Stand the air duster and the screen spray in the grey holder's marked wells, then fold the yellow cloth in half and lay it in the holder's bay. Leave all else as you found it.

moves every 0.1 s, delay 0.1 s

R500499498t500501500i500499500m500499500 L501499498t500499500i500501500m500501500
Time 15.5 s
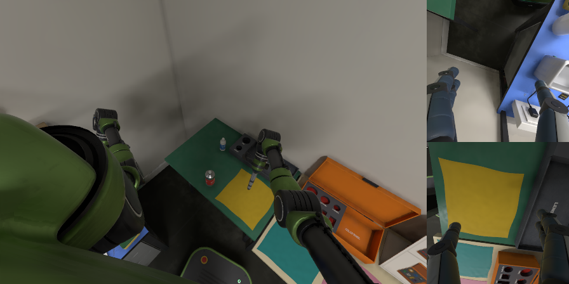C553 R550709353500600500545500589126t500425646i512574647m488574647e555628285 L371697374500600500455500411126t500575645i512426647m488426647e423638315

R501500499502498501500t500509500i500491500m500491500 L505500500500502500500t500491500i500509500m500509500
R503502501506495502500t500512500i500488500m500488500 L513502501501504500500t500488500i500512500m500512500
R506507504511490503500t500511500i500489500m500489500 L526506504501509499500t500489500i500511500m500511500
R509512507518484505500t500510499i500490499m500490499 L540511507501515499500t500489500i500511500m500511500
R511514508522479506500t500511500i500489500m500489500 L552513509502519499500t500489500i500511500m500511500
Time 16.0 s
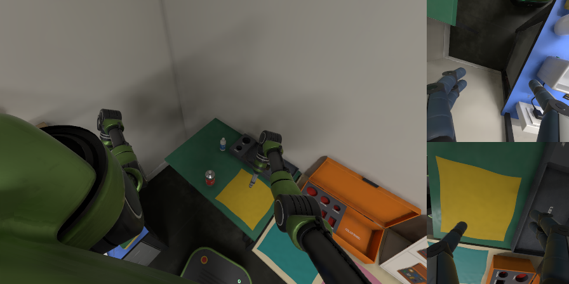C553 R552711355496599511536491593103t500439646i512559647m488559647e556632281 L378700376501600500447501416104t500561646i512440647m488440647e428641314

R512514507525475505500t500511500i500489500m500489500 L560515508502522498500t500495500i500501500m500501500
R512511505525472504500t500512500i500488500m500488500 L564515506502523498500t500493500i500505500m500505500
R512508501525470502500t500511500i500489500m500489500 L565516503501524498500t500497500
R512504497524469500500t500511500i500489500m500489500 L565515499501525498500t500496500i500504500m500504500
R511502492523469498500t500511500i500488500m500488500 L565514495501526498500
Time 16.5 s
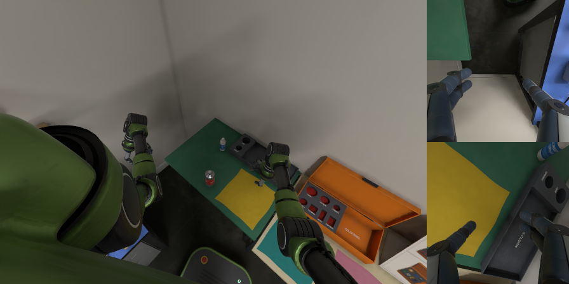C553 R556716358480589540499459591069t500456646i512542647m488542647e558644266 L405707379504600501421504439087t500552646i512448647m488448647e441649306

R512500487522468496500t500512500i500488500m500488500 L565512491502527498500t500488500i500508500m500508500
R512498483520468494500t500512500i500488500m500488500 L565511488502527499500t500500499i500502500m500502500
R513496479519467491500t500502500i500499500m500499500 L565510483501527499500t500495500i500505500m500505500
R513495476517467489500t500508498i500493499m500493499 L564509480501528499500t500505500i500498500m500498500
R513494472515467487500t500505500i500495500m500495500 L562507475501528499500t500504500
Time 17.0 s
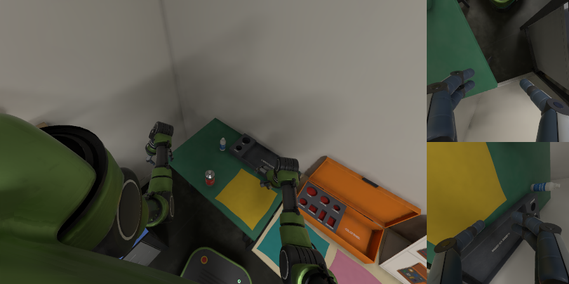C553 R560715353466579551459438567046t500468646i512531647m488531647e558651253 L430711375505600501405505471077t500547646i512453647m488453647e450654295

R514493469514467486500t500508499i500494499m500494499 L560506471501529499500
R515492466512467484500t500515496i500488497m500488497 L558504467501530499500
R516491463510467482500t500503499i500497499m500497499 L556502463500531499500
R518490461509468480500t500496501i500501501m500501501 L553500459500532499500
R519490459507469479500 L550498455501533500500
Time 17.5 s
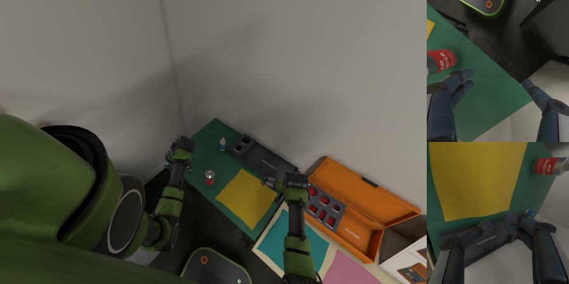C553 R567711338459579545419446521027t500478644i512522645m488522645e555657232 L457714360506600499402506520083t500551646i512451647m488451647e454659272

R521489458505470477500i500503501m500503501 L546495451501535500500
R523487458504470476500 L542492448501536501500
R525484457502471474500 L537489446501537501500
R526482456501472473500 L533486445501537501500
R527479456499474472500 L527484446502536501500
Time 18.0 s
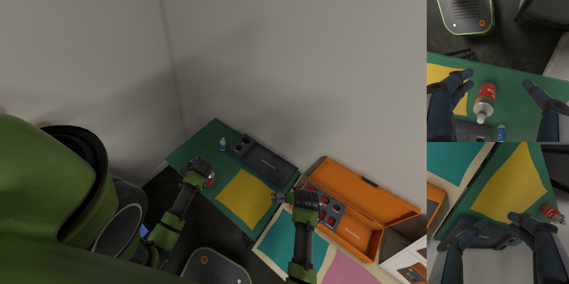C553 R577706320472590534405478479034t500474645i512525647m488525647e551659215 L475710339502600498426503567083t500551646i512451647m488451647e445657252

R529476456497475471500 L521482448502535501500
R530473457496477470500 L515484457502529501500
R529472458495478471500 L509487469501521501500
R525475464495482475500 L505492482500513500500
R519480473496487481500
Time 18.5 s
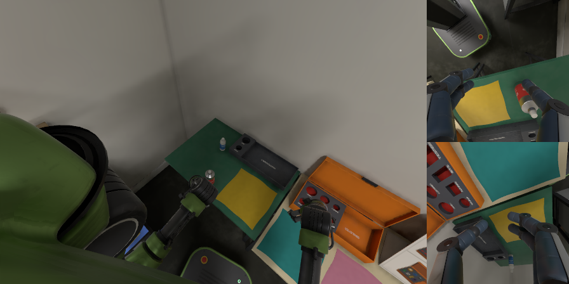C553 R591695302502597524416515447034t500474645i512525647m488525647e546657200 L482704323500600500457499591083t500551646i512451647m488451647e432653243

R512487483498492487500 L501499497
L501500499500500500500
hold
hold
R500500499
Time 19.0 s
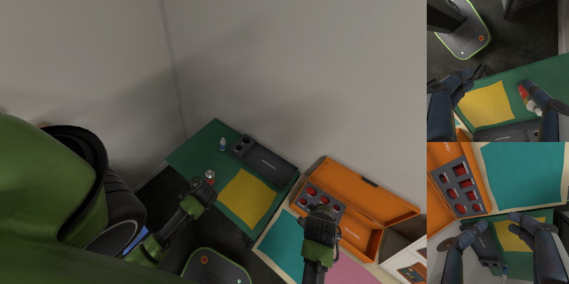C553 R594692297511597522422523441034t500474645i512525647m488525647e544656195 L482704322500600500459500591083t500551646i512451647m488451647e431653242

hold
B501501499
B505508491
B512520478
B520532464
B527541454
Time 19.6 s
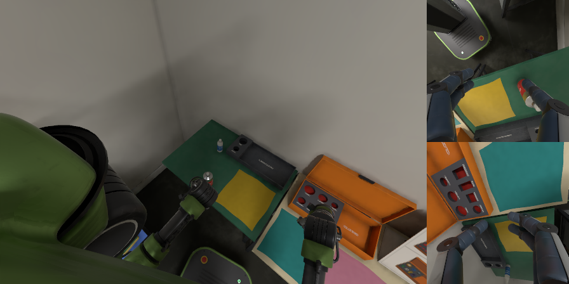C553 R593692299511597523422523441034t500474645i512525647m488525647e542656198 L481703323500600501459499591083t500551646i512451647m488451647e429653245

L496502506 B531547448
B531548446
B529545449
B524537457
B517526469
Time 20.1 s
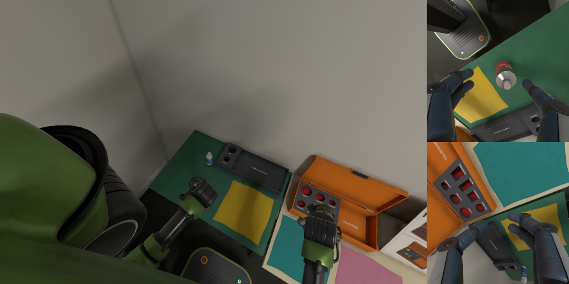C553 R595692297512597522422523441034t500474645i512525647m488525647e547656192 L483704321500600500459500591083t500551646i512451647m488451647e434653237

B508513484
hold
hold
L500499497
hold
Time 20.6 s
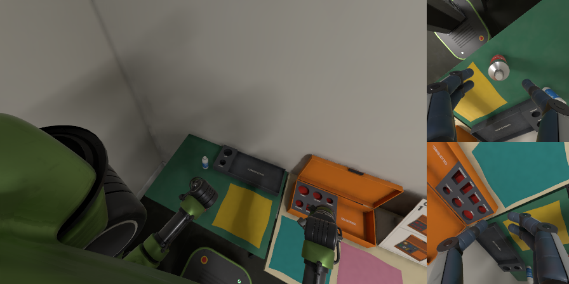C553 R594692297511597523422523441034t500474645i512525647m488525647e543656195 L482704322500600500459500591083t500551646i512451647m488451647e430653243

hold
hold
hold
hold
hold
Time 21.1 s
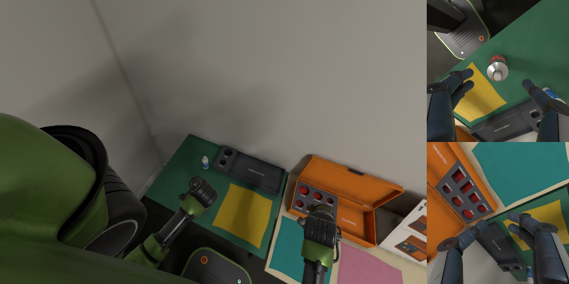C553 R594692297511597522422523441034t500474645i512525647m488525647e544656194 L482704322500600500459500591083t500551646i512451647m488451647e431653241

L500504500t500495500i500504500m500504500
L500511502
L501521504t500495500i500504500m500504500
L501529504t500495500i500504500m500504500
L501534503t500495500i500504500m500504500
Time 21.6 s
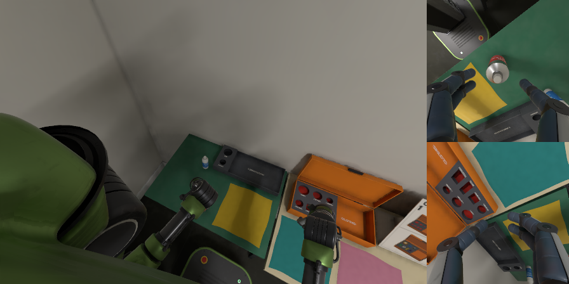C553 R594692297511597522422523441034t500474645i512525647m488525647e544656195 L482710323500600500459500591074t500545646i512455647m488455647e432653243

L500535501t500495500i500505500m500505500
L500529500t500495500i500505500m500505500
L499521499t500495500i500505500m500505500
L499512499t500495500i500505500m500505500
Lt500495500i500505500m500505500
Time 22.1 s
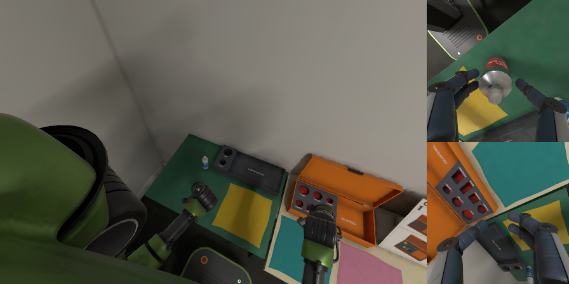C553 R594692297511597522422523441034t500474645i512525647m488525647e544656195 L482721323500600500459500591059t500538646i512462647m488462647e433654243

Lt500495500i500505500m500505500
Lt500495500i500505500m500505500
Lt500495500i500505500m500505500
Lt500495500i500506500m500506500
Lt500495500i500500499m500506500
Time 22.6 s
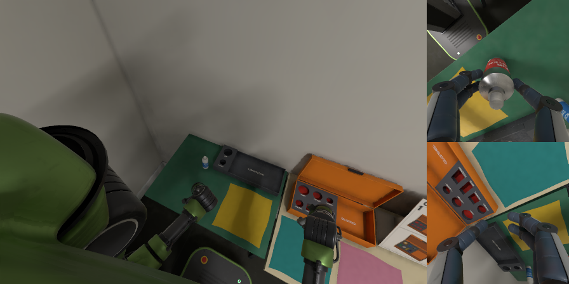C553 R594692297511597522422523441034t500474645i512525647m488525647e544656195 L482722323500600500459500591047t500532646i512467647m488468647e433654243

Lt500495499i500504499m500503499
L500500500t500491497i500508498m500507498
L500499500t500487496i500512498m500511497
L500493500
L500485500t500487497i500512498m500511498
L501472501
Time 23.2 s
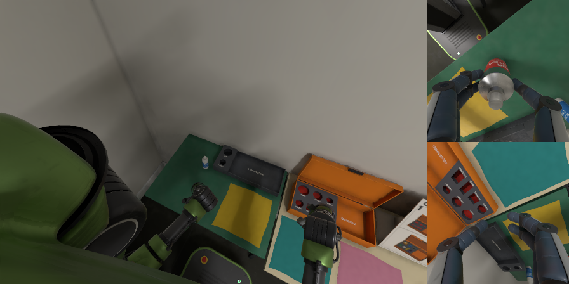C553 R594692297511597522422523441034t500474645i512525647m488525647e544656195 L482721323500600500459500591044t500530645i512468647m488469647e433654243

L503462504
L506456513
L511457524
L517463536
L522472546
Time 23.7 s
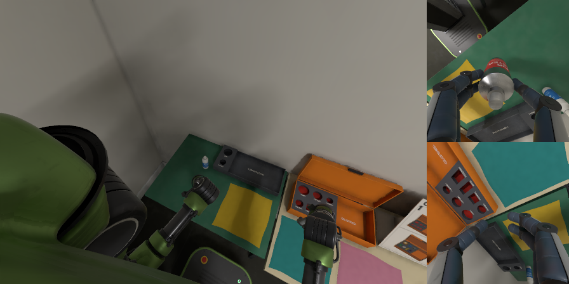C553 R594692297511597522422523441034t500474645i512525647m488525647e544656195 L485705329500600500459500591044t500530645i512468647m488469647e438656248

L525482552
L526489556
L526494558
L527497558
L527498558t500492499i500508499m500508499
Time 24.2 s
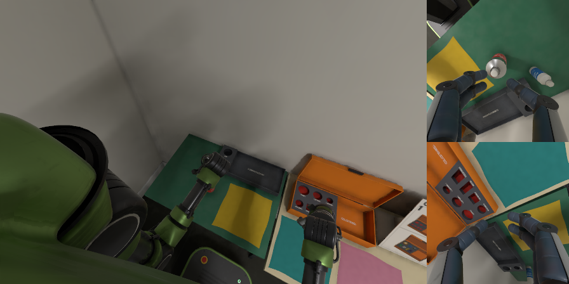C553 R594692297511597522422523441034t500474645i512525647m488525647e543656195 L496699352500600500459500591024t500519643i512478645m488477645e455659269

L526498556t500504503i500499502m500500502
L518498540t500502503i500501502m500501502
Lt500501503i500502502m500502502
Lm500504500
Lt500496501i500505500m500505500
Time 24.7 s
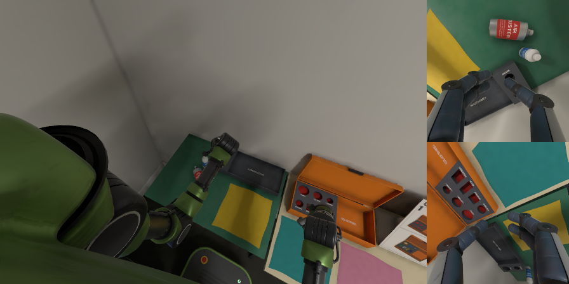C553 R594692297511597522422523441034t500474645i512525647m488525647e543656194 L504699369500600499459500591020t500518645i512481647m488481647e464657282

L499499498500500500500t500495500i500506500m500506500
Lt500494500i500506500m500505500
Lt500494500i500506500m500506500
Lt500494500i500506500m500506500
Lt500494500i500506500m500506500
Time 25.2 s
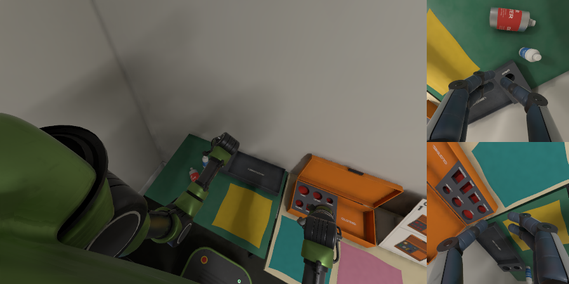C553 R594692297511597522422523441034t500474645i512525647m488525647e543656195 L504699369500600499459500591005t500511646i512489647m488489647e464657283

Lt500498500i500503500m500503500
L498499499500497497500t500511500i500491500m500491500
L496500499500493494500t500520500i500481500m500481500
L493501500501484487500t500524500i500474500m500477500
L489502500501475480500t500526500i500477500m500474500
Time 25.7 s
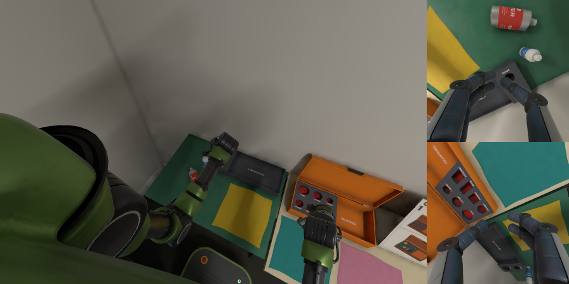C553 R594692297511597522422523441034t500474645i512525647m488525647e543656195 L504699370502600500456502590014t500517646i512485647m488485647e464657282

L486503499500467474500t500524499i500476499m500476499
L484503499500463471500
L484503499499460470500
L485503499499459471500t500503500m500496500
L485503499498458472500
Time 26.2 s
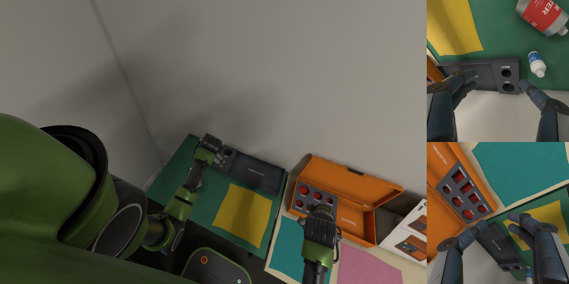C553 R594692297511597522422523441034t500474645i512525647m488525647e543656194 L499700370536593509425524561075t500547645i512455646m488455646e458658276

L486504498497457473500
L486503498496456474500
L486503498495455475500
L487503498494455476500
L487504498494455477500
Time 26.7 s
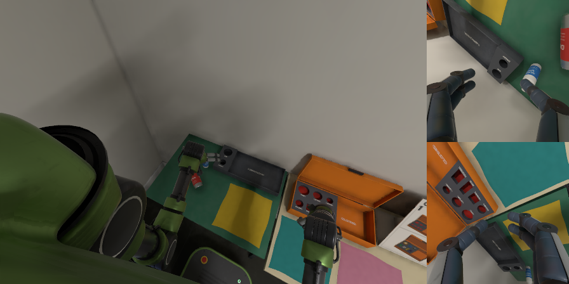C553 R594692297511597522422523441034t500474645i512525647m488525647e543656195 L493701370556573540421561500078t500548646i512453646m488453647e453659264

L488504499493455478500
L488503499492454479500
L489503499490454480500
L489503499489454480500
L489502499488454481500
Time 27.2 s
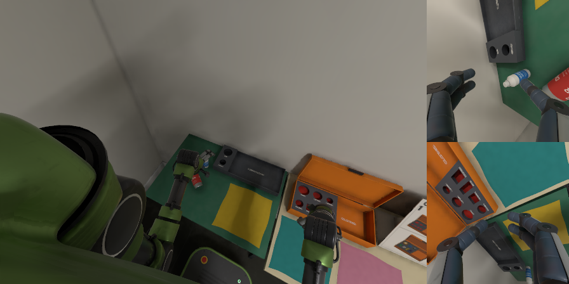C553 R594692297511597522422523441034t500474645i512525647m488525647e544656195 L489703371543563564456577454078t500548646i512453646m488453647e452659259

L489502499487454482500
L489502500486454483500
L489502501485454483500
L489502501483454484500
L488501501482455484500
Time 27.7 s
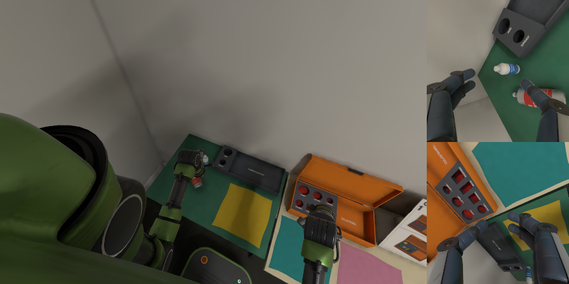C553 R594692297511597522422523441034t500474645i512525647m488525647e544656195 L483704372509570570526567430078t500548646i512453646m488453647e452659262

L488501501480455485500
L488501502479456485500
L488501503478456486500
L488502503477457486500
L487501503476457486500
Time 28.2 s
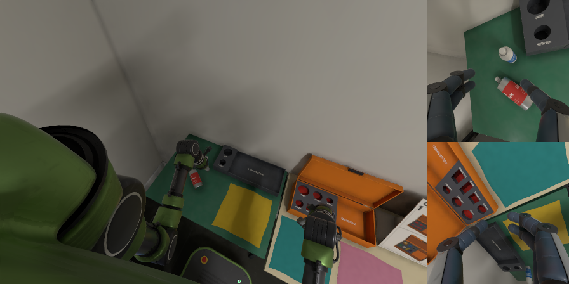C553 R594692297511597522422523441034t500474645i512525647m488525647e544656195 L477705372487589544579536450078t500548646i512453646m488453647e455659274

L487501503474458486500
L486501503473458487500
L486502503472459487500
L486503503471461487500
L486504503471463487500
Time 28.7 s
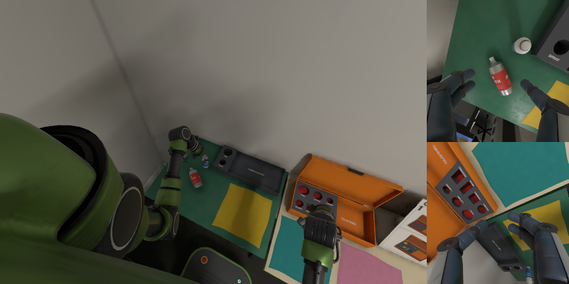C553 R594692297511597522422523441034t500474645i512525647m488525647e543656195 L472707373491600503599509495078t500548646i512453646m488453647e454657286

L487508503474468489500
L489514502479474491500
L493521501486483494500
L496527499
L499527499498497499500
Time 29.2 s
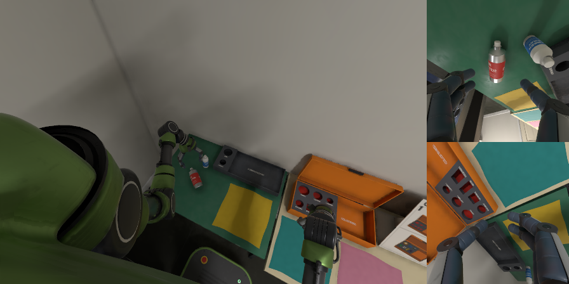C553 R594692297511597522422523441034t500474645i512525647m488525647e544656194 L468713373514593467592500539078t500548646i512453646m488453647e451653299

L500522498500499500500
L500513499
L500506499
hold
hold
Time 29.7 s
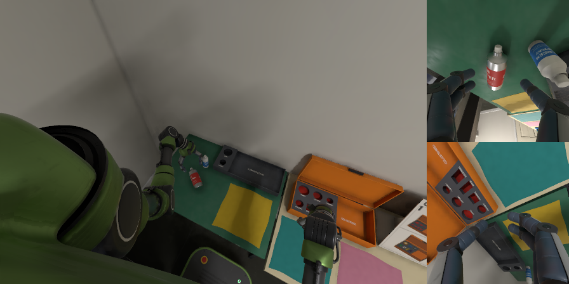C553 R594692297511597522422523441034t500474645i512525647m488525647e544656194 L468720373515593466591500540078t500548646i512453646m488453647e450652300

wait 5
L500498498
hold
hold
hold
L500500499
L501504497
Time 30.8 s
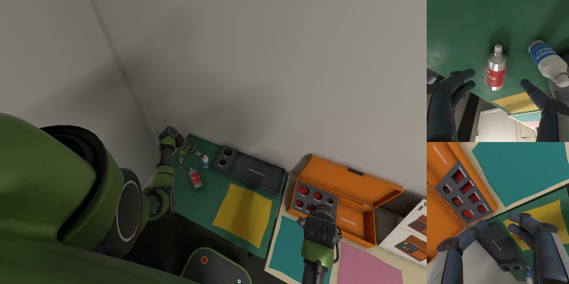C553 R594692297511597522422523441034t500474645i512525647m488525647e544656194 L468720373515593466592500540078t500548646i512453646m488453647e450653300

L501509495
L502517491
L503524489
L504529486
L504530486
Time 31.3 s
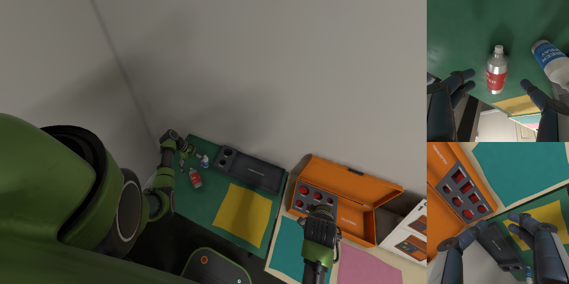C553 R594692297511597522422523441034t500474645i512525647m488525647e544656194 L468725371515593466592500540078t500548646i512453646m488453647e451653299

L504529486
L504525488
L503519491
L502513494
L501507497
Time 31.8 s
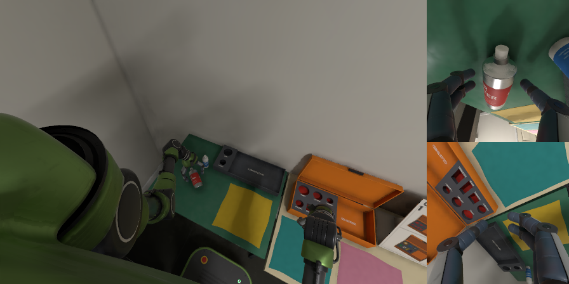C553 R594692297511597522422523441034t500474645i512525647m488525647e544656194 L470738366515593466592500540078t500548646i512453646m488453647e451653297

hold
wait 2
Lt500496500i500505500m500504500
Lt500495500i500506500m500505500
Lt500495500m500505500
Lt500495500i500505500m500505500
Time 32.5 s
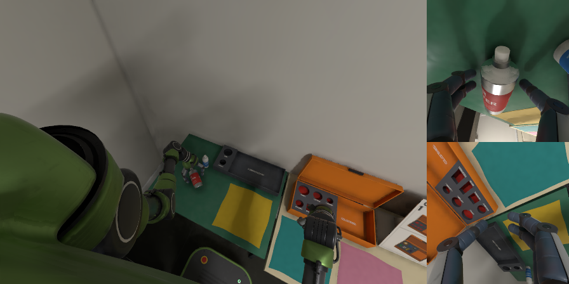C553 R594692297511597522422523441034t500474645i512525647m488525647e544656194 L470739365515593466592500540070t500545646i512458646m488456647e451653298

Lt500495500i500505500m500505500
Lt500495500i500505500m500505500
Lt500495500i500505500m500505500
Lt500495500i500505500m500505500
Lt500495500i500505500m500505500
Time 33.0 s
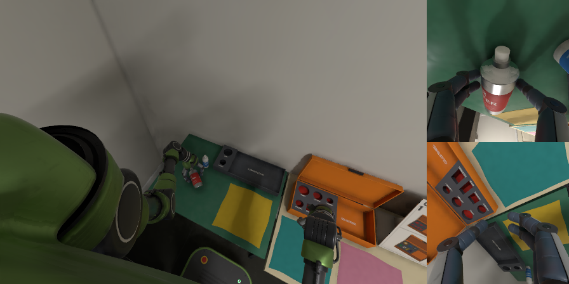C553 R594692297511597522422523441034t500474645i512525647m488525647e544656194 L470739365515593466592500540057t500537646i512464646m488463647e451653298

Lt500495500i500505500m500505500
Lt500495500i500505500m500505500
Lt500499500i500505500m500505500
Lt500499500i500500501m500501500
Lt500492498i500504499m500505499
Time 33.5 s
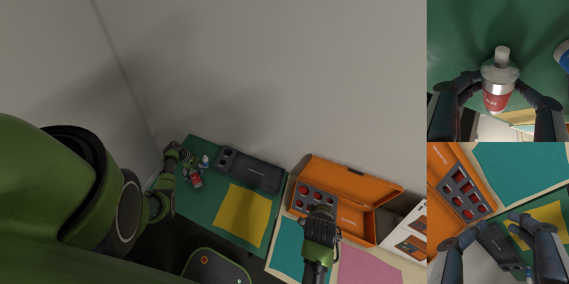C553 R594692297511597522422523441034t500474645i512525647m488525647e544656194 L470739365515593466592500540048t500534646i512470647m488468647e451653298

Lt500485496i500509498m500509498
Lt500481495i500513497m500514497
Li500513497
Li500514497m500516497
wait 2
L501493499
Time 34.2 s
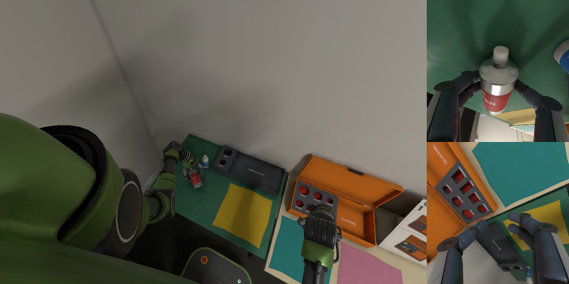C553 R594692297511597522422523441034t500474645i512525647m488525647e544656194 L470739365515593466592500540044t500531645i512470647m488468647e451653298

L502487498
L504476497
L506467495
L507460495
L508456495
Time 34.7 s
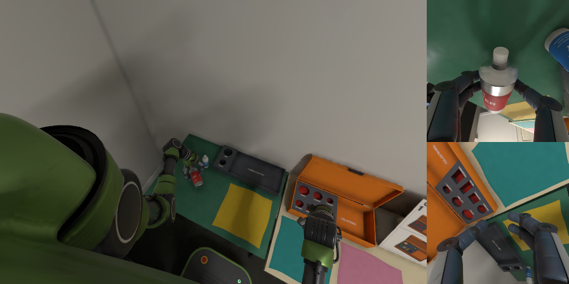C553 R594692297511597522422523441034t500474645i512525647m488525647e544656194 L472729364515593467592500540044t500531645i512470647m488468647e452655292

L509457495501500500500
L511459497504502500500
L514466499510504500500
L517472502516506500500
L520478504521508500500
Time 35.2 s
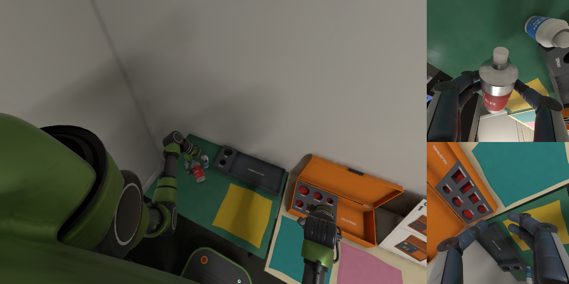C553 R594692297511597522422523441034t500474645i512525647m488525647e544656194 L477713364513596476593496537044t500531645i512470647m488468647e453657285

L522481506525510500500
L522483506527511501500
L522484506527511501500
L522484506527510500500
L522484507527510500500
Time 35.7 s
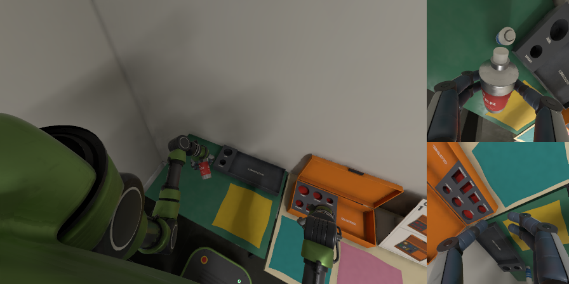C553 R594692297511597522422523441034t500474645i512525647m488525647e543656195 L485707368511599508597487520044t500531645i512470647m488468647e454658275

L522485507528510500500
L522485507528511500500
L522486507528511500500
L523487510528511500500
L525491517528510501500
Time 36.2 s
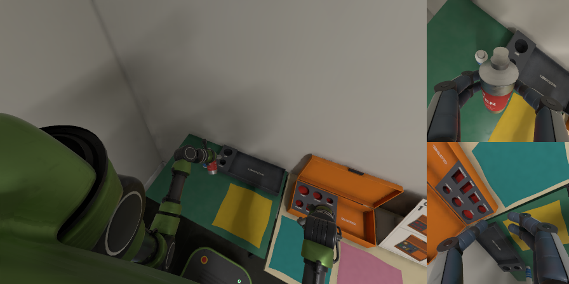C553 R594692297511597522422523441034t500474645i512525647m488525647e544656195 L496700373516586549599484496044t500531645i512470647m488468647e452659262

L527496526527510501500
L529502535527511501500
L532506543527511500500
L533508549528511500500
L533510549527510500500
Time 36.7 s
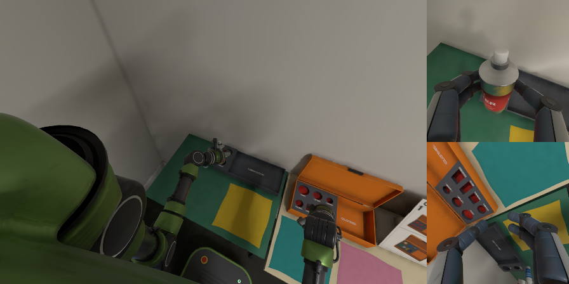C553 R594692297511597522422523441034t500474645i512525647m488525647e544656195 L508700387524564573597490477044t500531645i512470647m488468647e453659266

L529511544525509500500
L524511537521508500500
L516510525514505500500
L509508514508503500500
L503505505
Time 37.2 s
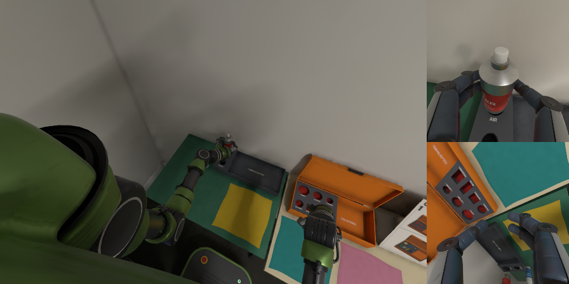C553 R594692297511597522422523441034t500474645i512525647m488525647e543656194 L519704403533539586594499465044t500531645i512470647m488468647e458657282

hold
hold
hold
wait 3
L501501499500500501500
L501504498499500501500
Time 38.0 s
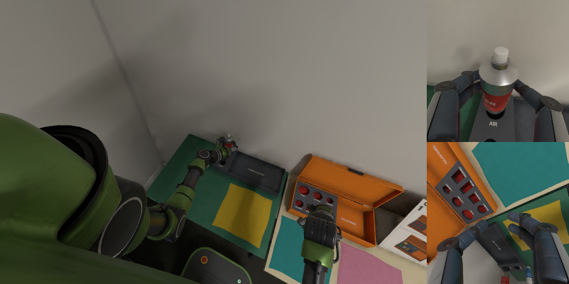C553 R594692297511597522422523441034t500474645i512525647m488525647e543656194 L520706404534537587593500464044t500531645i512470647m488468647e459657285

L502509498499500502500
L502512498498500502500
L502514498
L501516498
L500517498
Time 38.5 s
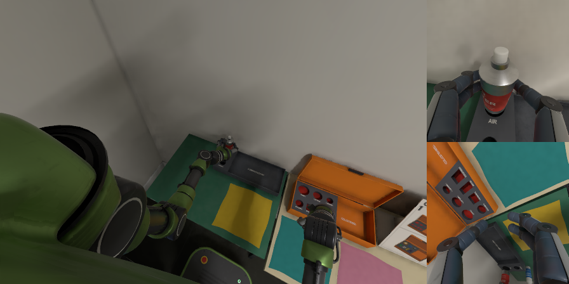C553 R594692297511597522422523441034t500474645i512525647m488525647e543656194 L521710404533540586593501464044t500531645i512470647m488468647e460656287

L500518498t500484497i500515496m500516496
L500518499
L500518499
L499516499
L499511499
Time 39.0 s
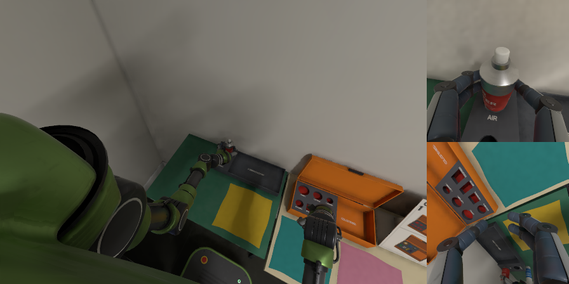C553 R594692297511597522422523441034t500474645i512525647m488525647e543656194 L521718404533540586593501464044t500531645i512471646m488469647e461655290

L499506499
hold
hold
hold
Lt500487497i500510498m500512497
Lt500496499i500503499m500504499
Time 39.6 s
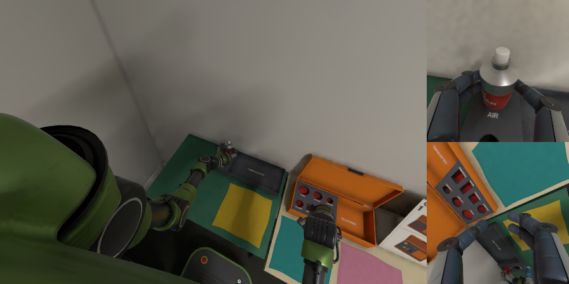C553 R594692297511597522422523441034t500474645i512525647m488525647e543656194 L521721404533540586593501464044t500531645i512471646m488469647e462655292

Lt500501500i500499500m500499500
Lt500502500i500498500m500498500
Lt500503500i500497500m500497500
Lt500504500i500496500m500496500
L500499499t500510500i500490500m500491500
Lt500508500
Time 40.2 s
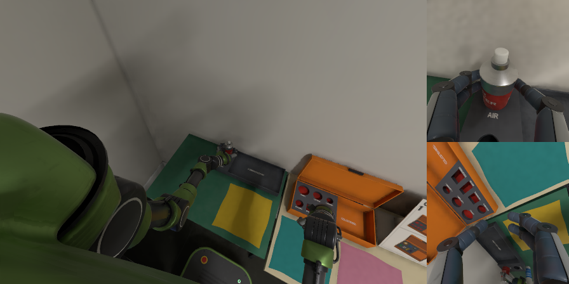C553 R594692297511597522422523441034t500474645i512525647m488525647e543656194 L521721404533540586593501464052t500535645i512467646m488465647e462655292

Lm500495500
hold
L500498499
L500492499
L499483499
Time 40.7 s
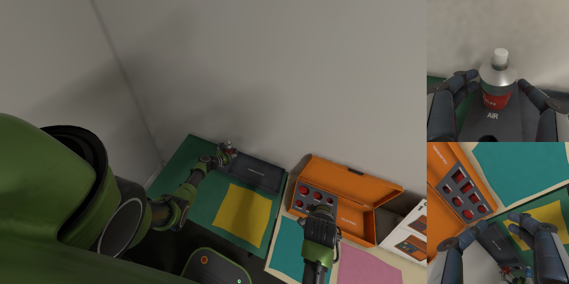C553 R594692297511597522422523441034t500474645i512525647m488525647e543656194 L521720404533540586593501464067t500543645i512459646m488459647e462655292

L499469498
L499457498
L498450497502501502500
L496451496505503505500
L491461492512506511500
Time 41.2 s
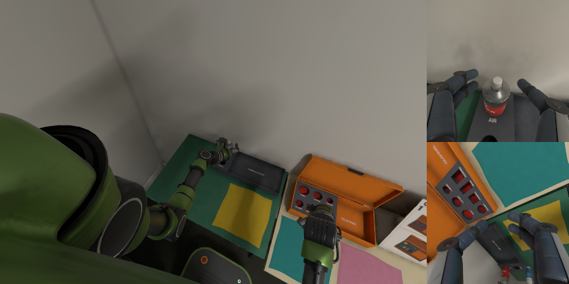C553 R594692297511597522422523441034t500474645i512525647m488525647e543656195 L520704403533539586593504463067t500543645i512459646m488459647e459657283

L487474487519510517500
L483486484526514523500
L481494482530517526500
L481498483531520528500
L481499484531521529500
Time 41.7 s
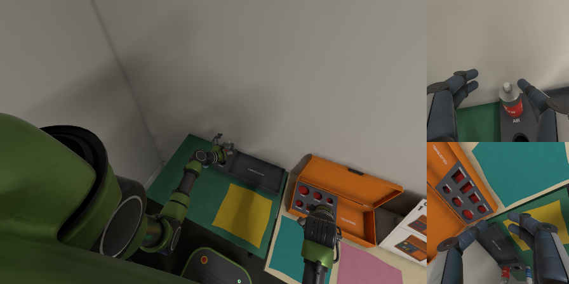C553 R594692297511597522422523441034t500474645i512525647m488525647e543656195 L514697398542519589575547454067t500543645i512459646m488459647e455658275

L481500485531521530500
L481500486530522530500
L481499487529522530500
L481499488528523530500
L482499489527524531500
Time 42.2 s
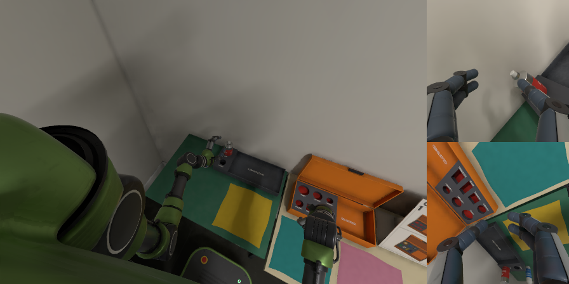C553 R594692297511597522422523441034t500474645i512525647m488525647e543656195 L507696392563505578535587466067t500543645i512459646m488459647e454659272

L482499490526525531500
L483498491525525532500
L484499492524525532500
L484499493523526533500
L485499494521527533500
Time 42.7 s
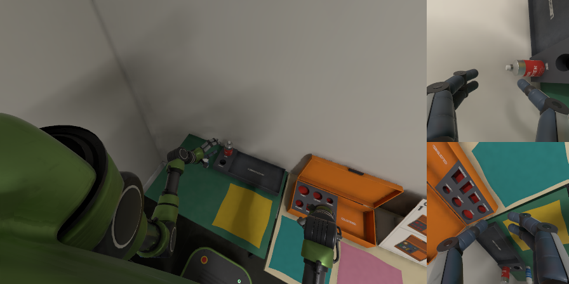C553 R594692297511597522422523441034t500474645i512525647m488525647e544656195 L499696388585517550478598504067t500543645i512459646m488459647e454659273

L486499495519527534500
L486499496518527534500
L487498497517527535500
L488499497515527536500
L489499498513527537500
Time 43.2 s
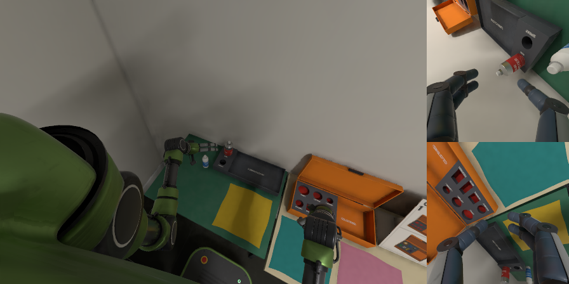C553 R594692297511597522422523441034t500474645i512525647m488525647e544656195 L494697386584547526446574540067t500543645i512459646m488458647e454658277

L490499500512527537500
L491500500509527538500
L491500502508527538500
L492501502505526539500
L493502504504525540500
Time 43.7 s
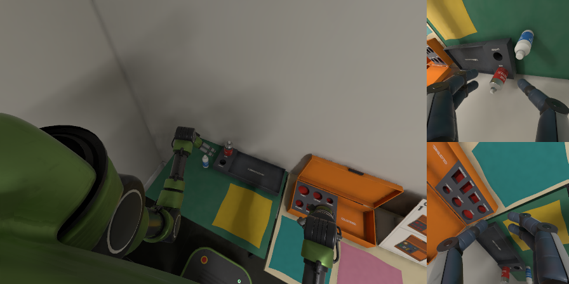C553 R594692297511597522422523441034t500474645i512525647m488525647e544656195 L488698386549587506441528576067t500543645i512459646m488458647e457657285

L495505504502523539500
L496508505501520535500
L497515504500515527500
L498521503500510519500
L499522501500506510500
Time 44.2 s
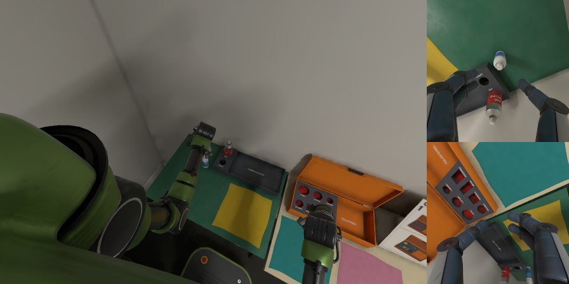C553 R594692297511597522422523441034t500474645i512525647m488525647e543656194 L485704388504600500457502590067t500543645i512459646m488458647e462655290

L499518500
L499511499
hold
hold
hold
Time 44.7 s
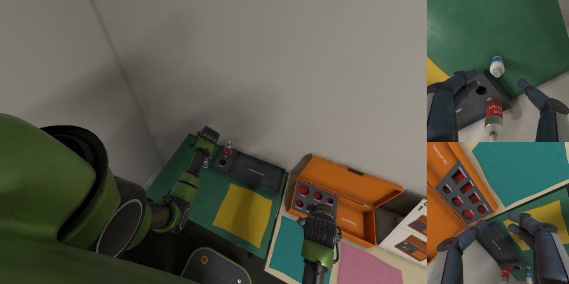C553 R594692297511597522422523441034t500474645i512525647m488525647e543656194 L485709388500600500460500592067t500543645i512459646m488458647e462655291

hold
L500505499t500495500i500505500m500505500
L500511499
L499522500t500495500i500505500m500505500
L499530500t500495500i500505500m500505500
L499536500t500495500i500505500m500505500
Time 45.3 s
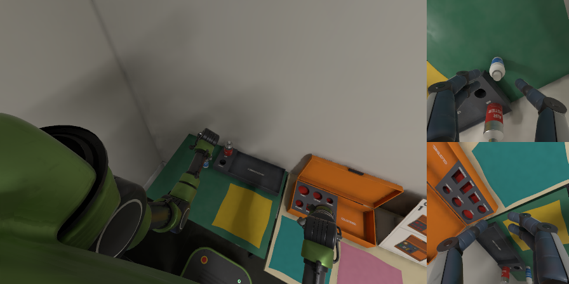C553 R594692297511597522422523441034t500474645i512525647m488525647e543656194 L485714388500600500460500592058t500538645i512463646m488463647e462655291

L500537499t500495500i500505500m500505500
L500531499t500495500i500505500m500505500
L500522498t500495500i500505500m500505500
L500512499t500495500i500505500m500506500
Lt500495500i500505500m500506500
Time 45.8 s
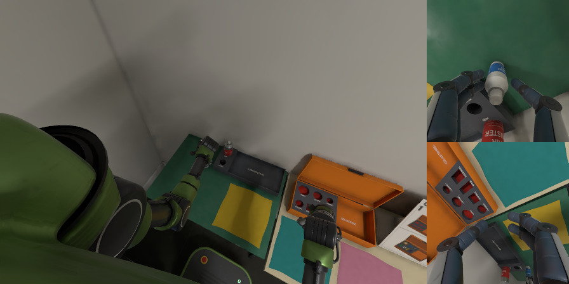C553 R594692297511597522422523441034t500474645i512525647m488525647e543656194 L485727388500600500460500592043t500531646i512470646m488470647e463655292

Lt500495500i500505500m500506500
Lt500495500i500505500m500506500
Lt500495500i500504500m500506500
Lt500495500i500504500m500506500
L499499499t500498499i500501500m500502499
Lt500493498i500505499m500506498
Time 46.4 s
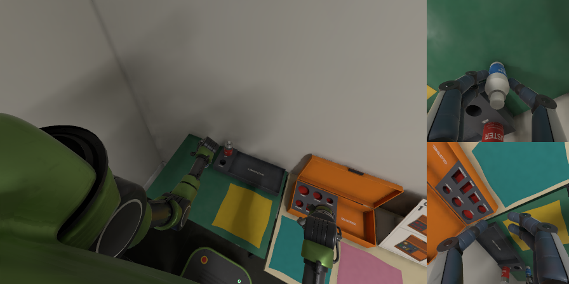C553 R594692297511597522422523441034t500474645i512525647m488525647e543656194 L485728388500600500460500592030t500524646i512476647m488478647e463655292

Lt500489496i500508498m500509497
L500498499t500487495i500510497m500511496
L500493499t500487496i500511497m500512497
L500486499m500512496
L501475499
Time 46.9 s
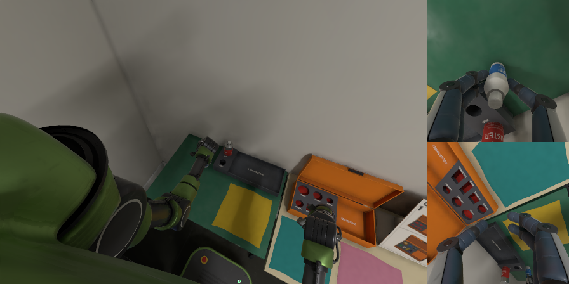C553 R594692297511597522422523441034t500474645i512525647m488525647e543656194 L485727388500600500460500592027t500522645i512477647m488478647e463655292

L502465499
L509459499
L517457498
L529462498
L539468498
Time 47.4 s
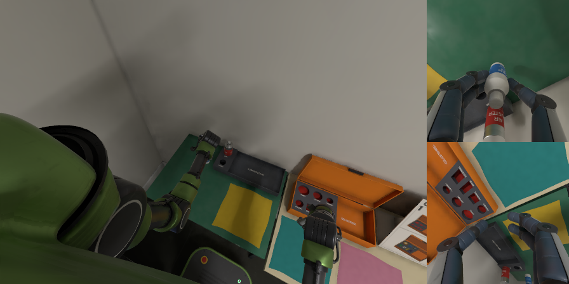C553 R594692297511597522422523441034t500474645i512525647m488525647e544656194 L489712388501600500460500592027t500522645i512477647m488479647e464655292

L547478498
L551486498
L545497497
L536503498500499500500
L522507498
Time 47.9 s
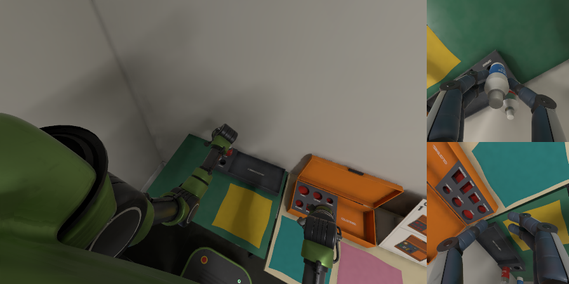C553 R594692297511597522422523441034t500474645i512525647m488525647e543656194 L508705387500600500460500591027t500522645i512477647m488479647e472652297

L511507498
hold
L500502499
hold
hold
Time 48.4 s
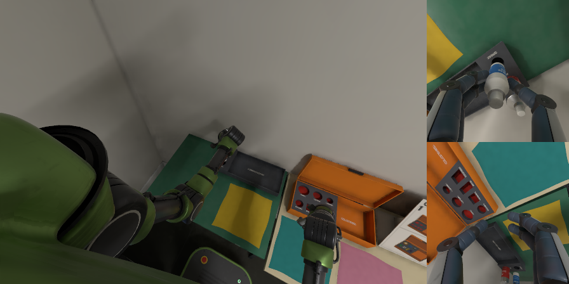C553 R594692297511597522422523441034t500474645i512525647m488525647e543656194 L513708387500600500459500591027t500522645i512477647m488479647e473651298

hold
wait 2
L499501499
L498504499499500501500
L497509499498500501500
L497512499
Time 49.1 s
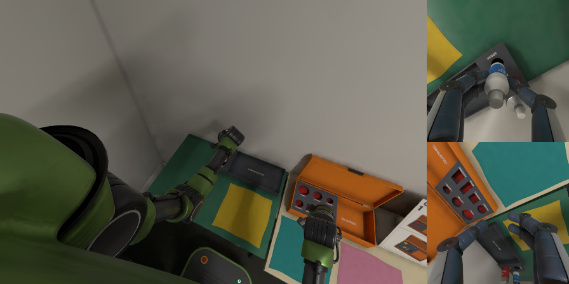C553 R594692297511597522422523441034t500474645i512525647m488525647e543656194 L512709387499600499459501591027t500522645i512477647m488479647e473651298

L497515499498500500500
L498516499499500500500
L499517499
L499518499
L500518499
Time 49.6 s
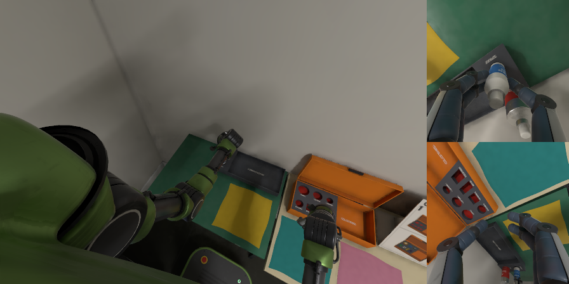C553 R594692297511597522422523441034t500474645i512525647m488525647e543656194 L511717387499600497459502591027t500522645i512477647m488479647e474650299

L500518499
L500515499
L499511499
hold
hold
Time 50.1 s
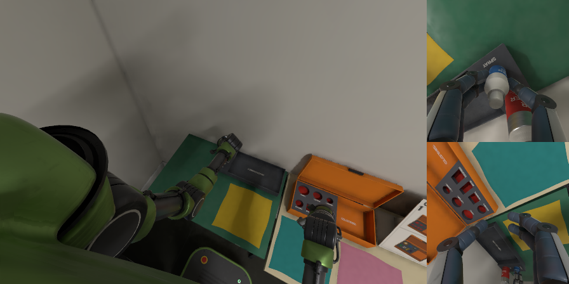C553 R594692297511597522422523441034t500474645i512525647m488525647e543656194 L511723387499600497459502591027t500522645i512477647m488479647e474650300

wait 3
L499500500
hold
hold
L499500499
hold
hold
L499501499t500494498i500506498m500505498
Lt500501500i500501500m500501500
Lt500502500i500498500m500499500
Lt500503500i500497500m500497500
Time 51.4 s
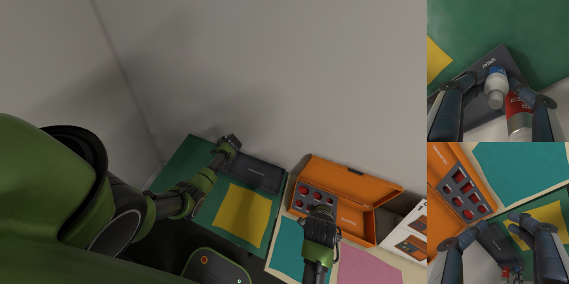C553 R594692297511597522422523441034t500474645i512525647m488525647e543656195 L511723387499600498459502591030t500524645i512476647m488478647e474650300

Lt500503500i500496500m500496500
Lt500507500i500493500m500492500
Li500495500
hold
hold
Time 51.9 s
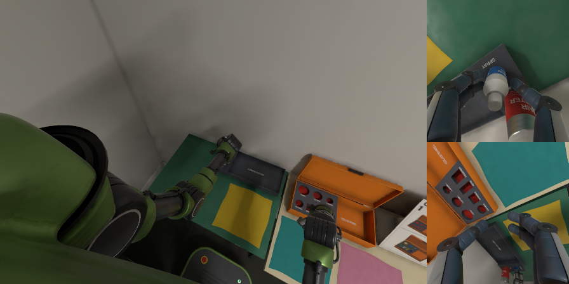C553 R594692297511597522422523441034t500474645i512525647m488525647e543656194 L511724387499600498459502591045t500532645i512469647m488469647e474650300

hold
R496500500 L500495499
R489500502 L500489499
R477501505 L500477499
R464503509499498500500 L499465499
R456510511497495501500 L499458495
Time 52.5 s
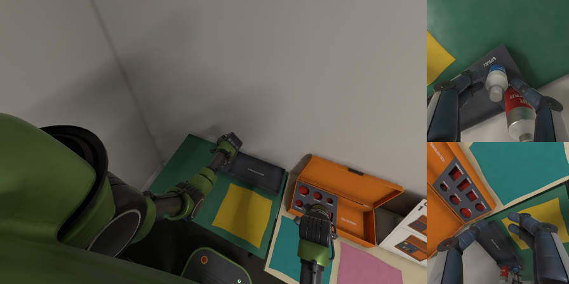C553 R587692299511597522423523441034t500474645i512525647m488525647e545656193 L511717387499600498459502591046t500532645i512469647m488469647e474650299

R454520512495491501500 L500459487
R457531511493486502500 L502468473
R460540510490482503500 L503480459
R463546510489479504500 L503492449500503500500
R464548510489478504500 L504501444500508500500
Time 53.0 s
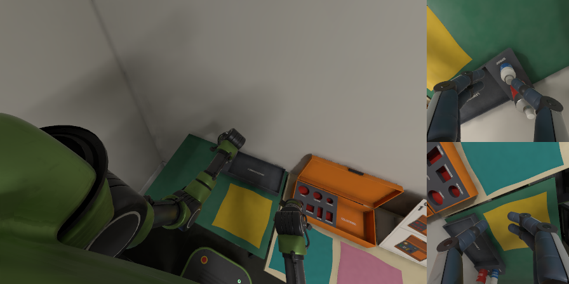C553 R569706304505599512436513424034t500474645i512525647m488525647e551657197 L512705375499600498460501591046t500532645i512469647m488469647e470654289

R467548509490480503500 L504508445500514500500
R471546508491483503500 L504514447500521500500
R479540505494487502500 L503518450500526500500
R487532503496492502500 L503519451500529499500
R494522501 L503520451500530499500
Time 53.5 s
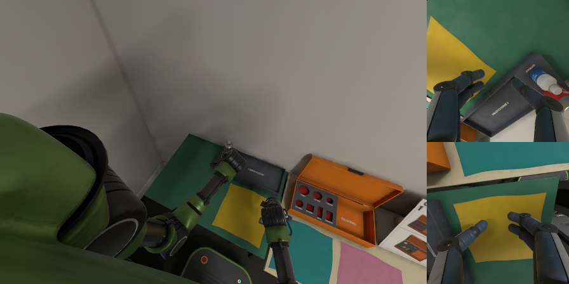C553 R558725307500600500456501410034t500474645i512525647m488525647e552658205 L514711353499600499489501599046t500532645i512469647m488469647e458659272

L503520451500530499500
R499505499 L503520452500529499500
L503521453500529499500
L503522458500526499500
L502525466500520499500
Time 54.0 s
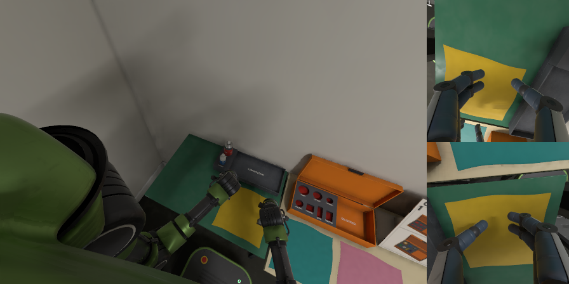C553 R558728307500600500456500410034t500474645i512525647m488525647e552658206 L515720333499600500532501595046t500532645i512469647m488469647e446658260

L501524477500514499500
L500521487
L500514495
L500508498
hold
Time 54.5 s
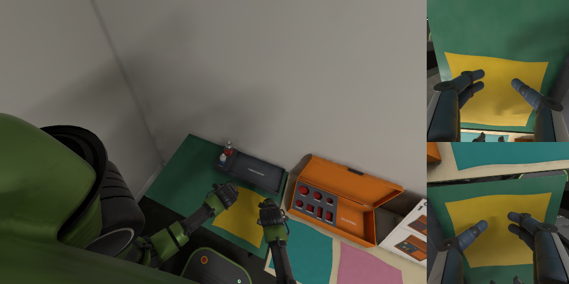C553 R558728307500600500456500410034t500474645i512525647m488525647e552658206 L516728327500600500543500590046t500532645i512469647m488469647e443658258

hold
hold
L499499499
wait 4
R499499498
hold
hold
hold
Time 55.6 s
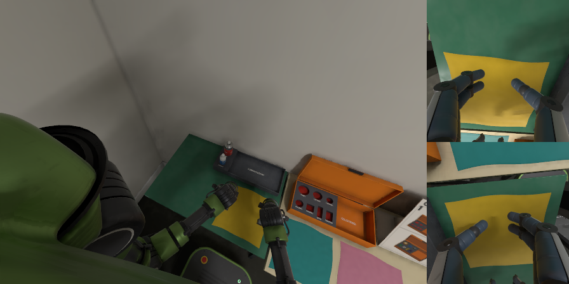C553 R558728307500600500456500410034t500474645i512525647m488525647e552658206 L516728327500600500543500590046t500532645i512469647m488469647e443658258

R500503499 L500503499t500497501i500504500m500505500
R501508498 L499508499t500496501i500505500
R503516497 L499516498t500495500i500505500m500505500
R504522496 L499522497t500497499
R503525496 L500525497t500493498i500505499m500505499
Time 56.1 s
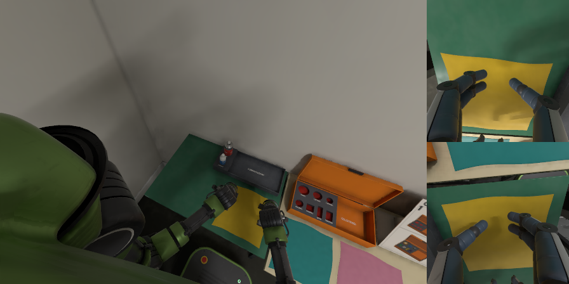C553 R558733307500600500456500410034t500474645i512525647m488525647e552658206 L516733327499600500543501590036t500527645i512474647m488474647e443658258

R502524497 L500524498t500498500i500502500m500502500
R501520498 L499520499t500500501i500499500m500501500
R500515499500499500500 L499514499i500498500m500499500
R500509499 L499509499i500499500
R500505499 L500505499
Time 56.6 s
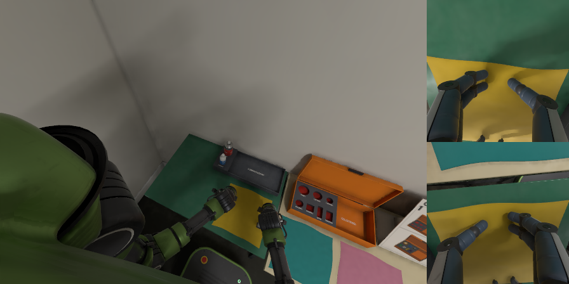C553 R559741306499600500457499410034t500474645i512525647m488525647e552658208 L516741327500600500543500590033t500526646i512475646m488476646e444658259

L500503499
Lt500501500
hold
hold
L500501499499500500500t500501500
R499500499
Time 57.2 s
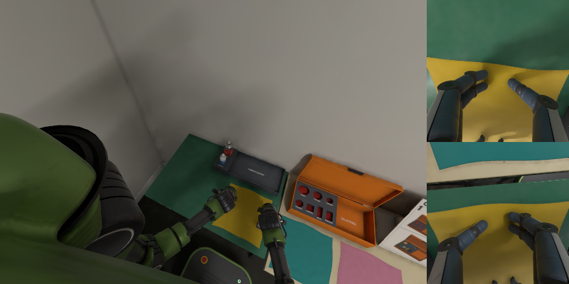C553 R559741306500600500457500410034t500474645i512525646m488525646e552659209 L516741327500600500543500590033t500526645i512475646m488476646e445658260

Rt500500501
Li500500501
hold
R500500499
Lt500501501
hold
R499500498t500506499i500496500m500495500 L499501498t500496500i500505500m500504500
R499500497 Lt500495500
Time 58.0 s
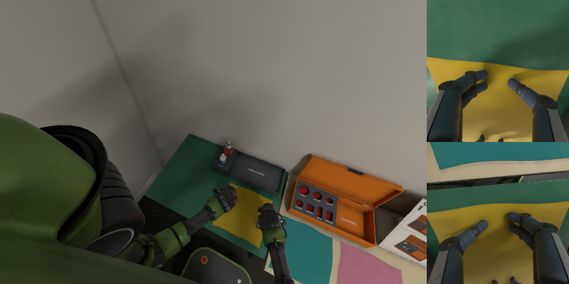C553 R559741306500600500457500410034t500474646i512525646m488525646e552659208 L516741327500600500543501590033t500526646i512475647m488476646e445658260

R499500497t500506499i500495500 L498501497t500495500i500506500m500504500
R498499497t500505500i500495500m500495500 L498501496t500495500i500506500m500504500
R498499497t500504500m500495500 L498501496t500495500i500506500m500504501
R498499496t500504500i500495500m500495500 L498502496t500494499i500507499m500504500
R499500496t500505500i500495500m500495500 L498502496t500494500i500507499m500505500
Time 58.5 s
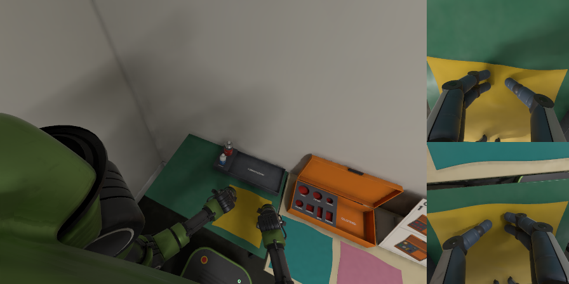C553 R558741305499600500457500410019t500482645i512518646m488517646e552658207 L515741326500600499543501590022t500520646i512479647m488482647e444658259

R499500497m500495500 L498502496t500494500m500506500
R499500497t500504500i500495500m500495500 L498502496t500495500i500506500
R498499497t500505500i500495500m500495500 L498502495t500499499i500505500m500505500
R498499496i500495500m500495500 L497502494i500505500m500506500
R498500496t500505500i500495500m500495500 L497502494i500506500m500506500
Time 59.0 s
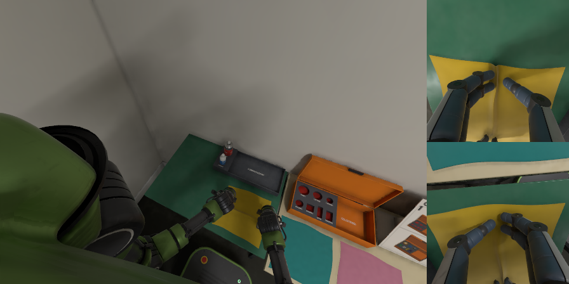C553 R558741304499600500457499410006t500488645i512512647m488510647e552658206 L515741325500600500543500590013t500518646i512487647m488489647e443658258

Rt500505500i500495500m500495500 L497502494t500499500i500505500m500506500
R498500497t500505500i500495500m500495500 L497502495i500505500m500506500
R498500497t500505500i500494500m500495500 L498502495i500505500m500506500
R498500496t500505500i500494500m500495500 L498502495i500505500m500506500
Rt500505500i500494500 L497502495i500505500
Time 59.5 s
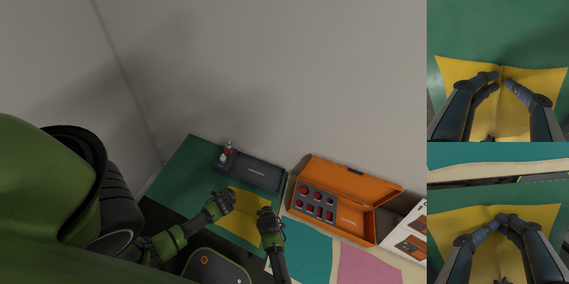C553 R557741302500600500457500410000t500495646i512505647m488504647e552658205 L514741324500600500543500590006t500520646i512495647m488498647e442658258

R499501496t500504498i500496498m500496498 L497502495t500497499i500501500m500501499
R499501496t500508496i500493497m500493497 Lt500493498i500503499m500503498
Rt500510495i500492496m500491496 L498502496t500489496i500504497m500505497
L498502497
hold
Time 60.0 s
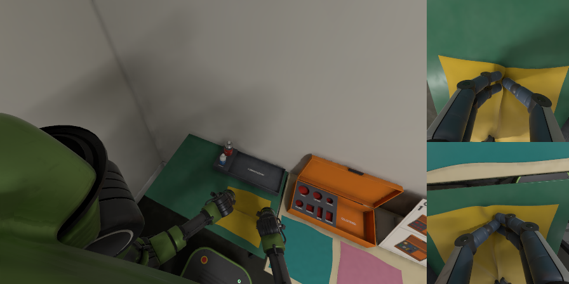C553 R557741302499600500457500410000t500496646i512503647m488502647e552658204 L514741322500600500543500590000t500515645i512499645m488501645e441658257

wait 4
R500499500t500508496i500494497m500494497 Lt500495499
R501498502t500499498i500503499m500503499
R502496504t500485500i500516500m500512499
R504495506t500477500i500522500m500524500
R504493506499500500500i500520500m500519500
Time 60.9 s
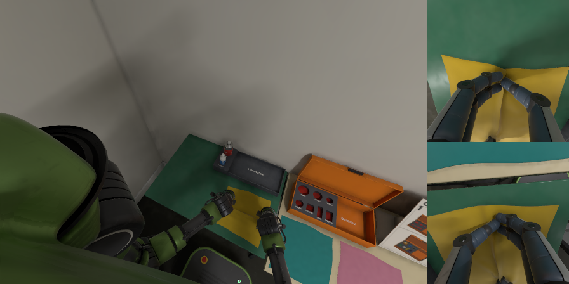C553 R557740302499600500457499410004t500489645i512511646m488508646e552658205 L514741323500600500543500590000t500514644i512500644m488501645e441658257

R504493506t500486500i500512500m500514500
R504494505
R503496504t500498500
Rt500501500
R500499501
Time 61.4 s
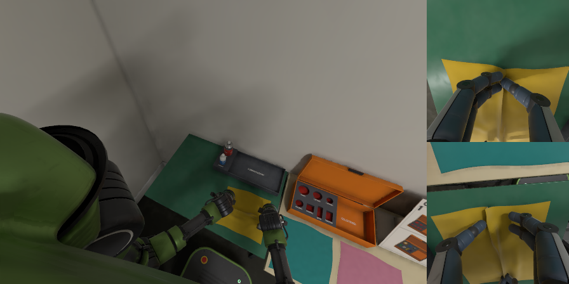C553 R559738305499600499457499410038t500471646i512526647m488526646e552658207 L514741322500600500543500590000t500514645i512500644m488501646e441658257

R500501500
R499503500
R499506499
R499507499
R500507499
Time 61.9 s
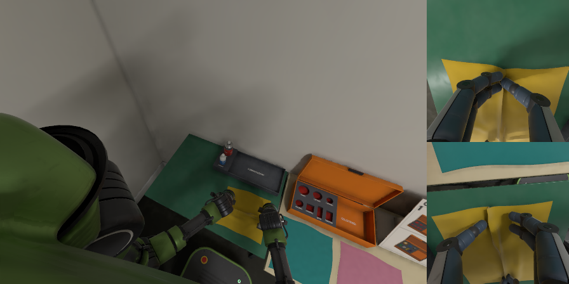C553 R559740305499600499457498410037t500472646i512526647m488526646e552658207 L514741322500600500543500590000t500514645i512500644m488501646e441658257

R500505500
hold
hold
hold
R499500497t500505500i500495500m500496500
hold
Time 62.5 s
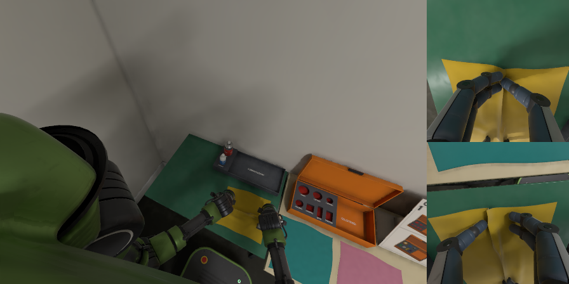C553 R559741305500600499457499410036t500473645i512526647m488526646e552658208 L514741323500600500543500590000t500514645i512500644m488501646e441658257

R498500496i500495500m500496500
R498500496t500505500i500495500m500496500
R498500496t500505500i500495500m500496500
R498500496t500505500i500495500m500496500
R498501496t500506500i500495500m500496500
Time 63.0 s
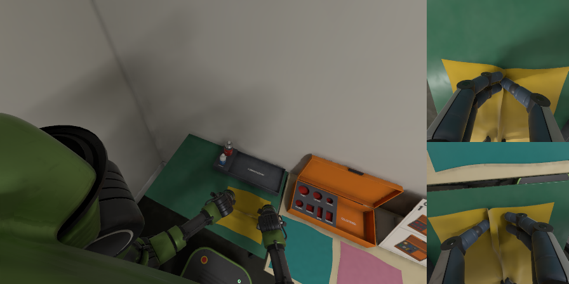C553 R559741304500600499457499410023t500479646i512518647m488519646e552658207 L514741322500600500543500590000t500514645i512500644m488501646e441658257

R498501496t500506500i500495500m500496500
R498501496t500501499i500495500m500496500
R498501495i500495500m500496500
R499501495t500500499i500495500m500496500
R499501496i500495500m500496500
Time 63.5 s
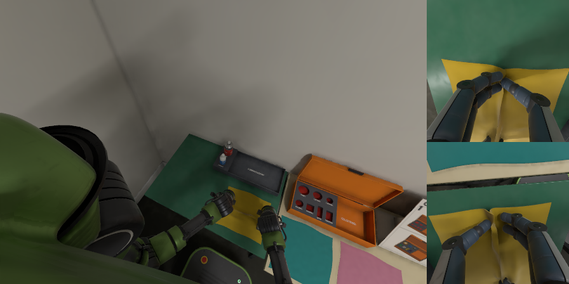C553 R558741303500600499457499410016t500480645i512511647m488514646e552658205 L514741322500600500543500590000t500514645i512500644m488501646e441658257

R499500496t500500501i500495500m500496500
R498500496i500495500m500496500
R498501496i500494500m500496500
R498501496t500501499i500495500m500495500
R498502495i500495500m500495500
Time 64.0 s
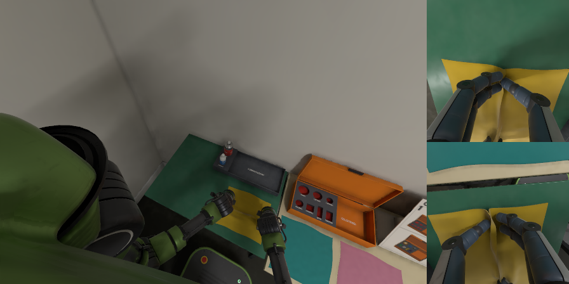C553 R558741302500600499457499410012t500478647i512505647m488509646e552658204 L514741322500600500543500590000t500514645i512500644m488501646e441658257

R498502495m500495500
R498501495m500495500
Rt500501500i500499500m500495500
R499501497t500504499i500498499m500499499
Rt500508498i500495498m500497498
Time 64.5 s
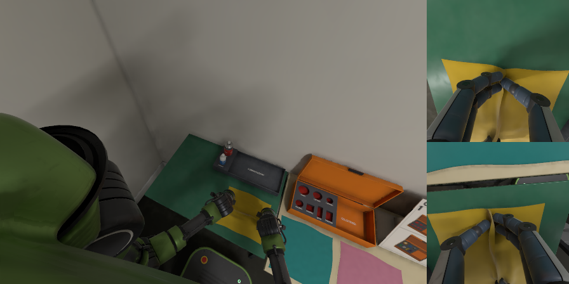C553 R557741301500600499457499410006t500478646i512500646m488501646e552658203 L514741322500600500543500590000t500514645i512500644m488501646e441658257

Rt500509498m500497498
Rt500507498i500496498
hold
Rt500504498m500498499
Rt500507498i500495498m500496498 Lt500493497i500504499m500506497
Rt500507498 Lt500492497
Rt500507498i500495497m500496498
Li500504498m500507497
R499499499m500496498 L499500498
R499497499 L499498498
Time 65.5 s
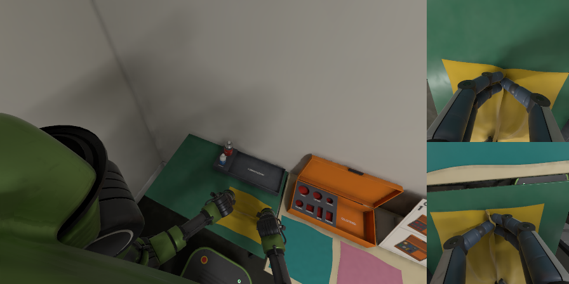C553 R557741300499600499457499410000t500485644i512497645m488499645e552658203 L514741322500600500543500590000t500514644i512501645m488501645e441658257

R500493499 L499494499t500492497
R500488499 L500488499
R500483499 L500482499
R499479499 L500478499
R499479499 L499478499
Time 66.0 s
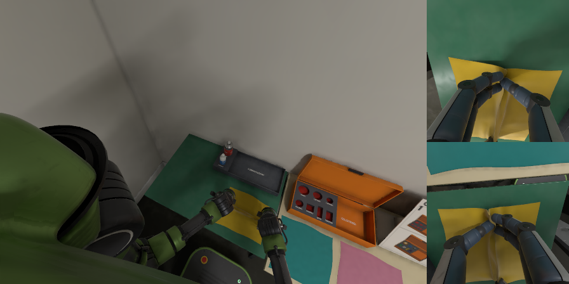C553 R557736300499600499457499410000t500485644i512498645m488499644e552658201 L514736322500600499543501590000t500513644i512501645m488501646e440657256

R499482500 L499482499
R500487500 L499488499
L500493500
hold
hold
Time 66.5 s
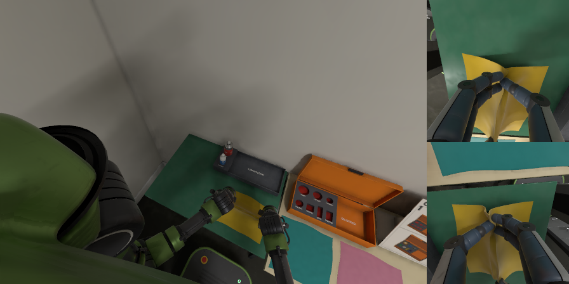C553 R557731300499600499457499410000t500485644i512498645m488499644e552658201 L513731322500600499543501590000t500513644i512501645m488501646e439657255

hold
hold
R500493500 L500493500
R500485501501501500500 L501485502
R501472504 L501472504501501500500
R502461507501502499500 L502461507
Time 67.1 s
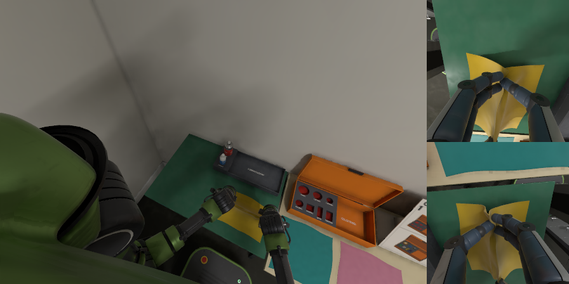C553 R557728301499600499457499410000t500485644i512498645m488499644e552658200 L514728323500600499543501590000t500513644i512501645m488501646e439657255

R505455514503501498500 L504455513502501499500
R508456521504501497500 L507456521504501498500
R511461532507500497500 L511461531507501497500
R514468541509500496500 L514468540509500496500
R517474548510500495500 L517475547510500495500
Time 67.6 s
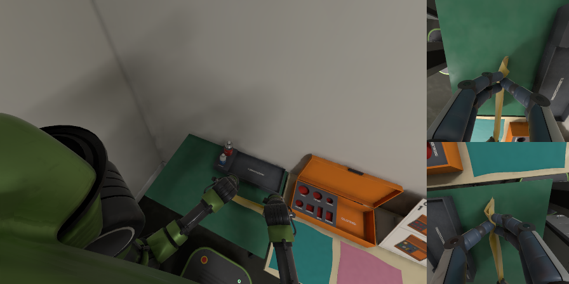C553 R560711310502600505456506411000t500485644i512498645m488499644e552658204 L517711332502600505545494589000t500513644i512501645m488502646e441658256

R519480552510500494500 L518480551511500495500
R519485554510500495500 L519484553511500495500
R520489554510500495500 L520488554511499495500
R522492554511499495500 L521491554510499495500
R523494554511499495500 L523494554510500495500
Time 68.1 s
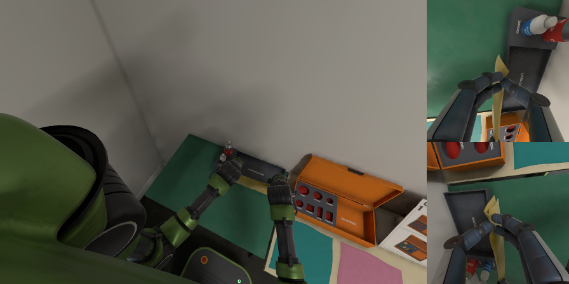C553 R569703333510598519457522413000t500485644i512498645m488499644e552659218 L525704354510598520543478588000t500513644i512501645m488501646e451659264

R525496554510500495500 L524497554510500495500
R525498554510500495500 L525498554510500495500
R525499553510500495500 L525499553510500495500
R525500551510500495500 L525500551510500495500
R523501547509500496500 L524501547509500496500
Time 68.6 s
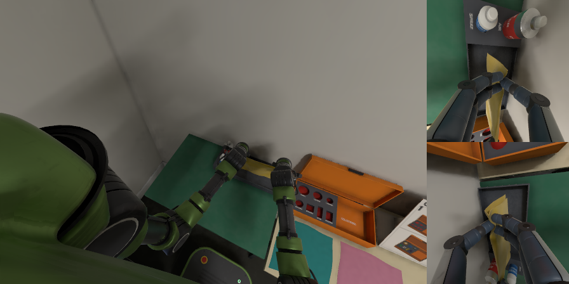C553 R581702359517592534460538417000t500485644i512497645m488499644e554656239 L537703380517592534541462583000t500513644i512501644m488501646e465657280

R521502543508500497500 L521502543508500496500
R518504536506500497500 L518504537506500497500
R515507530505500498500 L515507530505500498500
R510514520 L510513520
R505520510502500499500 L505520510502500499500
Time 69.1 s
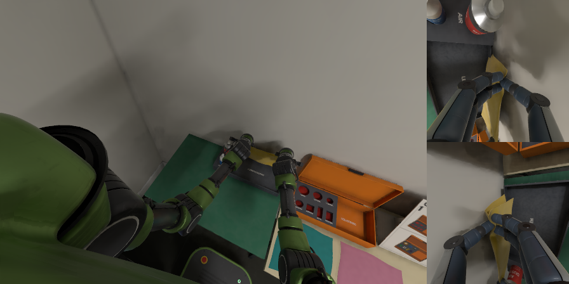C553 R588705374520588542461547421000t500485644i512497645m488499644e557651252 L545706396520588542539453579000t500513644i512501644m488501646e473653291

R500525499500500500500 L499525499500500500500
R495527490499500501500 L495528490499500500500
R492527482497500502500 L492527482497500501500
R489527477495500502500 L489527477495500502500
R488526474493500503500 L488525474493500504500
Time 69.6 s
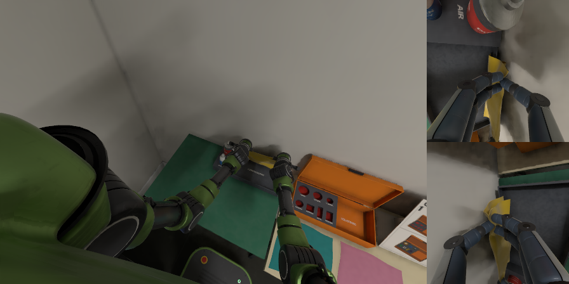C553 R587717371519590539460544419000t500485644i512497645m488499644e557651252 L543717392519590540539456581000t500513644i512501644m488501646e473653290

R487524473492500504500 L487524473491500504500
R487522473491500505500 L487522473491500505500
R487521473490500505500 L487521473491500504500
R488518475491500504500 L488518475491500504500
R489516477492500504500 L489517477491500504500
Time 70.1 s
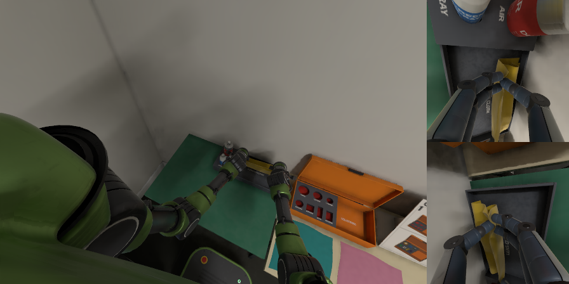C553 R581727360513595527458530415000t500485644i512497645m488499644e555653247 L538727381514595528542469586000t500513644i512501644m488501646e470655286

R490514479493500504500 L490514479492500504500
R491512482493500503500 L492512482493500504500
R493510486494499502500 L494509486
R495507489496500502500 L495507490497500502500
L497504493498500501500
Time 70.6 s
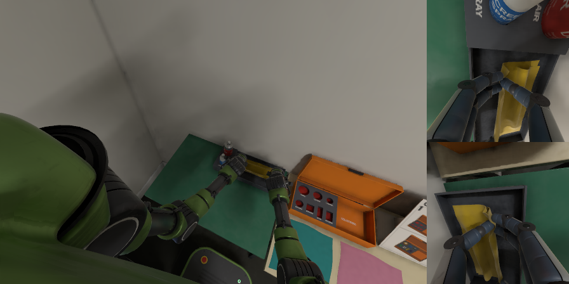C553 R578732353509598518457521412000t500485644i512497645m488499644e555654245 L534732374509598519543479588000t500513644i512501644m488502646e469656284

hold
L499500498
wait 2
Rt500505498i500497498m500498499 Lt500494498i500502499m500504498
Rt500501500i500507501m500508501 Lt500499499i500493501m500494500
Rt500496501i500518501m500518502 Lt500506501i500483502m500483501
Rt500493502i500521502m500520502 Lt500508501i500481502m500482501
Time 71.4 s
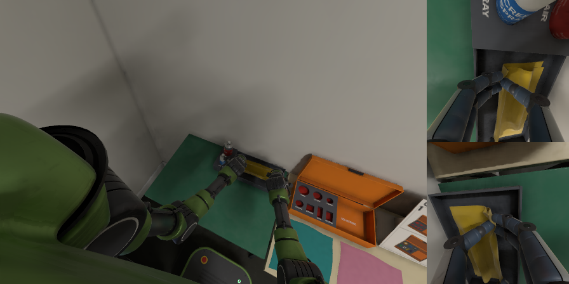C553 R577733352509598518457520412000t500486644i512501645m488502645e555654245 L534733373509598518543480588000t500513644i512498645m488499645e468656284

Ri500517501 Li500485501m500483501
hold
Rt500499500 Lm500495500
Ri500501500
hold
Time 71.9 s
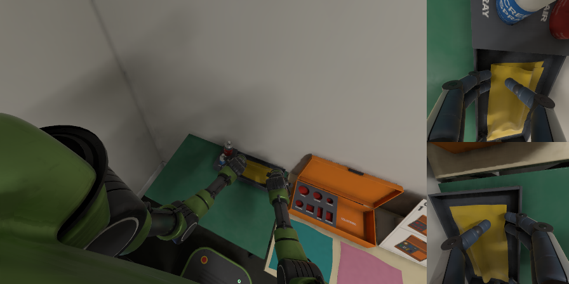C553 R577733352509598518457520412024t500479645i512520647m488520647e555654245 L534733373509598518543480588023t500521645i512480646m488480646e468656284

hold
R499497499 L499497499
R499493498 L499493498
R498486496 L498485497
R498477495 L498476495
R497469490 L494469491
R498465483 L489465487
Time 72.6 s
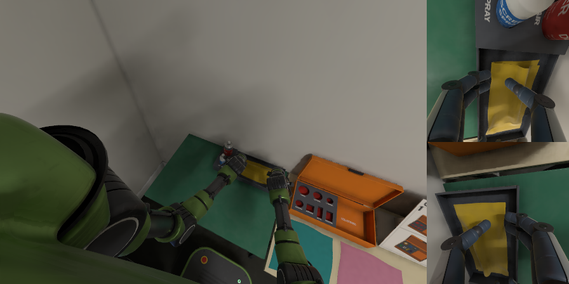C553 R577726350509598518457520412024t500479645i512520647m488520647e554655241 L533726372509598518543480588024t500521645i512480646m488480646e466657281

R498462473 L481462481500499500500
R498460464 L473460476
R498459457 L468459472500498499500
R498459453 L465459470500498499500
R498460453 L464459469499498500500
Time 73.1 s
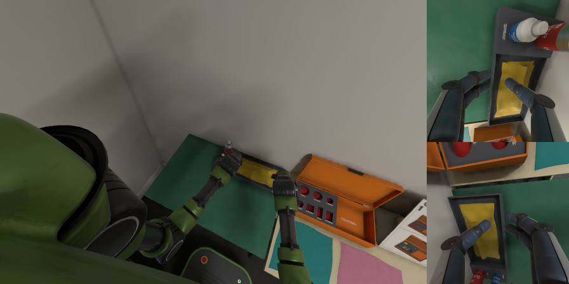C553 R576711338509598518457520412024t500479645i512520647m488520647e553658228 L524711364509598518541479589024t500521645i512480646m488480646e458658272

R498461454 L465461470499498500500
R498466460 L470466474499498500500
R499474469 L477474480
R499483480 L485483487
R500492490 L492492493
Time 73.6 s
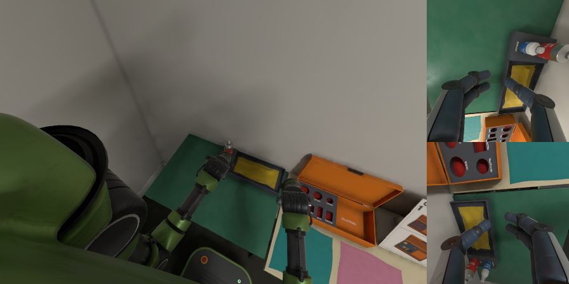C553 R576696321509598518457520412024t500479645i512520647m488520647e551659211 L510696353509598518539480590024t500521645i512480646m488480646e448658259

R500497496
hold
hold
hold
hold
hold
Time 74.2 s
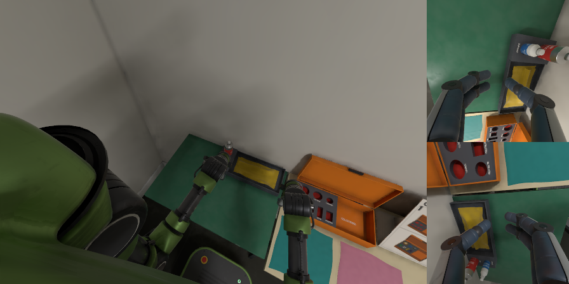C553 R576695320509598518457520412024t500479645i512520647m488520647e551659210 L510696352509598518539480590024t500521645i512480646m488480646e447658258

hold
hold
hold
hold
hold
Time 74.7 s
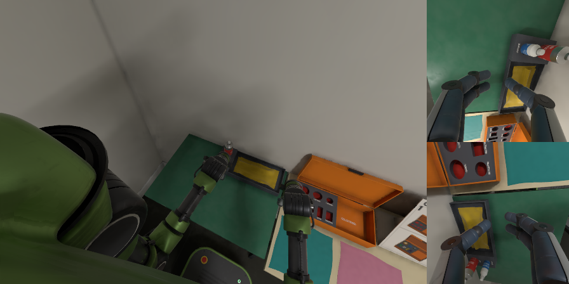C553 R576695320509598518457520412024t500479645i512520647m488520647e551659210 L510696352509598518539480590024t500521645i512480646m488480646e447658258

hold
hold
hold
hold
hold
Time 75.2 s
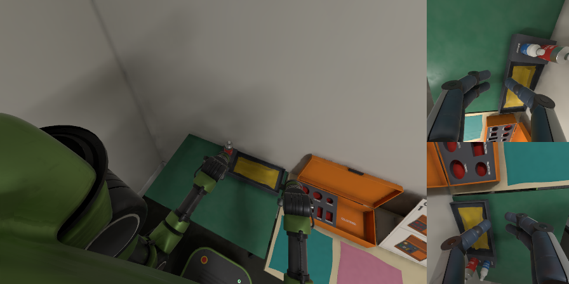C553 R576695320509598518457520412024t500479645i512520647m488520647e551659210 L510696352509598518539480590024t500521645i512480646m488480646e447658258

done
